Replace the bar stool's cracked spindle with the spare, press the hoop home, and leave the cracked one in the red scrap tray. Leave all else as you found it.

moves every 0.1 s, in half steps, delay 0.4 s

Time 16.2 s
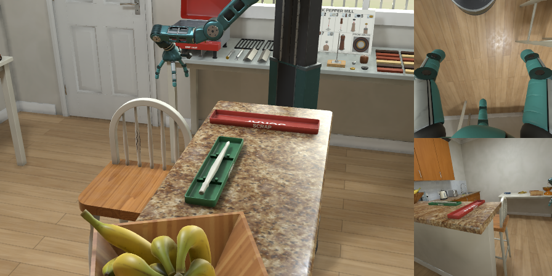C526 R456700833500600500422500437148t500416653i573542653m427542653e507635809

hold
B505500500
B518500500
B534500501
B548500501
B554500502
B553500502
B544500502
B529500501
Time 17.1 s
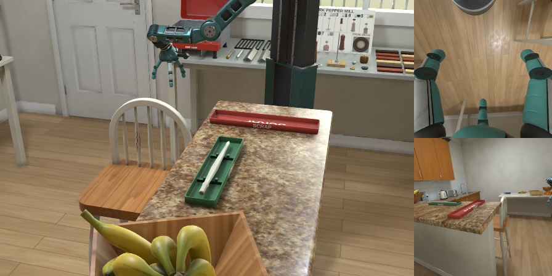C526 R450700828499600499422499437148t500416653i573542653m427542653e502635805

hold
hold
hold
hold
hold
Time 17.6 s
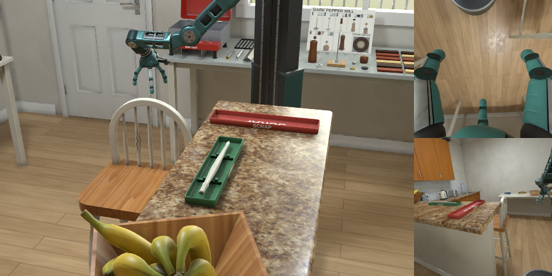C526 R431701812501600500423501436148t500416653i573542653m427542653e483635790

hold
hold
hold
hold
R478494486505504513500t500504500i497498500m503498500
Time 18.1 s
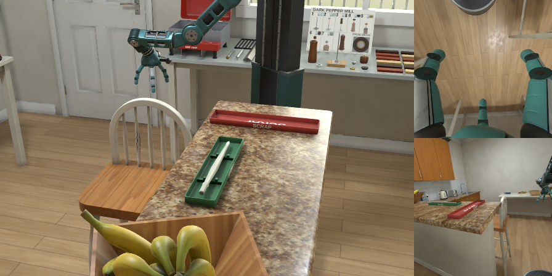C526 R433700813500600500423500437148t500416653i573542653m427542653e483635790

R447488468512510527500t500509500i492495500m508495500
R420480443514518541500t500512500i490494500m510494500
R407470428514522552500t500510500i491495500m509495500
R406458417513526558500t500507500i491495500m509495500
R413448411508528561500t500505500i491495500m509495500
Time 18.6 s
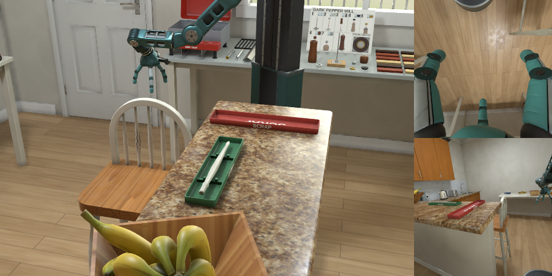C526 R429700812494600502422497438147t500418653i571541653m429541653e483635789

R423442402499530561500t500505500i491495500m509495500
R434438398493530560500t500506500i491495500m509495500
R448434391487532560500t500507500i491495500m510495500
R460428388483532558500t500508500i492495500m508495500
R476426386476534555500t500508500i496498500m504498500
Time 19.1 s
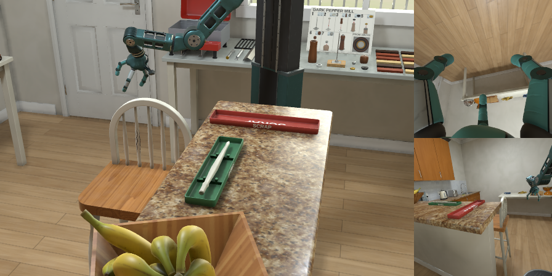C526 R408691795456588517418469452118t500431653i557533653m443533653e485637778

R490428384466536553500t500508500i497498500m503498500
R507432381457538549500t500497500
R521436378450542543500t500509499i481489496m519489496
R537444378443546536500t500500499i499500500m501500500
R550456378435548528500t500504500
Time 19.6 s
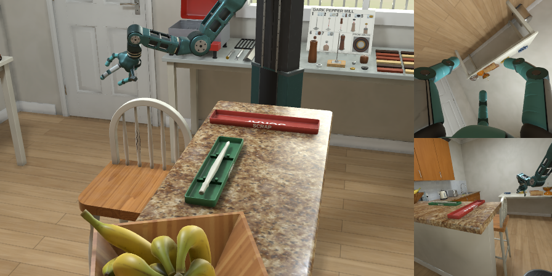C526 R394671764422557527438423484091t500443653i546526653m455526653e489639765

R562474381429550517500t500502500i508505501m492505501
R573492386427554502500t500502500i504502500m496503500
R578512394428560485500
R580528404432562472500
R576540422443564457500
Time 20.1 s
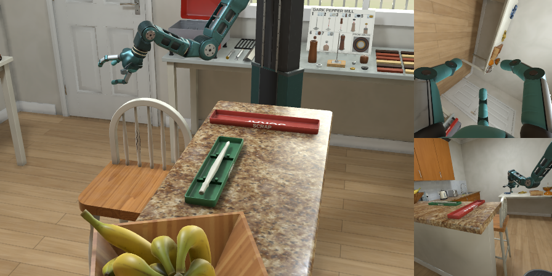C526 R402657733418546535471415544082t500447652i542524653m459524653e496641754

R572544440455566445500
R570536450463566440500
R568526456471562441500
R559512465481550450500
R544502476488538464500
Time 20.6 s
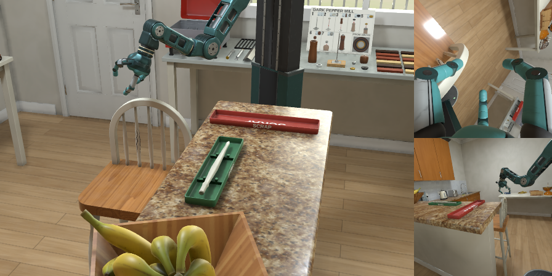C526 R423663709453580536498458591084t500449652i544525652m456525652e497637743

R524498486493520482500
R509500495497508492500
hold
hold
hold
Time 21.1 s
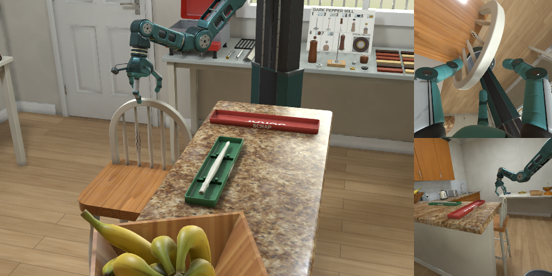C526 R439668699506596529525471592084t500449652i544525652m456525652e489628738

hold
R504514502
R507526503
R511538505
R509542509
R507538510
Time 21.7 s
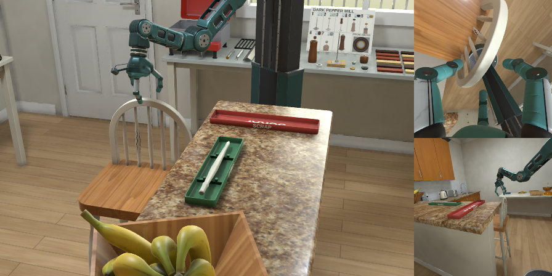C526 R439668699508596528525471592084t500449652i544525652m456525652e489627738

R503530508
R500516504
hold
hold
hold
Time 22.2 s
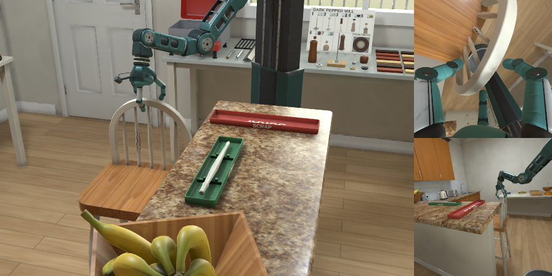C526 R441677701508596528525471592084t500449652i544525652m456525652e492631740

Rt500523500i482489500m518489500
Rt500525504i480489501m520489501
Rt500536494i480489500m520489500
Rt500543478i497498499m515491499
Rt500544467i487493497m520488495
Rt500542464i481489495m523487493
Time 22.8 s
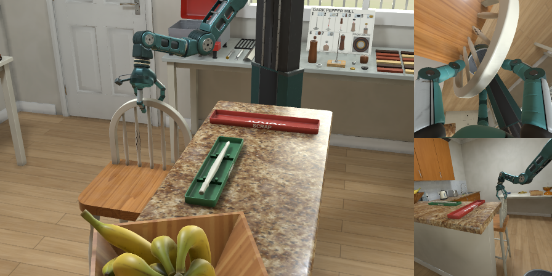C526 R441679701508596528525471592066t500460653i536521653m463521653e492632741

Rt500540463i479488495
Rt500539462
Rt500538462
Rt500537462m524487491
hold
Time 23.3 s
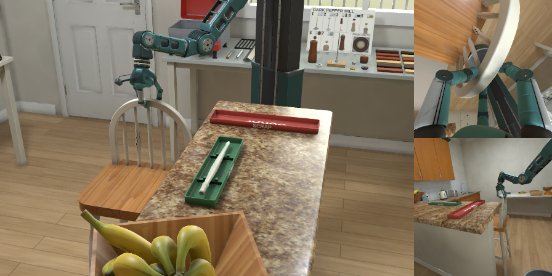C526 R441678701508596528525471592040t500481649i529517655m472516656e492632741

hold
R500496500
R499490502
R499486502
R499480502
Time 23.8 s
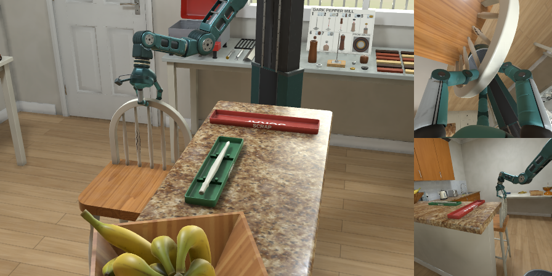C526 R441678701508595529525470592038t500483643i529517656m472516656e492632741

R499476502
R499472502
R502476501
R501476498
R500472496
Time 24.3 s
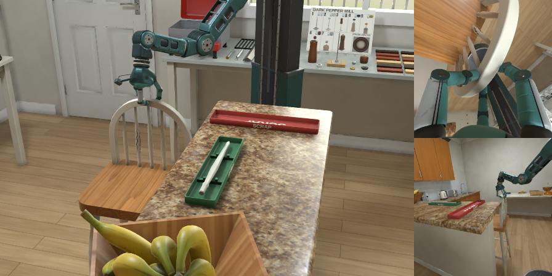C526 R441677701508595529525470592038t500484642i529517656m472516657e492632741

R499470497
R500472500
R503478503
hold
R500494500
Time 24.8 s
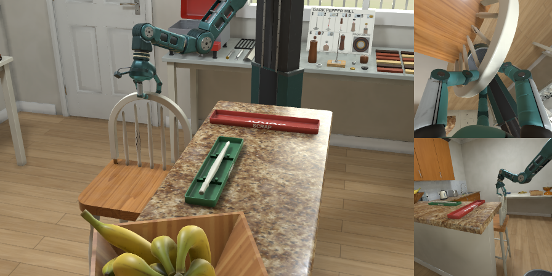C526 R441671701508595529525470592038t500484642i529517656m472516657e491630740

hold
hold
R503498512492500503500
R509498528482500505500
R515500550470500509500
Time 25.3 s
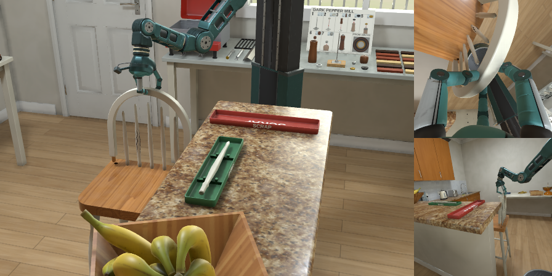C526 R441667701508596528525471592038t500484641i529517656m472516657e490630740

R519502565460500511500
R520502572453500512500
R522502573448500514500
R519502565445500515500
R518504554445500515500
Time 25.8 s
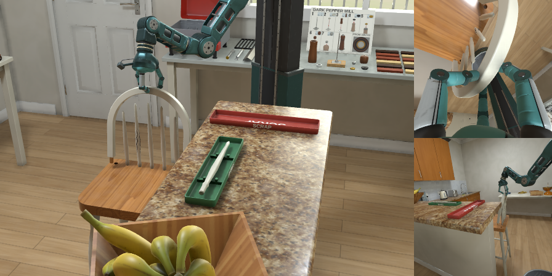C526 R443668707503599514526486596038t500484641i529517656m472516657e494636747

R512504538445500515500
R508506526445500515500
R506508516443500514500
R503510508443500514500
R502512505443500516500
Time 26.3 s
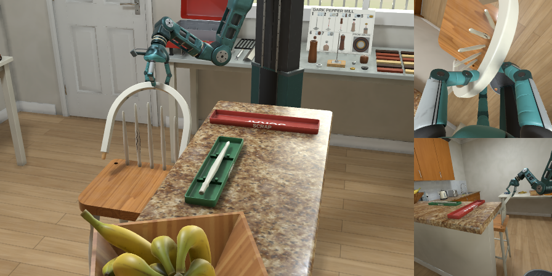C526 R447669722491594468525533591038t500484641i529517656m472516657e511652770

R503512503443500516500
R503512503445500515500
R501510503448500514500
R501506503458500512500
R501502503469500510500
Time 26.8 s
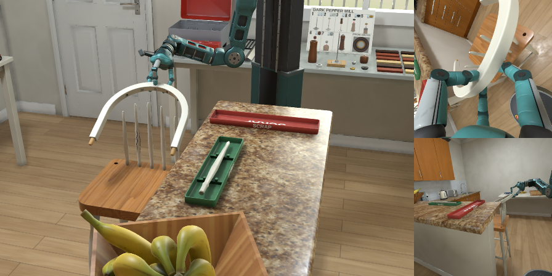C526 R448671724480567429518574565038t500485641i529517656m472516657e527656778

R499500502482500507500
R500498500
hold
hold
hold
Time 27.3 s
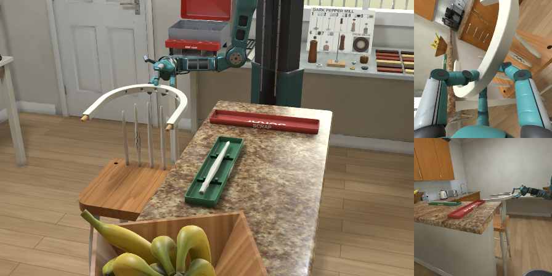C526 R448673724474536410509593535038t500485641i529517656m472516657e529657779

hold
R503498499496498500500
hold
hold
R502498501
hold
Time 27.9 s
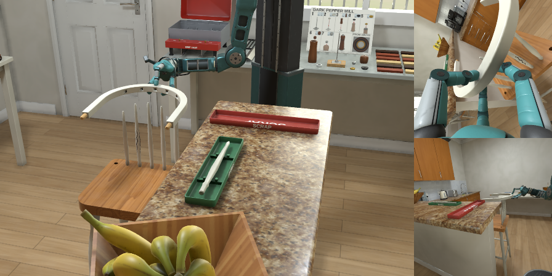C526 R448673724474535410509594534038t500485641i529517656m472516657e529657779

hold
hold
R502504501e503508499
R502514501e503518499
R502524501e502528501
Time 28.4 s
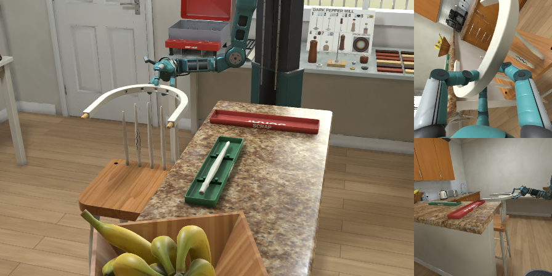C526 R448673724475535410509594533038t500485641i529517656m472516657e529657779

R500530500e500534500
R500540500e500540500
R500546500e500544500
R499554502e500546500
R499554502e500546500
R502548501e500546500
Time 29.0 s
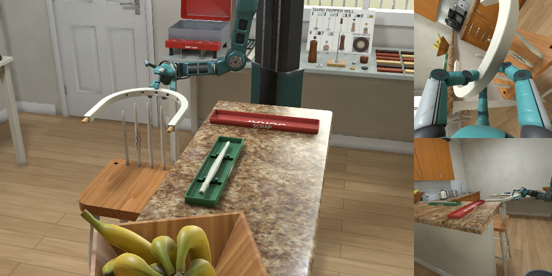C526 R448678724475535410509594533038t500485641i529517656m472516657e529662779

R502544501e502544501
R502540501e502544501
R500542500e502544501
R500542500e502544501
R500542500e502544501
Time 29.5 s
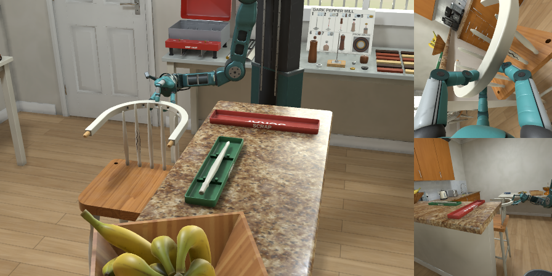C526 R448691724475535410509594533038t500485641i529517656m472516657e528673779

R501542503e502544501
R502540501e502544501
R502544501e502544501
R500542500e500544500
R500544500e500544500
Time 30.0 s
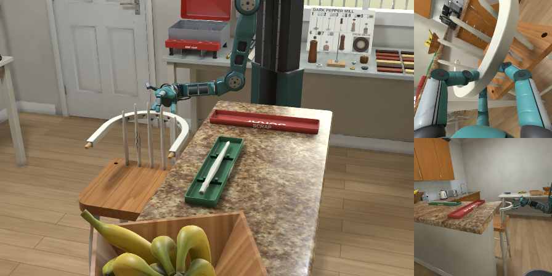C526 R448703724475535410509594533038t500485641i529517656m472516657e528685779

R500540500e502544501
R502540501e503544499
R502540501e502544501
R501544503e500544500
R499544502e500544500
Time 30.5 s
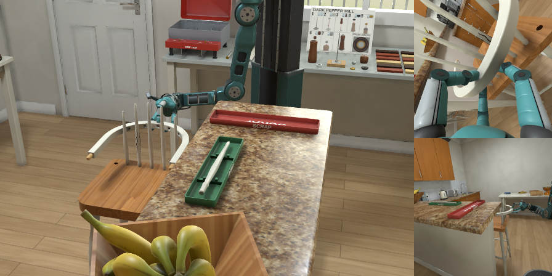C526 R448714724475535410509594533038t500485641i529517656m472516657e528696779

R500542500e500544500
R500540500e502544501
R502542501e502544501
R502544501e502544501
R500542500e502544501
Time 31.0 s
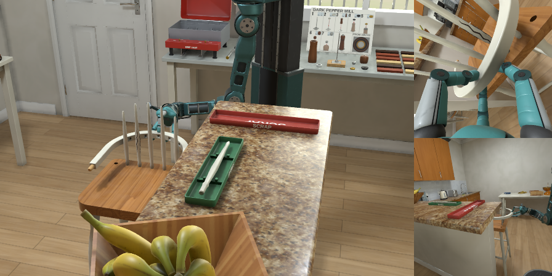C526 R448725724475535410509594533038t500485641i529517656m472516657e528707779

R500542500e500544500
R500540500e502544501
R502540501e503544499
R502534501e504544500
R500526500e504540500
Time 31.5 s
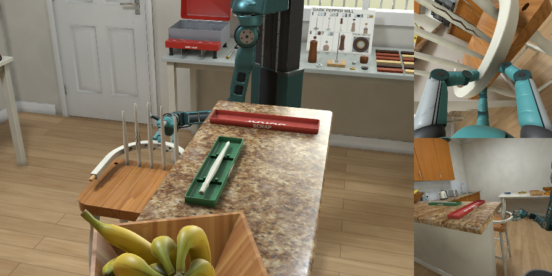C526 R448736724475535410509594533038t500485641i529517656m472516657e529719779

R499518502e502528501
R500510500
hold
hold
hold
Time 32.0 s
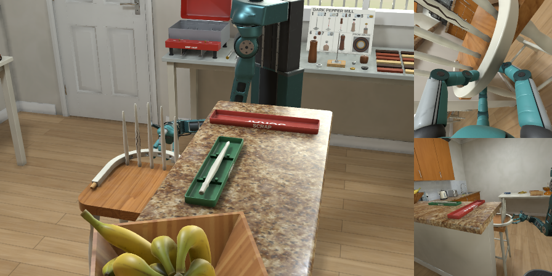C526 R448746724475534409509594533038t500485641i529517656m472516657e529730779

Rt500533473i484491495m519489493
Rt500506505i514508500m484509500
Rt500500510i521512499m478513499
Rt500503508i522513498m478513498
R500504500t500496509i520511496m480512496
R501506498504500500500t500485509i501501500m499501500
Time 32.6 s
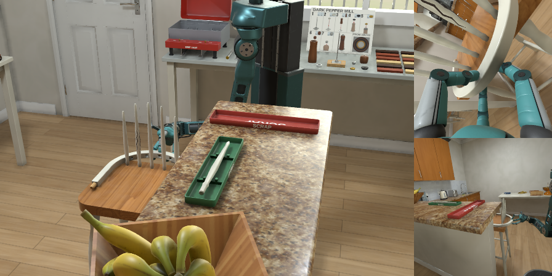C526 R448747724475534409508594533038t500485641i529517656m472516657e529731779

Rt500476507i490494501m509495501
Rt500475502i485491502m514492502
R500502500t500497497i490494500m510494500
Rt500510495i495497498m505497498
Rt500515495i499499497m502499497
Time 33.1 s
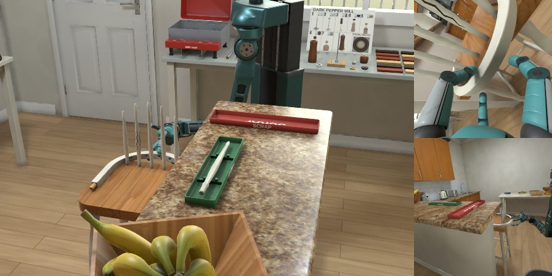C526 R448747724475534409508594533080t500475657i552530655m448530655e529731779

Rt500509497m500500497
hold
hold
hold
R499500502t500501500
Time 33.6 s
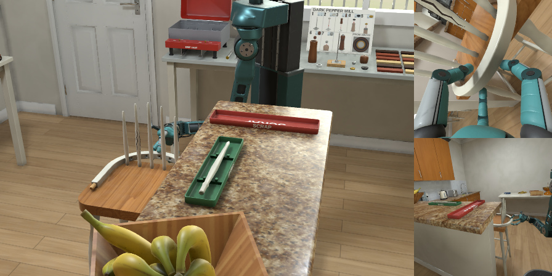C526 R448748724475535410508594534062t500472653i539522654m461523654e529731779

R497500501
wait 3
R506492525
R513486545502502505500
R514492543513504519500
R509502524527504534500
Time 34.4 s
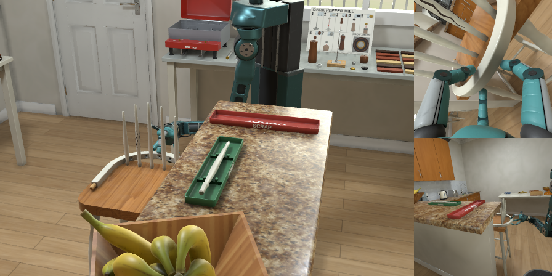C526 R448748724475535410508594534061t500475653i540523653m460523653e528731779

R505508509531502542500
R504510502532502545500
R502508501531502544500
R502504501531500544500
R501500498530498546500
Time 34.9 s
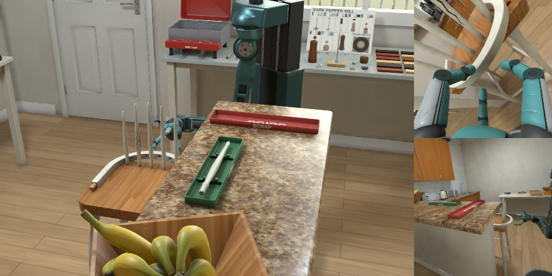C526 R450747732467540415494589545061t500475653i540523653m460523653e533732780

R502502496530498546500t500501499
R504498495533496550500t500502498
R507494494535494555500t500503498
R510484493541490566500
R514476493545486575500t500502500
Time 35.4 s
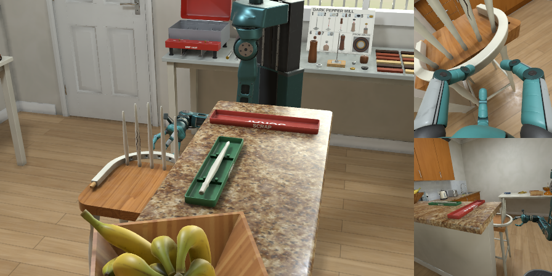C526 R450747733448544427463565566062t500474653i540523653m460523653e538732779

R517470492549484583500t500500501
R517464490550482585500t500498502
R516462489550482584500t500498501
R513460490550482584500
R507462490550482584500
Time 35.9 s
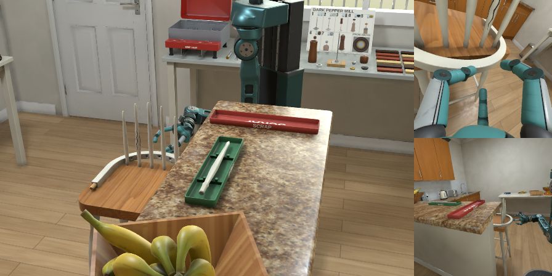C526 R451743732431533436435510575060t500477651i540523653m460523653e545732779

R505464489550482584500
R499466488553482583500
R491470490554484581500
R483474490556488582500
R475476491556490582500
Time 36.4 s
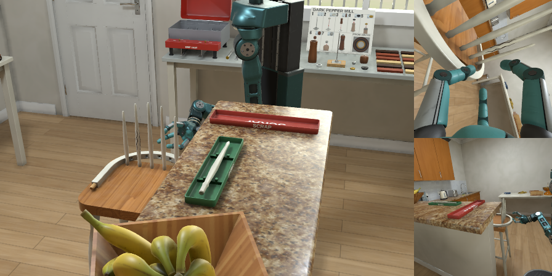C526 R454733729426507433447432551061t500475652i540523653m460523653e552731779

R467478490556492582500
R461480489556494582500
R457480488558496581500
R456478485558498581500
R458478481559498579500
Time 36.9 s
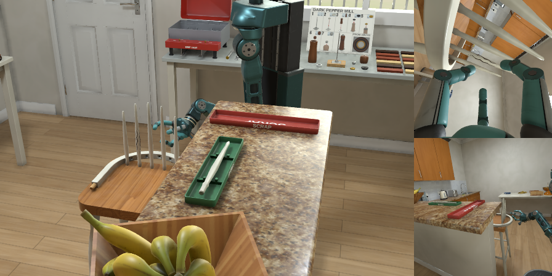C526 R451726726435492424501401510061t500475652i540523653m460523653e552731780

R463480479560498577500
R469480477561500575500
R473480477557502569500
R478482479546502558500
R487488485532502541500
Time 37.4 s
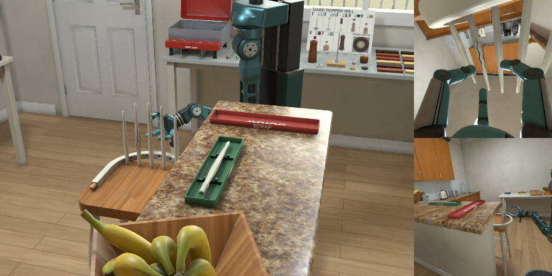C526 R440720722447491416570439463061t500475652i540523653m460523653e546732780

R492494492517500521500
R498498499506500507500
hold
hold
R492498488
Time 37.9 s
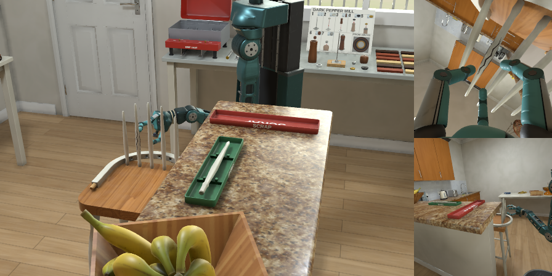C526 R435716717449500414586498449061t500475652i540523653m460523653e540732779

R484498473
R477498459
R475500458
R479500464
R485500474
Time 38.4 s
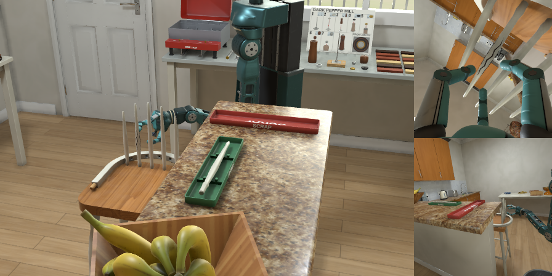C526 R434716716449500414586500449061t500475652i540523653m460523653e539732779

R491500485
R496500494
hold
hold
R500500500t500510500i491495499m510494500
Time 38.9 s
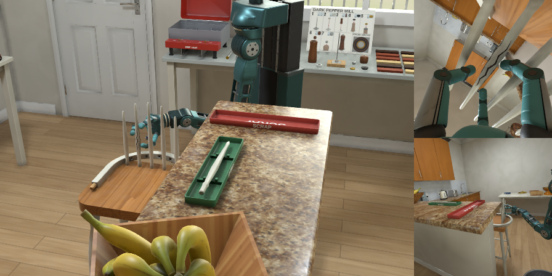C526 R429716707449500414586500449061t500475652i540523653m460523653e532732775

Rt500532490i480489500m519489500
Rt500533488i481489500m519489500
Rt500525488i482489499m514492500
Rt500535475i479488496m520489496
Ri478487495m523487494
hold
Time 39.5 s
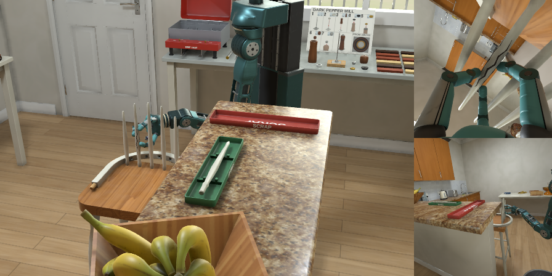C526 R428716706449500414586500449043t500486651i533519653m468519653e531732775

Ri478487493
Rt500533476m522487492
hold
hold
R498496499
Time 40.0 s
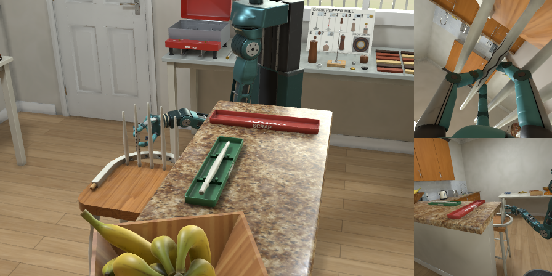C526 R428716706449500414586499449035t500492651i531518657m471517657e531732775

R498484499e500486500
R500468500e500468500
R500446500e500456500
R502434501e496454498
R502432501e496454498
R502436501e498454499
R502462501e502456501
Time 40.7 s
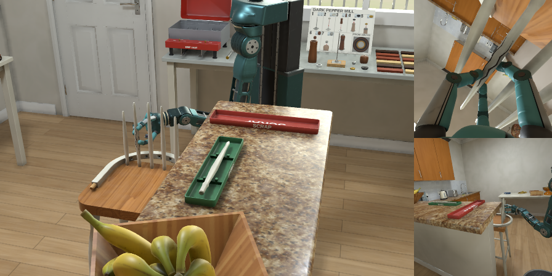C526 R428713706449501414586499449035t500492651i531518657m471517657e531729774

R500466500500500500500e502456501
R500464500e502456501
R500462500e502456501
R500468500e504456502
R500484500e504472502
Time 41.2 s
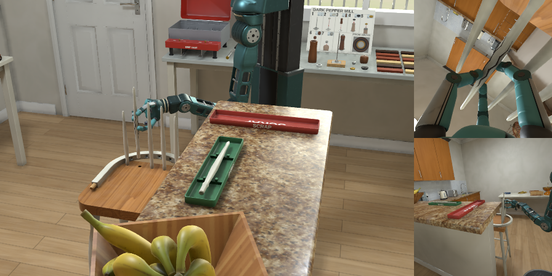C526 R428699706449500414586500449035t500492651i531518657m471517657e530717774

hold
hold
hold
hold
R512490523
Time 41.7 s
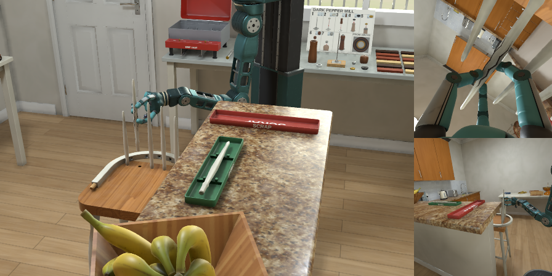C526 R428691706449500414586500449035t500492651i530518657m471517657e531707774

R520482544502502501500
R517470545515502506500
R503458528529504513500
R475438506552510525500
R450424493568518535500
R439400495572528539500
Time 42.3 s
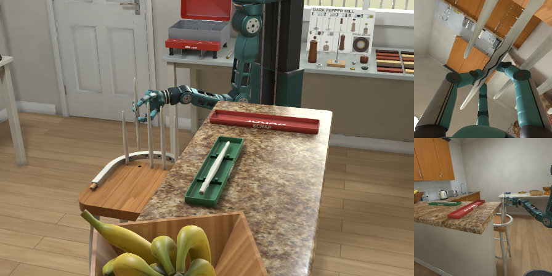C526 R430690710449500414586500449035t500492651i530518657m471517657e534707776

R441386504567538536500
R454372519557544534500
R467370529546546529500
R484370541535548524500
R499374548527550518500
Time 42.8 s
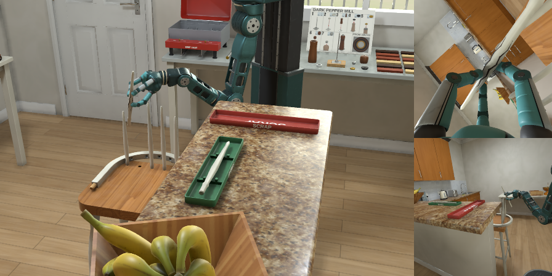C526 R424677713439522424577537448035t500492651i530518657m471517657e522705770

R517378556518552513500
R534384561511552509500
R553392563503552503500
R568400559497552497500
R590416544491548485500
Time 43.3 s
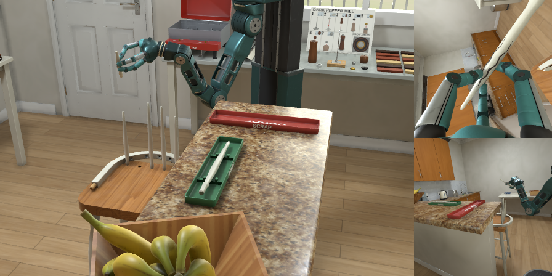C526 R415642723408527471539577449035t500492651i530518657m471517657e504695752

R606434523485540474500
R611456477483522464500
R602472434486500457500
R584482399495478458500
R565488384502464466500
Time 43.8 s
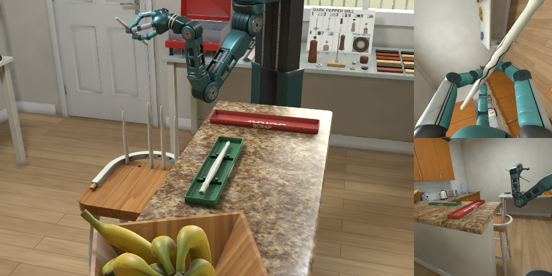C526 R429615739405529514515578439034t500492651i530517657m471517657e496677730

R551492376510456474500
R545494373514452478500
R543498373519450482500
R546504372520448485500
R550512373519446487500
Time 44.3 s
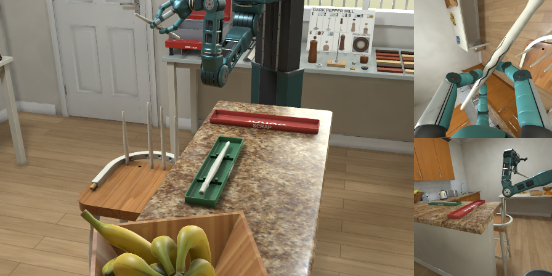C526 R452609725418557511537565434034t500492651i530517657m471517657e507652706

R553516375520444489500
R558522379519444491500
R563528383519446491500
R571534389520448489500
R578538394520448489500
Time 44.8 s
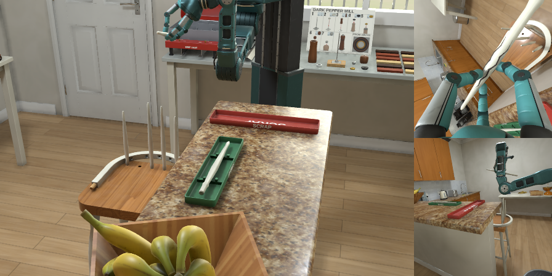C526 R466610689432572486572563471034t500492651i530517657m471517657e520645699

R587540403520446489500
R592544412521448487500
R598546421521448487500
R604548428522448486500
R611550438522448486500
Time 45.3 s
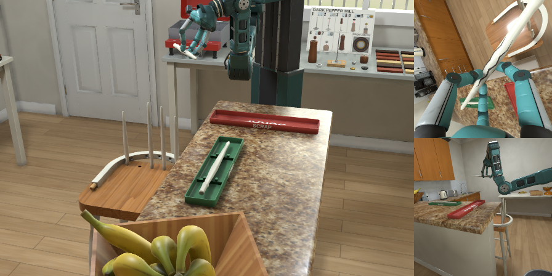C526 R483617660448581473580557519034t500492651i530517657m471517657e530644697

R615552448522450486500
R617554458522452486500
R621554469523452484500
R621552479523452484500
R613546487521456483500
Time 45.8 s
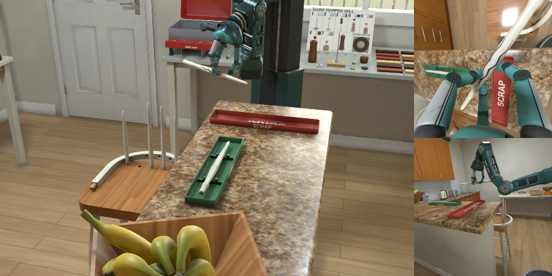C526 R507628642469591472569542559034t500492651i530517657m471517657e539643696

R590538494517464486500
R565526501513474490500
R534514502
R513504501502496496500
hold
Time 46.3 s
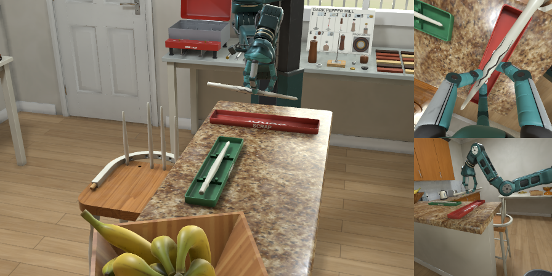C526 R541643633492598484538518591034t500492651i530517657m471517657e548643696

hold
hold
hold
R499516502
R499536502
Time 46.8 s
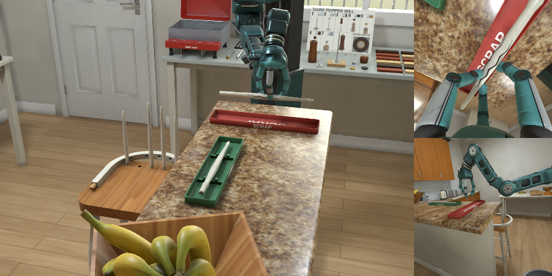C526 R550646633498599490527510596034t500492651i530517657m471517657e551643696

R499558502502502501500
R501568503
R501566503
R499554502
R500542500
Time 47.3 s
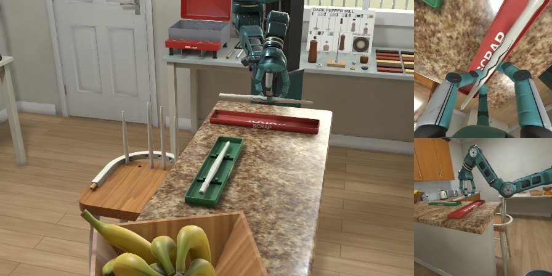C526 R550649634499599490528510596034t500492651i530517657m471517657e550646697

R500534500
R500520500
R499506502499500502500
hold
R500498500
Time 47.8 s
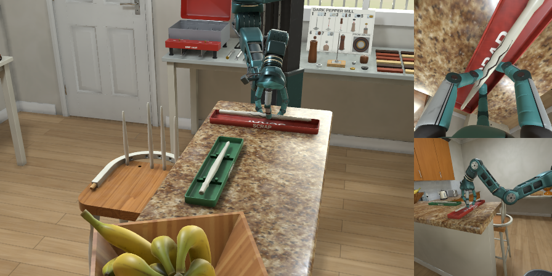C526 R550664634498600490528510595034t500492651i530517657m471517657e550657701

Rt500518488i502501500m498501500
Rt500487498i504502500m493504500
Rt500483496i505503500m490506500
Rt500484495m491505500
Rt500489500i501501499m497502499
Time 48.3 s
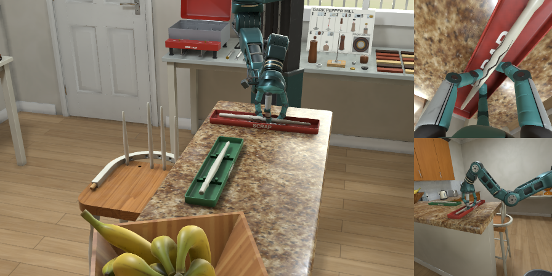C526 R550667634497599490528510595034t500492651i530517657m471517657e550659702

Rt500500504i500500497m502499497
Rt500505505i500500496m504498496
Rt500506504
hold
Rt500502501i501501499m500500499
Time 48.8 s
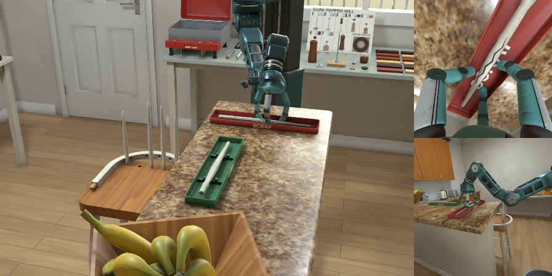C526 R550667634497599490528510595057t500474647i535520657m462522657e550659702

hold
hold
R500474500
R498448499
R490430498501504498500
R472434499501508498500
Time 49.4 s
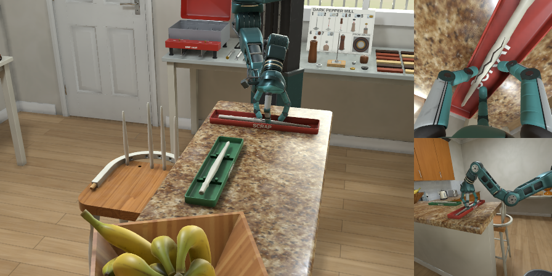C526 R550667634497599490528510595050t500480653i535520653m465520653e550659702

R432452496501518498500
R391474495500528500500
R363488498501536498500
R359494503501538498500
R360496510501538498500
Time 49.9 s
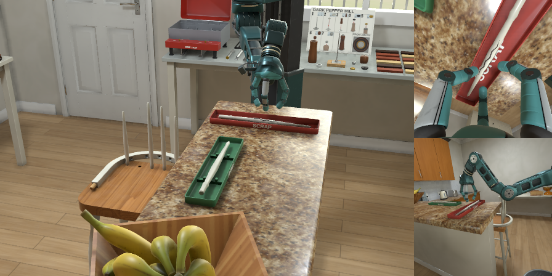C526 R546653633498599490532510594050t500480653i535520653m465520653e549650698

R363498518502536501500
R364498525500536500500
R366498530500536500500
R366498537500536500500
R367498544500536500500
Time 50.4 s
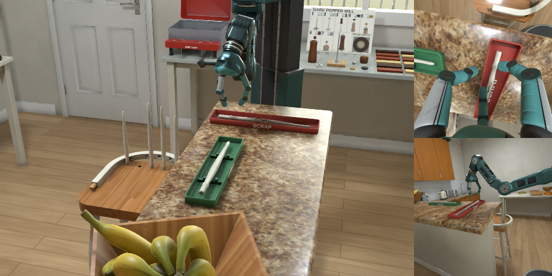C526 R512651634497600492560508580050t500480653i535520653m465520653e532644697

R370500552500536500500
R375500556502536501500
R378500562502534501500
R380500567499534502500
R382500574499536502500
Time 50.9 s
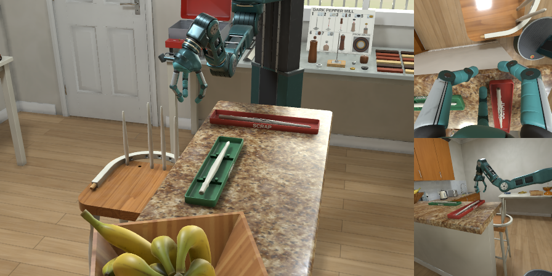C526 R478651643495600494582507557050t500480653i535520653m465520653e513642700

R386500579500536500500
R390498585502534501500
R395500589501534503500
R399500595501534503500
R403500599502534501500
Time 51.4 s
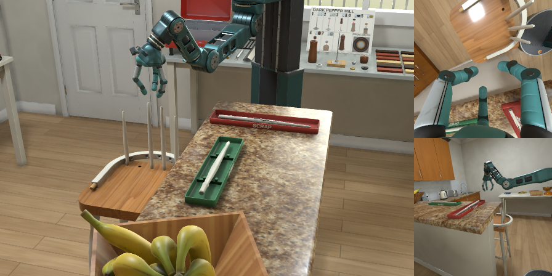C526 R447651660493600496595508529050t500480653i535520653m465520653e496639708

R408498604500534500500
R413498608499534502500
R417500612501534503500
R424500613502534501500
R430500618502534501500
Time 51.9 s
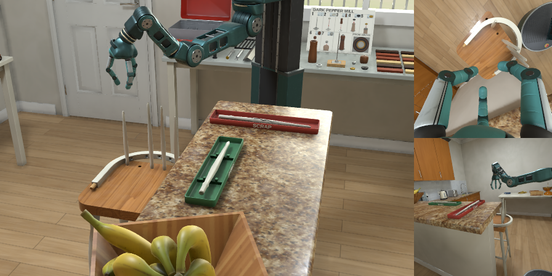C526 R421651684492600499600508499050t500480653i535520653m465520653e481637719

R435498622501532503500
R440500624501532503500
R446498627501534503500
R453498630502534501500
R459498633504532502500
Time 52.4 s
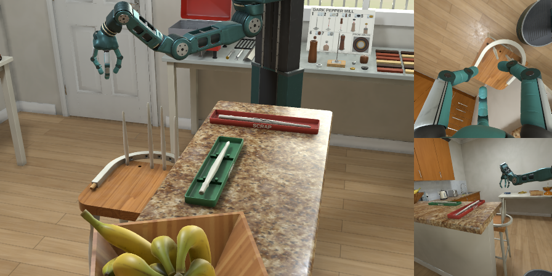C526 R401651713492600502595508470050t500480653i535520653m465520653e469634733

R465500633504532502500
R471500634504532502500
R477498636502532501500
R483498637501532503500
R491498638503532503500
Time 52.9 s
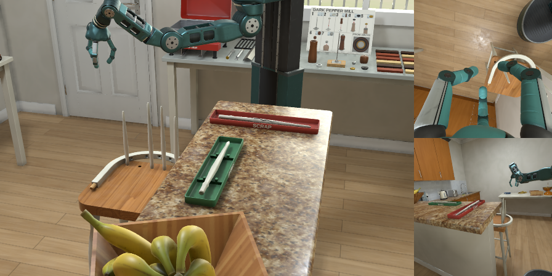C526 R389651743492600505584510446050t500480653i535520653m465520653e460631750

R498500637504532502500
R502500632502530501500
R506498625502528501500
R508498600504522502500
R508498571504516502500
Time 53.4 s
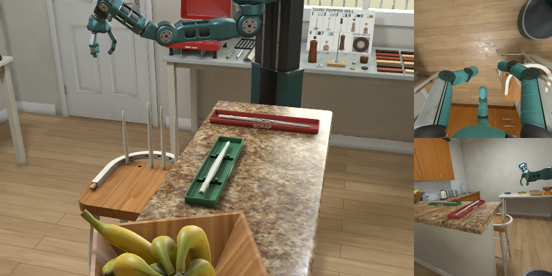C526 R383650778492599509565512425050t500480653i535520653m465520653e456629767

R504500535502508501500
R501500512
hold
hold
hold
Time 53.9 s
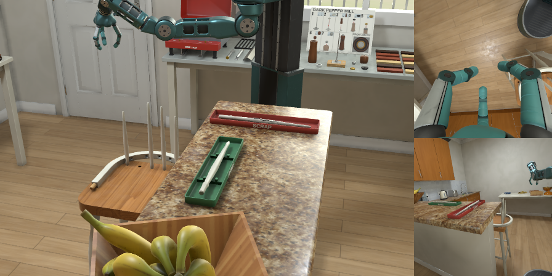C526 R385650807493599512546514412050t500480653i535520653m465520653e455627782

hold
B500500501
B500500505
B500500511
B500500517
B500500523
B500500528
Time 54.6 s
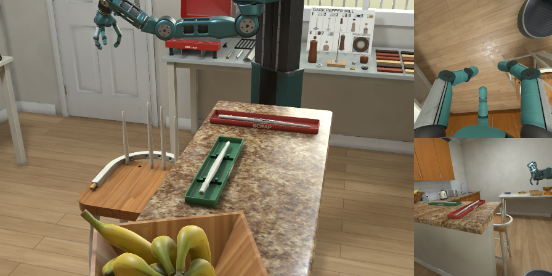C526 R385650808493599512546514412050t500480653i535520653m465520653e455627782

R501500498 B500500534
B500500539
R502500496 B500500545
B500500550
B500500554
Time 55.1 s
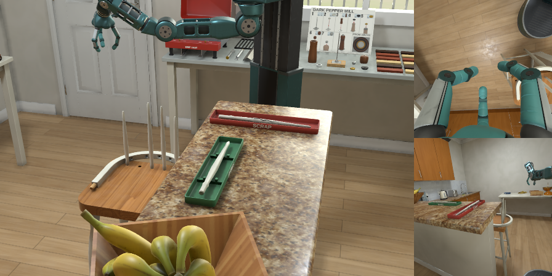C526 R384650799493599512550514415050t500480653i535520653m465520653e455627776

B500500559
R500498500 B500500563
B500500568
R501498498 B500500571
R501500498 B500500575
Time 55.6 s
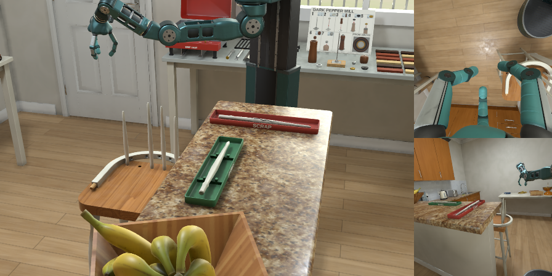C526 R386650769491599511564514425050t500480653i535520653m465520653e459628760

R501500498 B500500578
B500500581
B500500584
B500500587
B500500588
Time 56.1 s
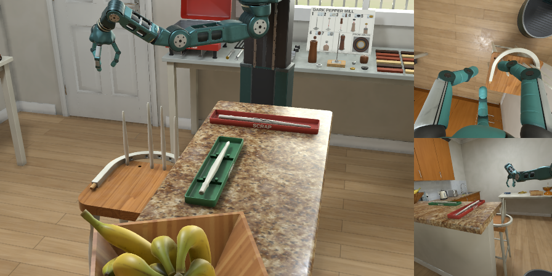C526 R395650733489599508579514440050t500480653i535520653m465520653e470627738

B500500590
B500500591
B500500592
B500500592
B500500593
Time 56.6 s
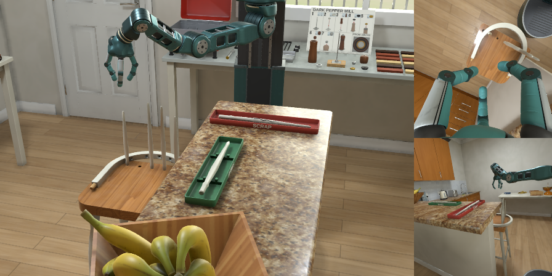C526 R422650684487599504594514469050t500480653i535520653m465520653e490627715

R503500499 B500500592
B500500591
B500500590
R499498502 B500500589
B500500587
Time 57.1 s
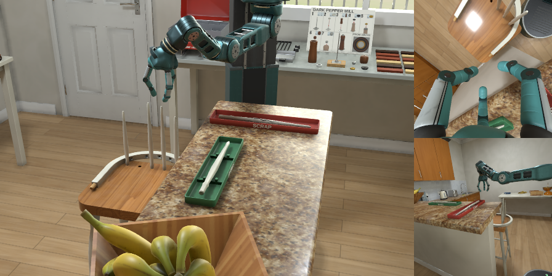C526 R464650647486599500599514501050t500480653i535520653m465520653e518627698

B500500586
B500500583
B500500580
B500500576
B500500572
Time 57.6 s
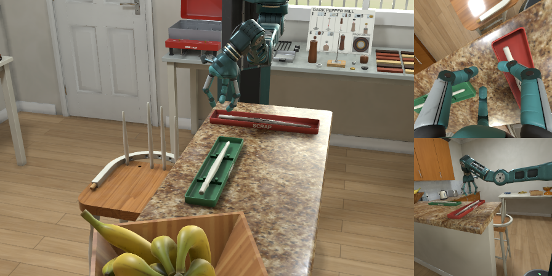C526 R514650625487599496594514532050t500480653i535520653m465520653e549627690

B500500569
B500500565
R498500499 B500500560
B500500556
B500500551
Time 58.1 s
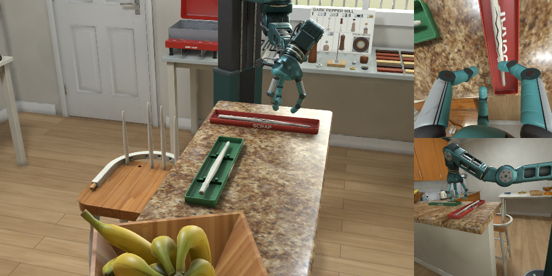C526 R561650620488599492581514556050t500480653i535520653m465520653e577627693

B500500546
R497500501 B500500541
B500500536
B500500530
B500500524
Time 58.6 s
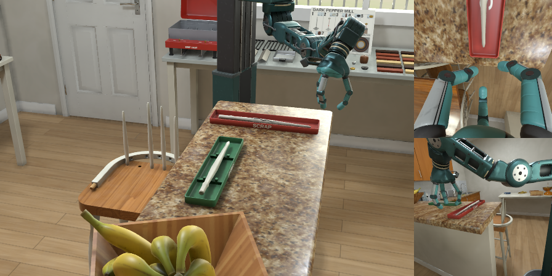C526 R597650625490599490568514572050t500480653i535520653m465520653e598627699

B500500518
R498500499 B500500513
B500500507
B502500501
B506500493
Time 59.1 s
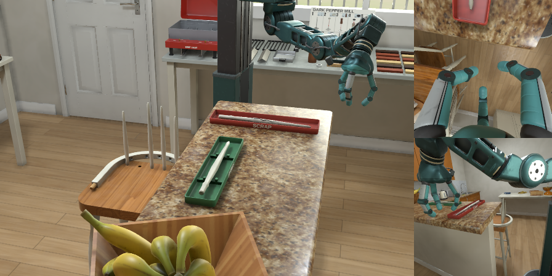C526 R617650631492599489559514580050t500480653i535520653m465520653e608627705

B513499484
B520499474
R502502496 B527499466
B534498460
R499502497 B540498452
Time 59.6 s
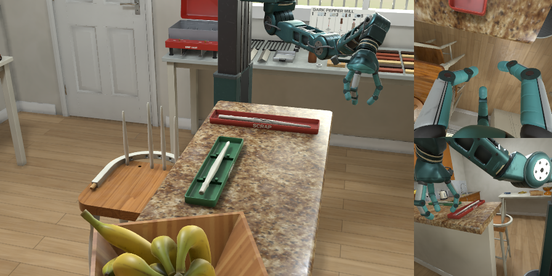C526 R620650632492599488557514581050t500480653i535520653m465520653e611627706

B546497446
B551497440
R501500498500502500500 B557496433
R502502496 B560496429
R499502497 B564495423
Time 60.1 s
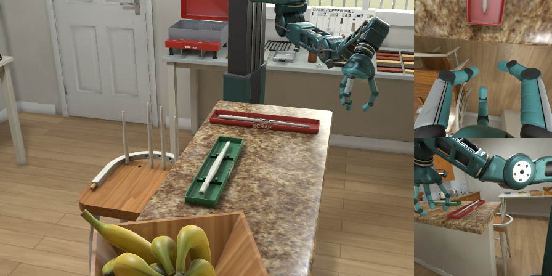C526 R612650619491599489567514573050t500480653i535520653m465520653e612627693

B567495420
R496500498 B570494416
B571494415
B572494413
B572494415
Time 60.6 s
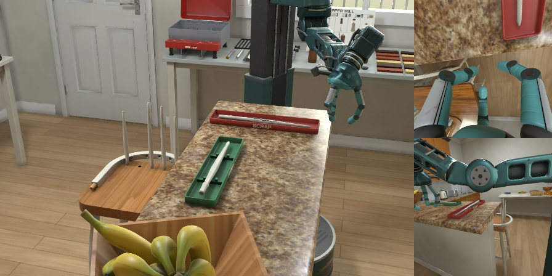C526 R594650596488599492583514554050t500481653i535520653m465520653e612627668

B573494413
B572494414
B570494416
B567494420
B564495424
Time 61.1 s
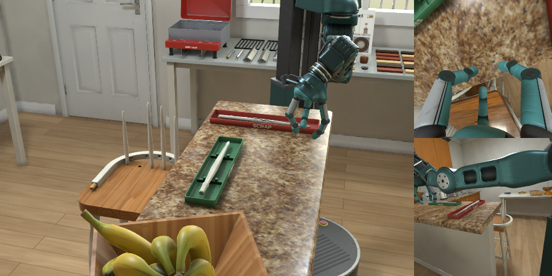C526 R567650576487599496595514529050t500481653i535520653m465520653e602627637

B560495429
B556495433
B550496440
B545497449
R501498503 B540497457
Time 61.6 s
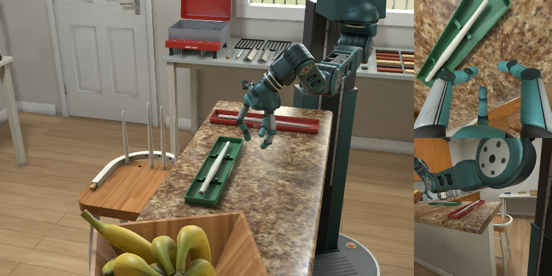C526 R529650563486599500599514497050t500481653i535520653m465520653e585627612

B534498463
R502498501 B527498472
R502500501 B520499481
B513499489
R504498502500498500500 B506499496
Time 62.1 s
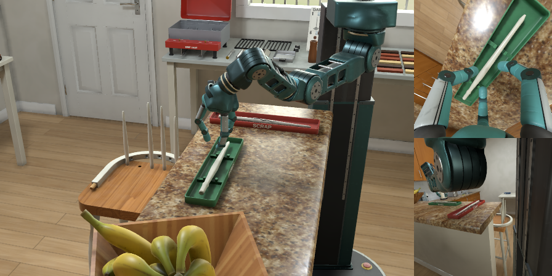C526 R502650562486599503596514475050t500481653i535520653m465520653e567627598

hold
hold
hold
hold
hold
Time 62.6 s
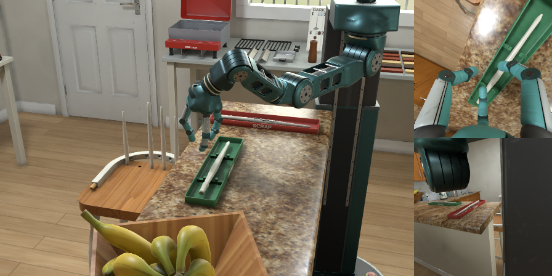C526 R494650561487599504594514469050t500481653i535520653m465520653e561627593

hold
hold
hold
R515502496500498500500 B500500500
R530506491500496500500
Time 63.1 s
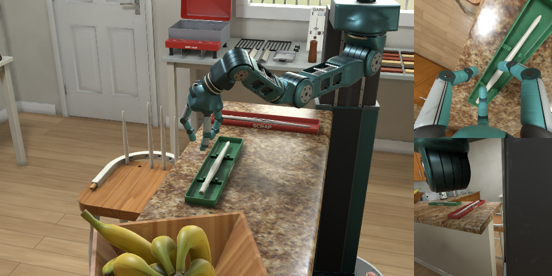C526 R494650562487599504594514469050t500481653i535520653m465520653e561627593

R548514486500494500500
R553524484500494500500
R542542488
R523556493501498498500
R507556499
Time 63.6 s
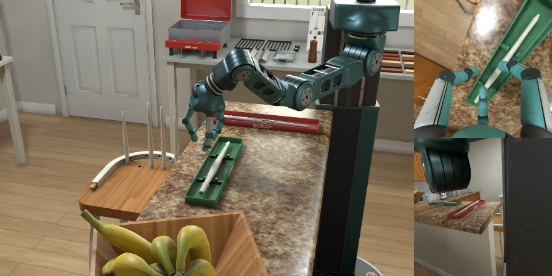C526 R496651561487599504594514470050t500481653i535520653m465520653e562630592

R500546500
R500534500
R502528501
R502516501
R500508500
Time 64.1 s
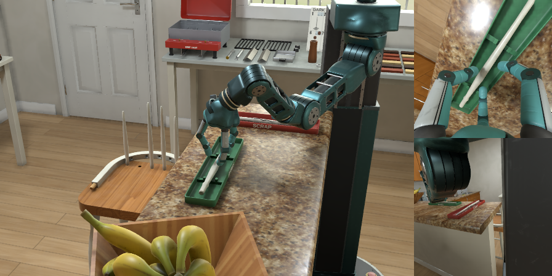C526 R505661559487599504595514473050t500481653i535520653m465520653e567644591

R498502499
hold
hold
hold
Rt500522493i484491500m516491500
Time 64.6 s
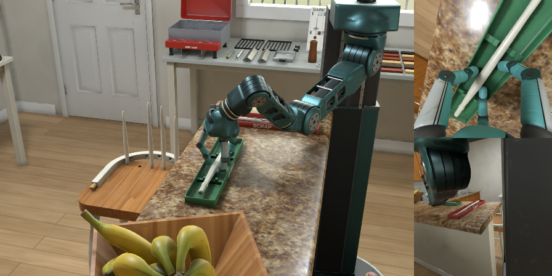C526 R505667559487599504595514473050t500481653i535520653m465520653e568649592

Rt500529488
Rt500526487m515491499
Rt500535475i480488495m522487495
Rt500535474i477486493m524486493
Rt500535475m523486493
Rt500534475
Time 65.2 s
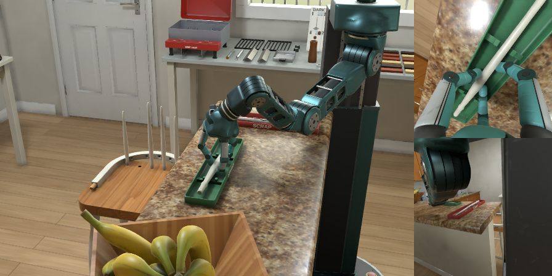C526 R505667559487599504595514473037t500489651i530517655m469518655e568648592

hold
hold
R500488500
R500472500
R500454500
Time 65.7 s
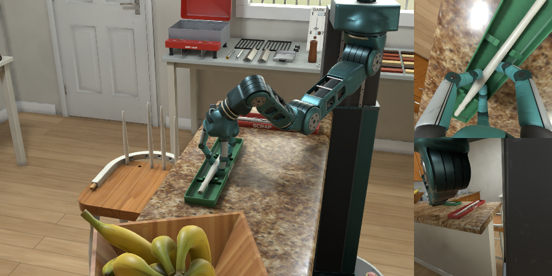C526 R505667559487599504595514473035t500491651i530517656m470517657e568648592

R502448501
R502452501
R500464500
R500482500
hold
hold
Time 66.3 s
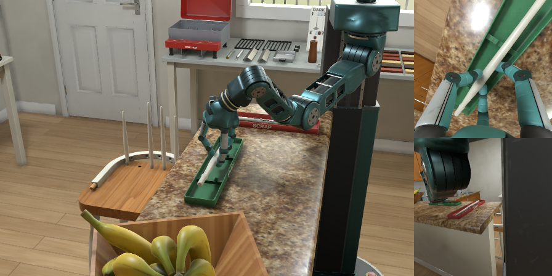C526 R505661559487599504595513473035t500491651i530517657m470517657e567643590

hold
B497500504
B491500511
B483500520
R503498503 B476499527
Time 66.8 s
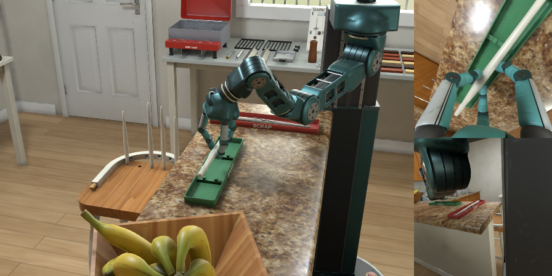C526 R505655559487599504595513473035t500491651i530517657m470517657e566639590

B470499535
B464499541
R502498501 B458499547
B452498557
B448497565
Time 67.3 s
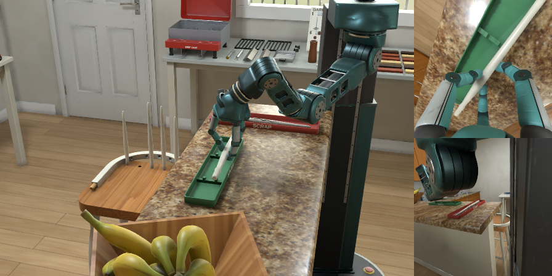C526 R514655557487599503597513480035t500491651i530517657m470517657e571639592

B443496571
B439496575
B436495579
R499500502 B433495583
R500500500500498500500 B431495585
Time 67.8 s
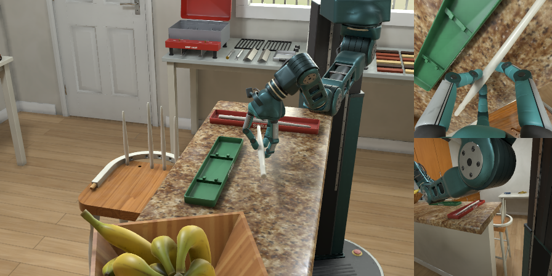C526 R538655561487599500599513500035t500491651i530517657m470517657e587639605

B430494586
B430494588
B429494587
B429494585
B431494586
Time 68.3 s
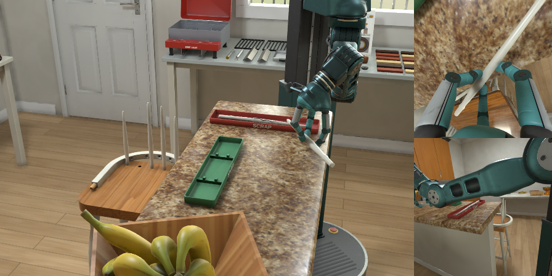C526 R572655574487599496595514529035t500491651i530517657m470517657e606640630

B433494583
B436494578
B439495573
B443495568
B448496562
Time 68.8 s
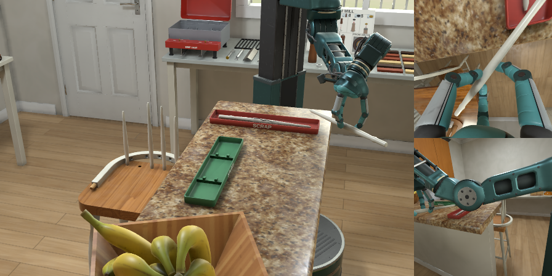C526 R603655598489599492581514557035t500491651i530517657m470517657e618640661

R498500499 B453497555
B458497547
R499502497 B464498540
B471498531
R500502496500502500500 B477499522
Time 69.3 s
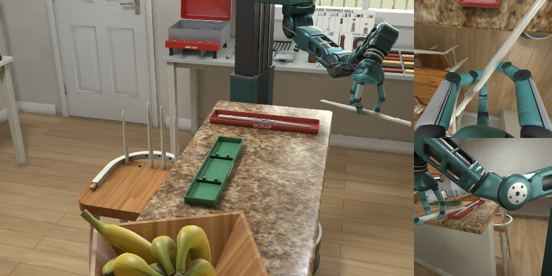C526 R622655624491599490564514576035t500491651i530517657m470517657e620640690

B484499515
B491499507
R501500498 B496499503
B495499501
B488499500
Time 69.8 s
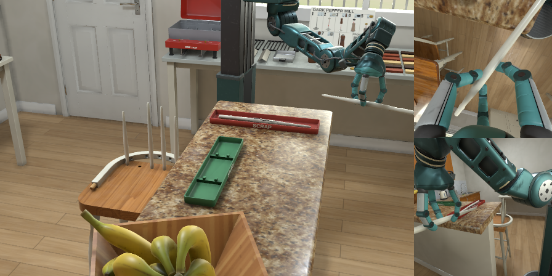C526 R628655639492599488553514583035t500491651i530517657m470517657e617640706

B480499498
B471499494
B464500489
B457500485
B451501484
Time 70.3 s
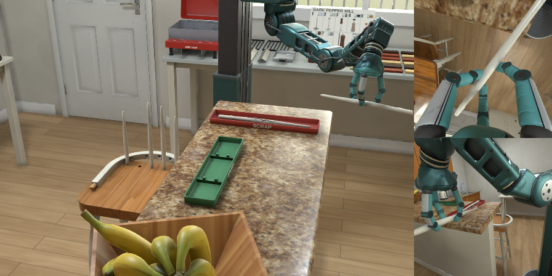C526 R628656641492599489552514584035t500491651i530517657m470517657e615640709

B446501484
B440502484
B435502485
B431503486
B428503487
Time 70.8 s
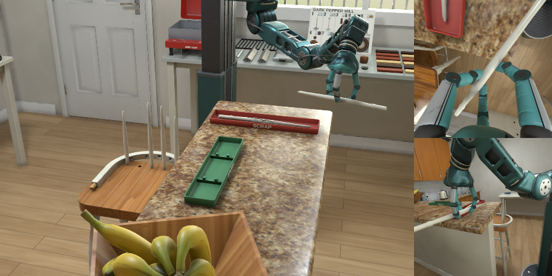C526 R606655649492599489553514584035t500491651i530517657m470517657e597639716

B425503488
B424503491
B423502492
B423502493
B424502494
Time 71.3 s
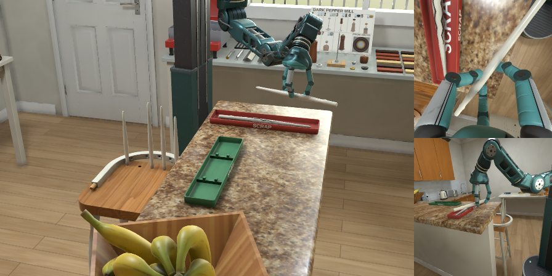C526 R568655660492599489556514581035t500491651i530517657m470517657e563639727

B426502493
B427502495
B431502496
B435501496
B439501497
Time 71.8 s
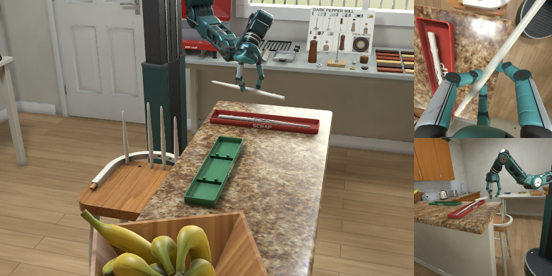C526 R528655675492599489559514579035t500491651i530517657m470517657e525640742

B444501497
B450501496
B457501497
B463501498
B471501499
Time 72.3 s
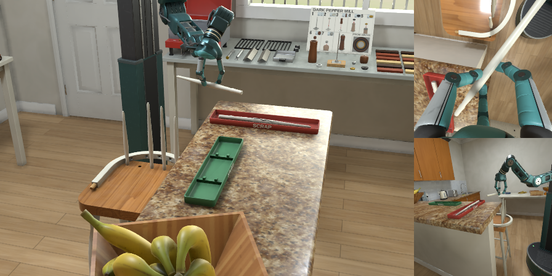C526 R497655689492599489561514578035t500491651i530517657m470517657e492640758

B478501500
B486501501
hold
hold
hold
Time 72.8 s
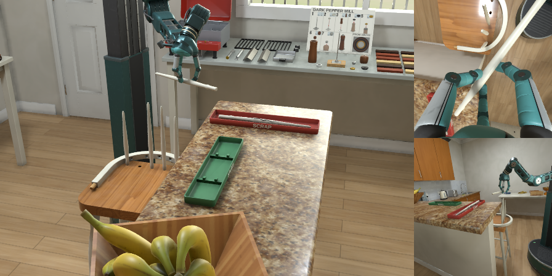C526 R475655699491599489562514577035t500491651i530517657m470517657e472640767

hold
hold
hold
hold
hold
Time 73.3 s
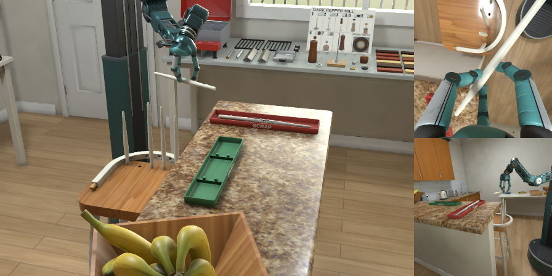C526 R475655700491599489562514578035t500491651i530517657m470517657e470640769

hold
R511518496493502482500 B500500500
R522538495486506459500
R530550502479508434500
R536544514475508419500
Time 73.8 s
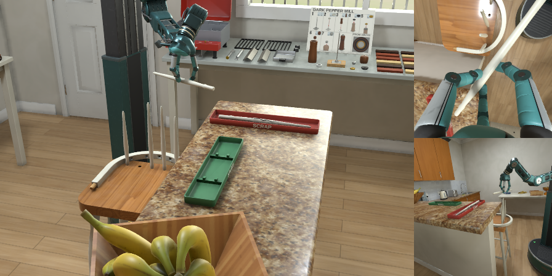C526 R473655700491599489562514577035t500491651i530517657m470517657e469640769

R537528536474508410500
R534510561478506407500
R527492587486506404500
R517484604494506401500
R503478606504508401500
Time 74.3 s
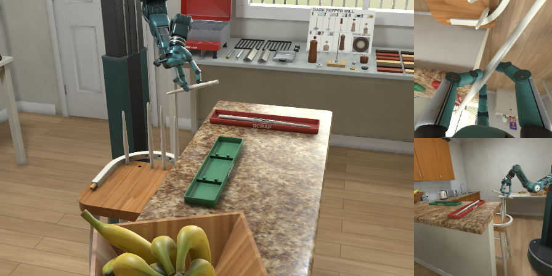C526 R481663700530592476568497573035t500491651i530517657m470517657e461656771

R493478600517510403500
R479478581527514405500
R469480561535518406500
R457486538542520411500
R447494520546520416500
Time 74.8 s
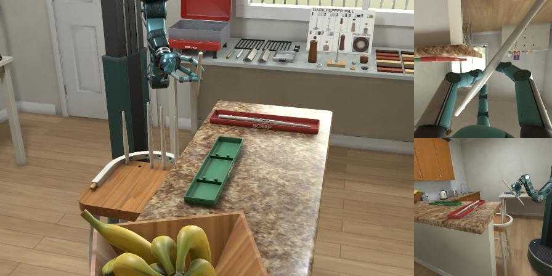C526 R488660723587532462549447570035t500491651i530517657m470517657e444686790

R437504503550522417500
R430516491552524418500
R422528483553526421500
R417538481555526421500
R412548481555526421500
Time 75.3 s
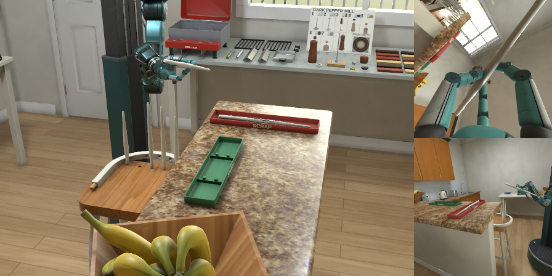C526 R479655734584481450505410543035t500491651i530517657m470517657e435701813

R411556484553526421500
R412568491553526421500
R414576497552526418500
R419586495550524417500
R425594486547524420500
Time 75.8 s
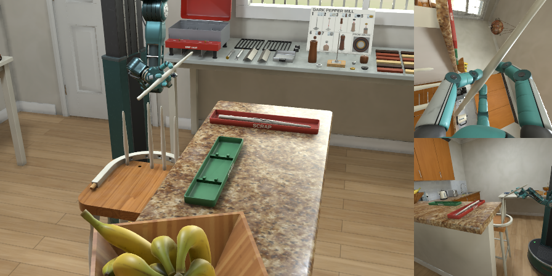C526 R456663729543465417440420502035t500491651i530517657m470517657e433706829

R438600462538520434500
R455598434529514449500
R477588409517508472500
R494574401
R502562431
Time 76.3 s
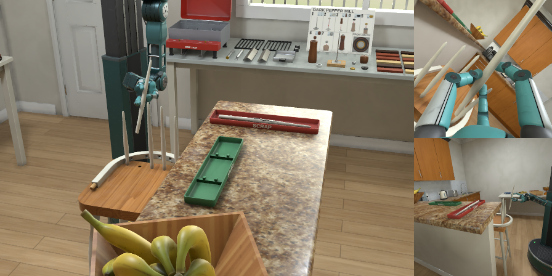C526 R436682727508486401403474496035t500491651i530517657m470517657e436707842

R505552469
R504534495
R502516501
hold
hold
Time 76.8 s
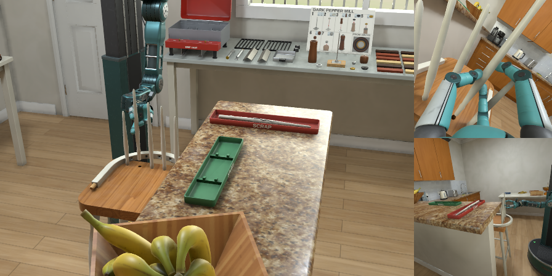C526 R429704707499499400400499501035t500491651i530517657m470517657e432705828

hold
R500504500
R500508500
R500512500
R500512500
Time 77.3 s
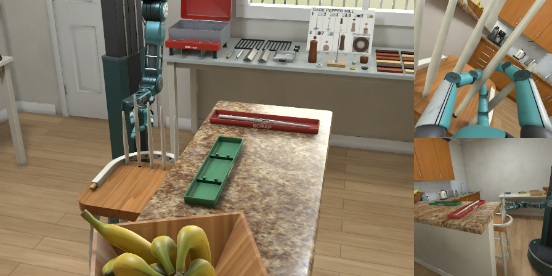C526 R429709706499499400400498501035t500491651i530517657m470517657e432705827

R500512500
R500510500
R500510500
R500512500
hold
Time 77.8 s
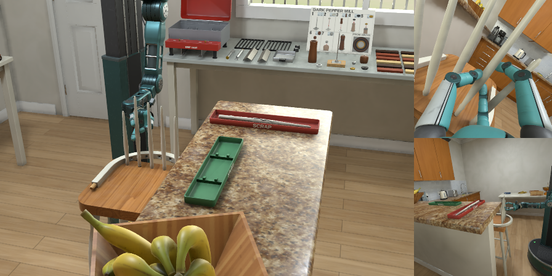C526 R429711706499499400400498501035t500491651i530517657m470517657e431705827

hold
hold
R500512500
R500518500
R500522500
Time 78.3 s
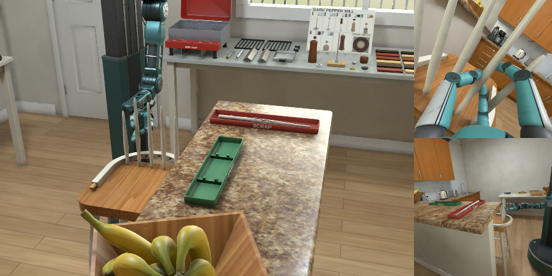C526 R429713706499498400400498501035t500491651i530517657m470517657e431705827

R500524500
R501526498
R501526498
R502526501
R502526501
R500526500502500501500
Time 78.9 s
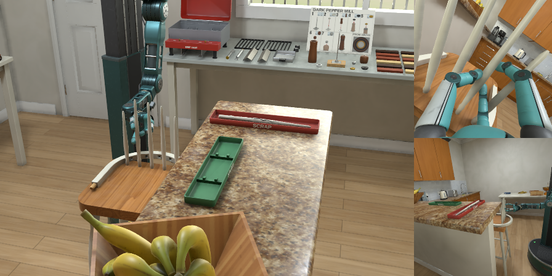C526 R429715706499498400400498501035t500491651i530517657m470517657e431705826

R500526500
R500528500
R502532501
R502532501
R502526501
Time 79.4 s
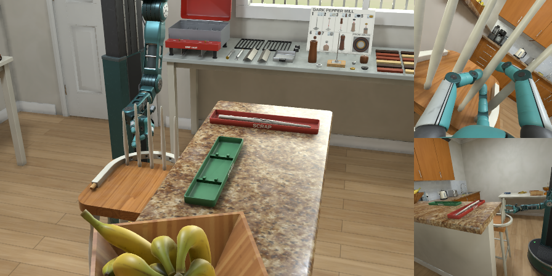C526 R429719706499498400400498501035t500491651i530517657m470517657e431705825

R503510499507500499500
R503496497
R503494497
R502494501503500499500
R501496503
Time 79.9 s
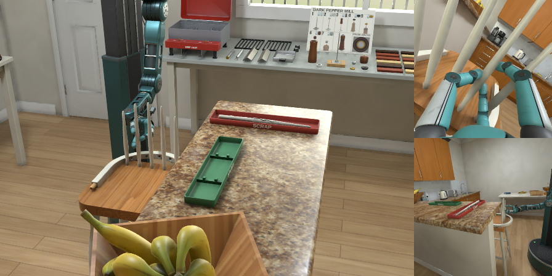C526 R429720706499496400400497501035t500490651i530517657m472516657e431704824

hold
hold
R501496503498500499500
hold
R500498504498500499500
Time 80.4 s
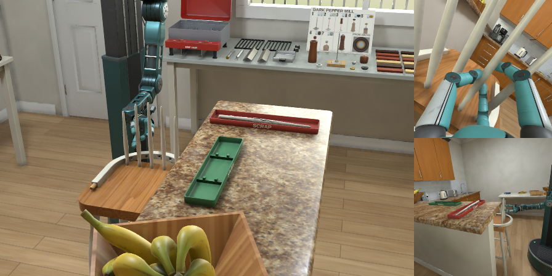C526 R429719706499500400400497501034t500490652i529517657m471517657e431705826

hold
hold
R500498500500500500500
Rt500519488i501500500m498501500
Rt500488498i517510500m483510500
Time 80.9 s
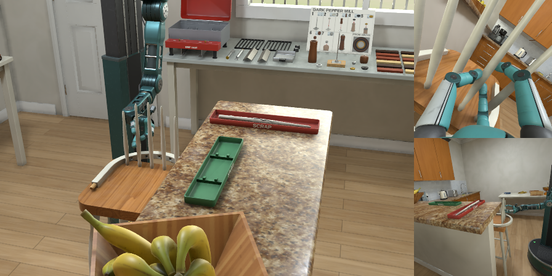C526 R429719706499499400400497501034t500490652i529517657m471517657e431705826

Rt500484495i523513499m477513499
Rt500484494i522513497m477513497
Rt500486500i507504497m493504497
Rt500496505i494497498m506497498
Rt500500506i490494498m511494498
Rt500503504i492495498
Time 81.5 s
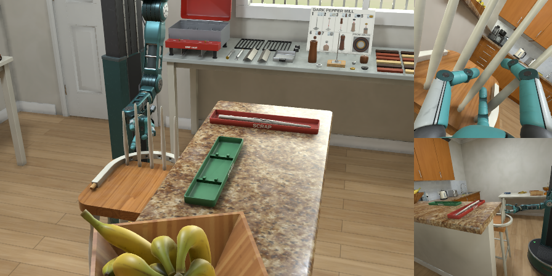C526 R429719706499498400400497501066t500480648i545526657m455526657e431705826

Rm504497498
Ri498499499
hold
hold
R501500527
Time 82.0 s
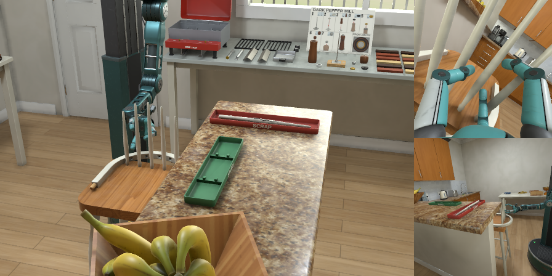C526 R429719706499498400400497501066t500473652i542524654m458524654e431705826

R502502555
R505504577501500503500
R514506581500496511500
R546522569502488540500
R580538551501480571500
R595544538500474590500
R588542533496472592500
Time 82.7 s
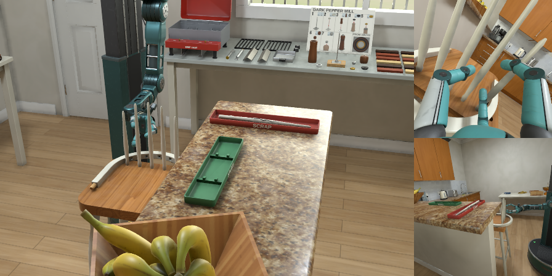C526 R430719715499499400400496501062t500474652i540523653m460523653e433707835

R575536529493470593500
R564532528489470594500
R553526528485470592500
R547518527484468591500
R539510526479470591500
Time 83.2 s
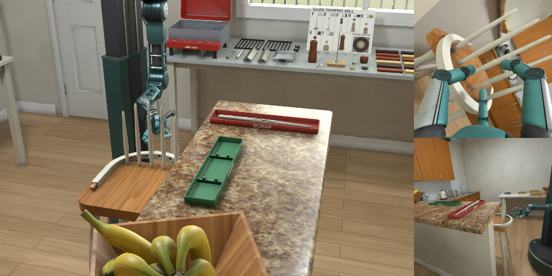C526 R448728729516503401420442486062t500474652i540523653m460523653e438707847

R532504525477470591500
R523498523475470590500
R515494520475472592500
R508494517475474592500
R503494512475476592500
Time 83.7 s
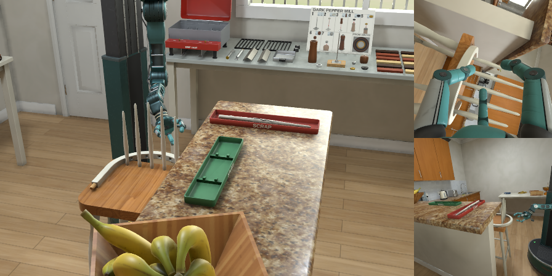C526 R463734736537511408492401485062t500474652i540523653m460523653e437707853

R494494508476478592500
R489494506476480592500
R482496501478484593500
R477498497479488596500
R472502490481492597500
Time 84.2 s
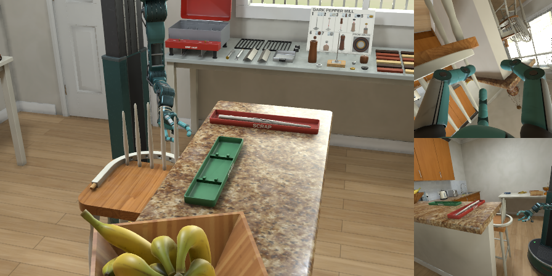C526 R467733741545523414561421510062t500474652i540523653m460523653e434707857

R467508485484494596500
R462520483487498597500
R458528481490502596500
R459534479492504597500
R462538481494502598500
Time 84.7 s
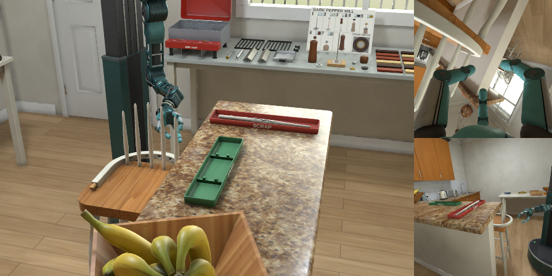C526 R462733741528542414595502532062t500474652i540523653m460523653e433707856

R478534481495498596500
R494528484495494590500
R508518488495490570500
R512512492495490550500
R510506498497492527500
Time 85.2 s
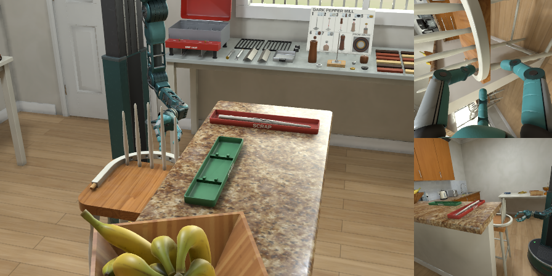C526 R451741736490543410559575529062t500474652i540523653m460523653e436707848

hold
hold
hold
R495504487t500487500i493496500m507496500
R491506472t500481500i498499500m502499500
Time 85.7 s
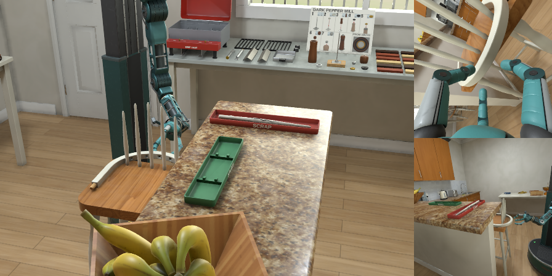C526 R451745734475529408509596528062t500474652i540523653m460523653e441707839

R489510460503502499500t500478500i504502500m496502500
R488512458t500485500i507504500m493504500
R490512463
R491510472
R496504485
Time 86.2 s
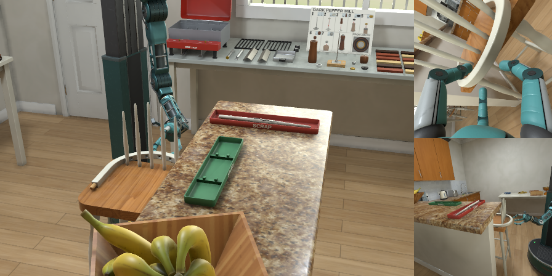C526 R450745731476529407508596528064t500464653i537521653m463521653e442707837

R498500495
hold
hold
Rt500522500i482489500m518490500
Rt500526503i480488500m520488500
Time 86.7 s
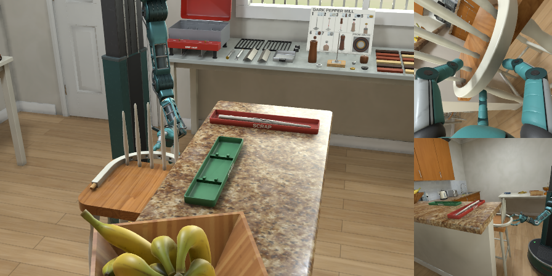C526 R448748723475530408508595528084t500449653i543525653m457525653e445705828

Rt500537493i480488499m520488499
Rt500543478i484491498m518490498
Rt500544465i481489496m520489496
Rt500542464i479488495m521488495
Rt500540463
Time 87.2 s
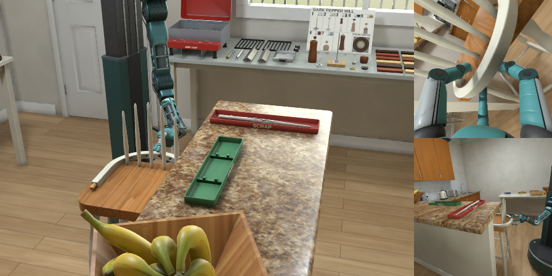C526 R448748723475530408509595529049t500470655i529517653m470517653e445705828

Rt500539462m522488492
Rt500538462i478488492
Rt500537462i478488492m522488492
hold
hold
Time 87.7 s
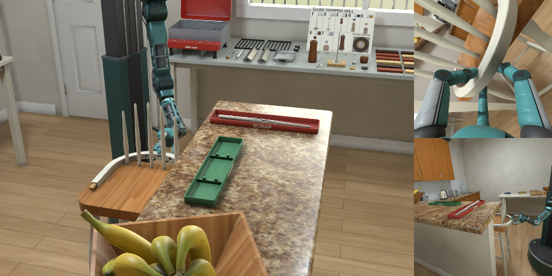C526 R448748723475530408508595529038t500482648i528516656m472516656e445705828

hold
R500490500e501490498
R500472500e502472496
R500452500e501458498
R500442500e498454504
R501442503e497456507
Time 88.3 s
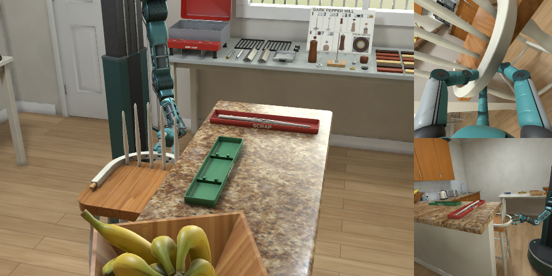C526 R448748723475531408509595529037t500483642i528516656m472516656e445705829

R501448503495500502500e499456502
R501462503e504456491
R500480500e506468487
Re504484491
hold
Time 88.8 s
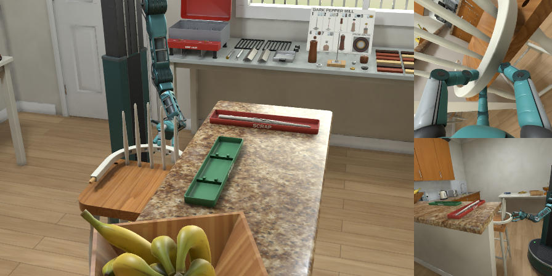C526 R448738723475531408509595530037t500484642i528516657m472516657e444696830

hold
hold
R499488502500500500500
R499476502505500498500
R498460504512500497500
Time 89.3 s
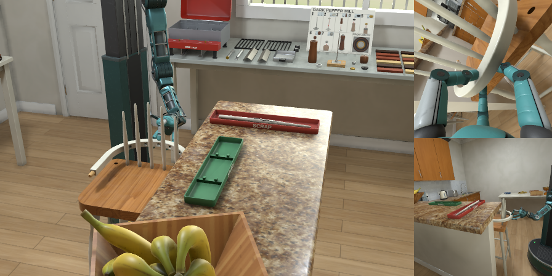C526 R448733723475530408508595529037t500484642i528516657m472516657e445690828

R498446504518502495500
R498434504520502494500
R499426502523500493500
R499426502522500495500
R499430502522500495500
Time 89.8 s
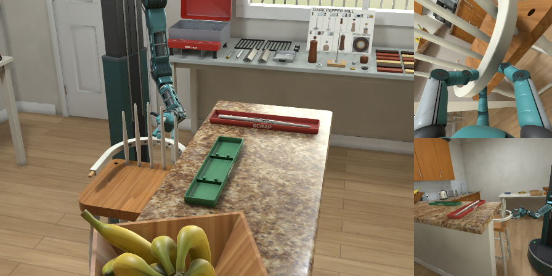C526 R448730723475536410510593534037t500484642i528516657m472516657e442691834

R498434504522500495500
R499432502525500494500
R499424502529500493500
R499416502535500491500
R499408497542500488500
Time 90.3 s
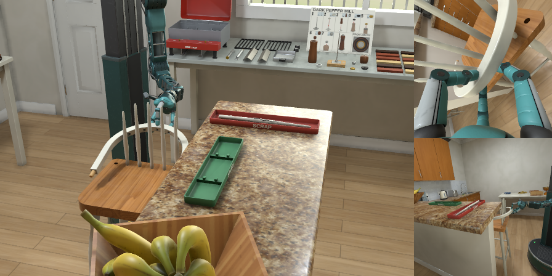C526 R447714724478556420516583554037t500484642i528516657m472516657e439692841

R501406494550500487500
R498408484552498486500
R494412473554498487500
R489420460555498485500
R484430451555500485500
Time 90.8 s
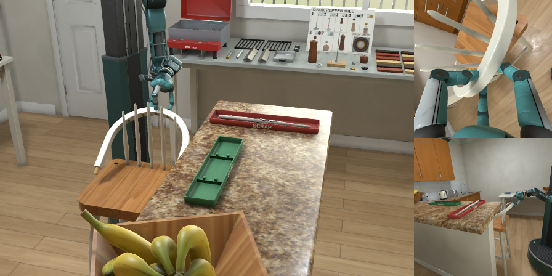C526 R447695725483579441523561576037t500484642i528516657m472516657e443690828

R482446446552500486500
R484456447545500487500
R487468450538500488500
R487478455533502490500
R487486459527502492500
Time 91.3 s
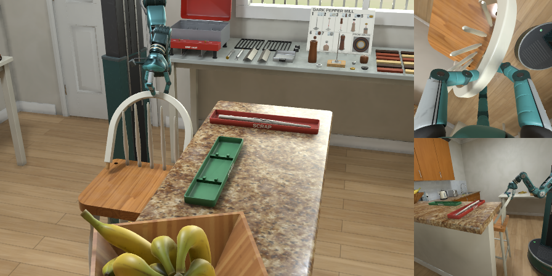C526 R446676718496599485526515595037t500484642i528516657m472516657e446669789

R490492463523500493500
R491496470518500493500
R495498478515500496500
R495498487510500498500
R497496492505500498500
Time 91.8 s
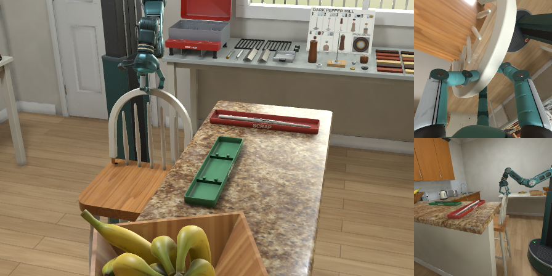C526 R443669708505598519526481594037t500484641i528516657m472516657e441642768

R497496497503500499500
hold
hold
R503498499500500500500
R502498501
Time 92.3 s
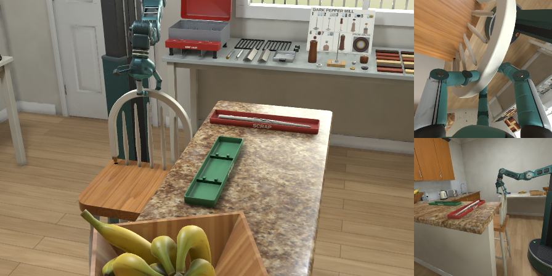C526 R441669702509594534525465590037t500484641i528516657m472516657e439625763

hold
hold
R500498500503500499500
hold
hold
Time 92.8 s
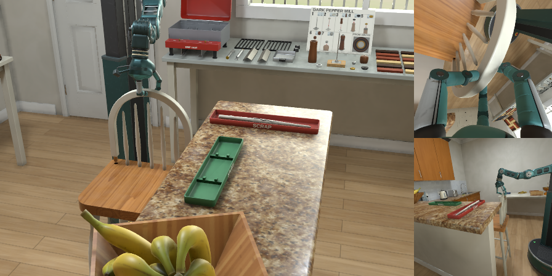C526 R441669701509593534525464590037t500484641i528516657m472516657e439623762

hold
R499496502
hold
R500498500
R501502498499500502500
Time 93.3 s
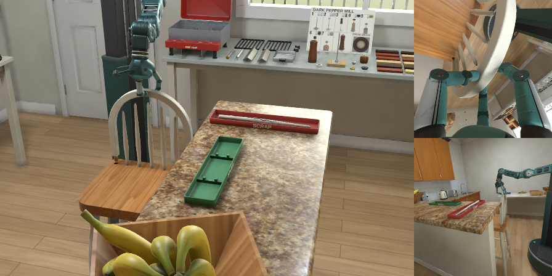C526 R441669701510593536525463590037t500484641i528516657m472516657e439621762

R501504498
R501508498
R500508500
R499508502
R499508502
R499508502
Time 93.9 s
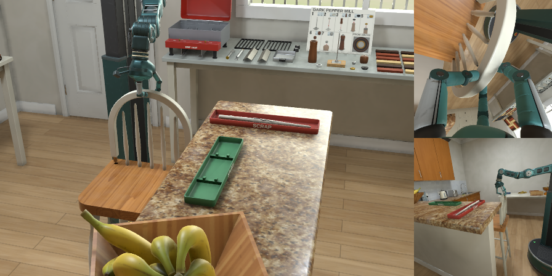C526 R441670701509593535525464590037t500484641i528516657m472516657e439621762

R500508500
R500510500
R500510500
R499508502
R499508502
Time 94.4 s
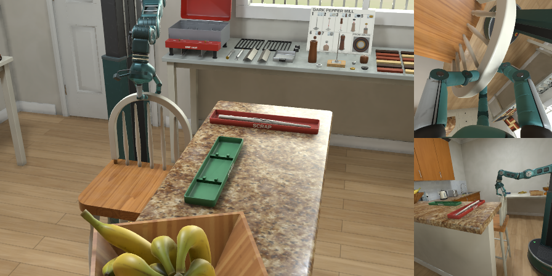C526 R441672701509593535525464590037t500484641i528516657m472516657e439622762

R500508500
R500508500
R500508500
R499508502
R499508502
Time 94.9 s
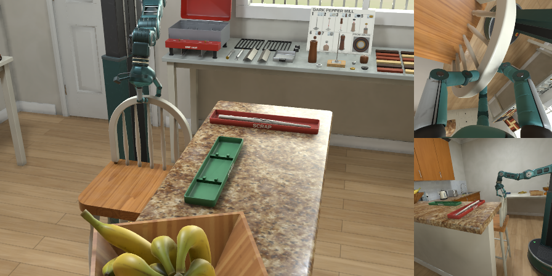C526 R441675701509593535525464590037t500484641i528516657m472516657e439623762

R500508500
R500510500
R500514500
R500520500
R500524500
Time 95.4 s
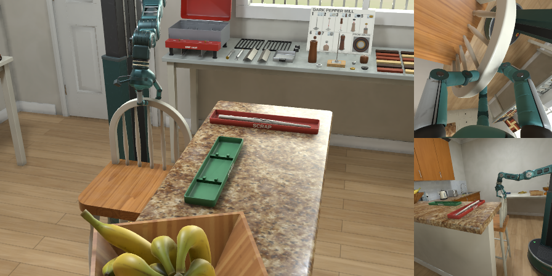C526 R441678701509593535525464590037t500484640i528516657m472516657e439624762

R500526500
R500528500
hold
hold
R500508500
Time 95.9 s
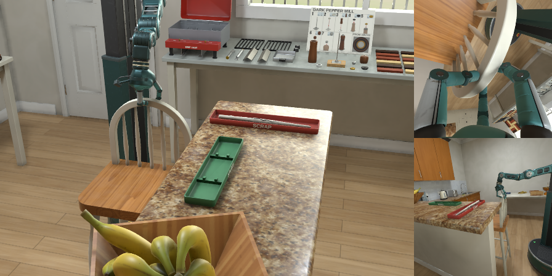C526 R441678701509593535525464590037t500485640i528516657m472516657e439623762

R500492500
R500490500
hold
hold
Rt500522484i500500499m500500499
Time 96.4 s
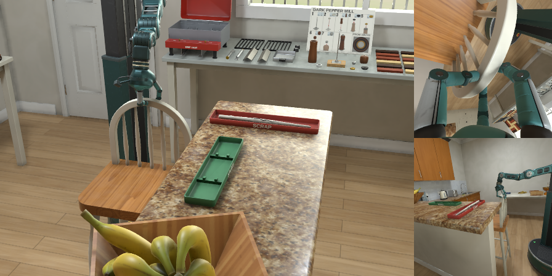C526 R441678701509593535525464590037t500485639i528516657m472516657e439623762

Rt500488508i519511498m481511498
Rt500481510i517510497m483510497
Rt500474512i516509496m484509496
R500502504t500485506i512507496m489507496
Rt500498502i502501499m498501499
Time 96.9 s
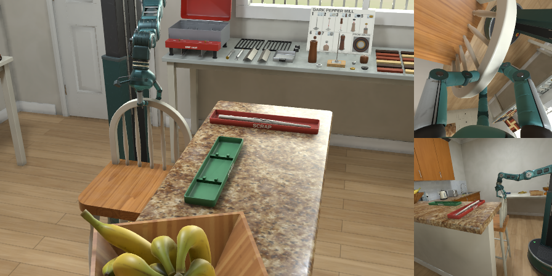C526 R441678701509593535525463590039t500485640i529517657m470517657e439624762

Rt500505500i497499500m503498500
Rt500504500i495497500m505497500
Rt500501501
hold
Rt500499501
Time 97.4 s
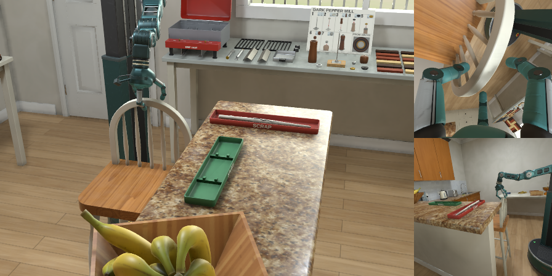C526 R441677701509593535525464590082t500464651i548528653m452528653e439624762

hold
R500496500
R500478500
R499458502
R501438507495500502500
R500428515490500502500
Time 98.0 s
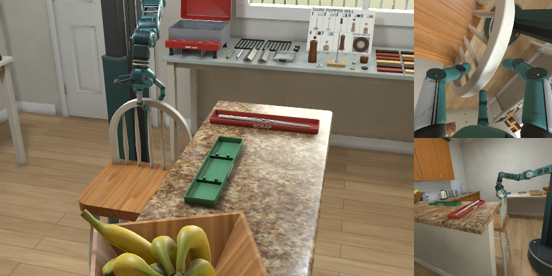C526 R441677701509593535525464590074t500465652i544525653m456525653e439624762

R502422525483500503500
R501416533477500507500
R500428535477500507500
R500444529481500504500
R501468518490500502500
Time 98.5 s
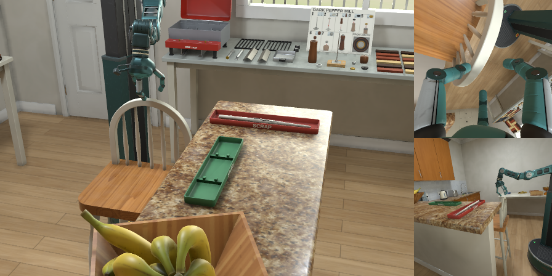C526 R441666702508595532525467591074t500465653i544525653m456525653e439626763

R499486506
hold
R501500498500500500500
hold
hold
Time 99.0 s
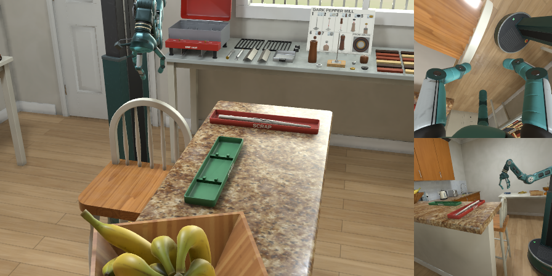C526 R441650709504599514527485595074t500465653i544525653m456525653e441635766

hold
hold
hold
hold
hold
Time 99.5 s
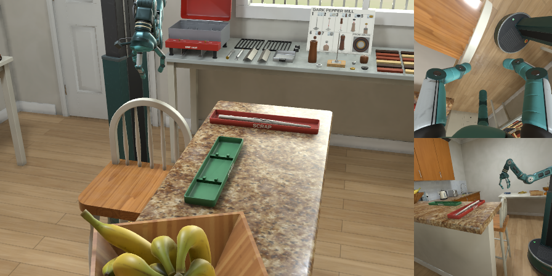C526 R441650709504599514527485595074t500465653i544525653m456525653e441635766

hold
hold
hold
hold
hold
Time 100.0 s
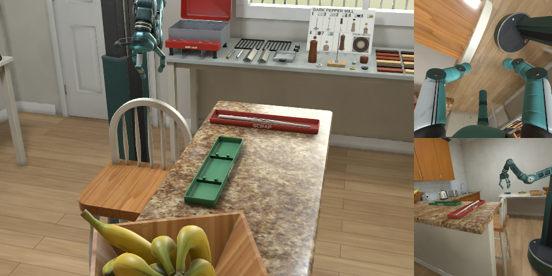C526 R441650709504599514527485595074t500465653i544525653m456525653e441635766

hold
hold
hold
hold
hold
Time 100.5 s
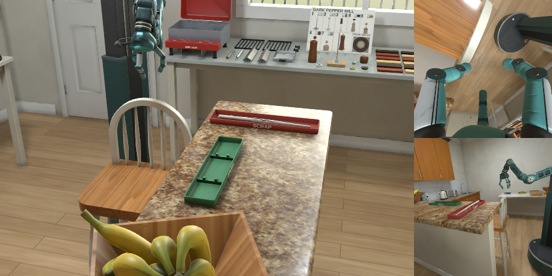C526 R441650709504599514527485595074t500465653i544525653m456525653e441635766

done
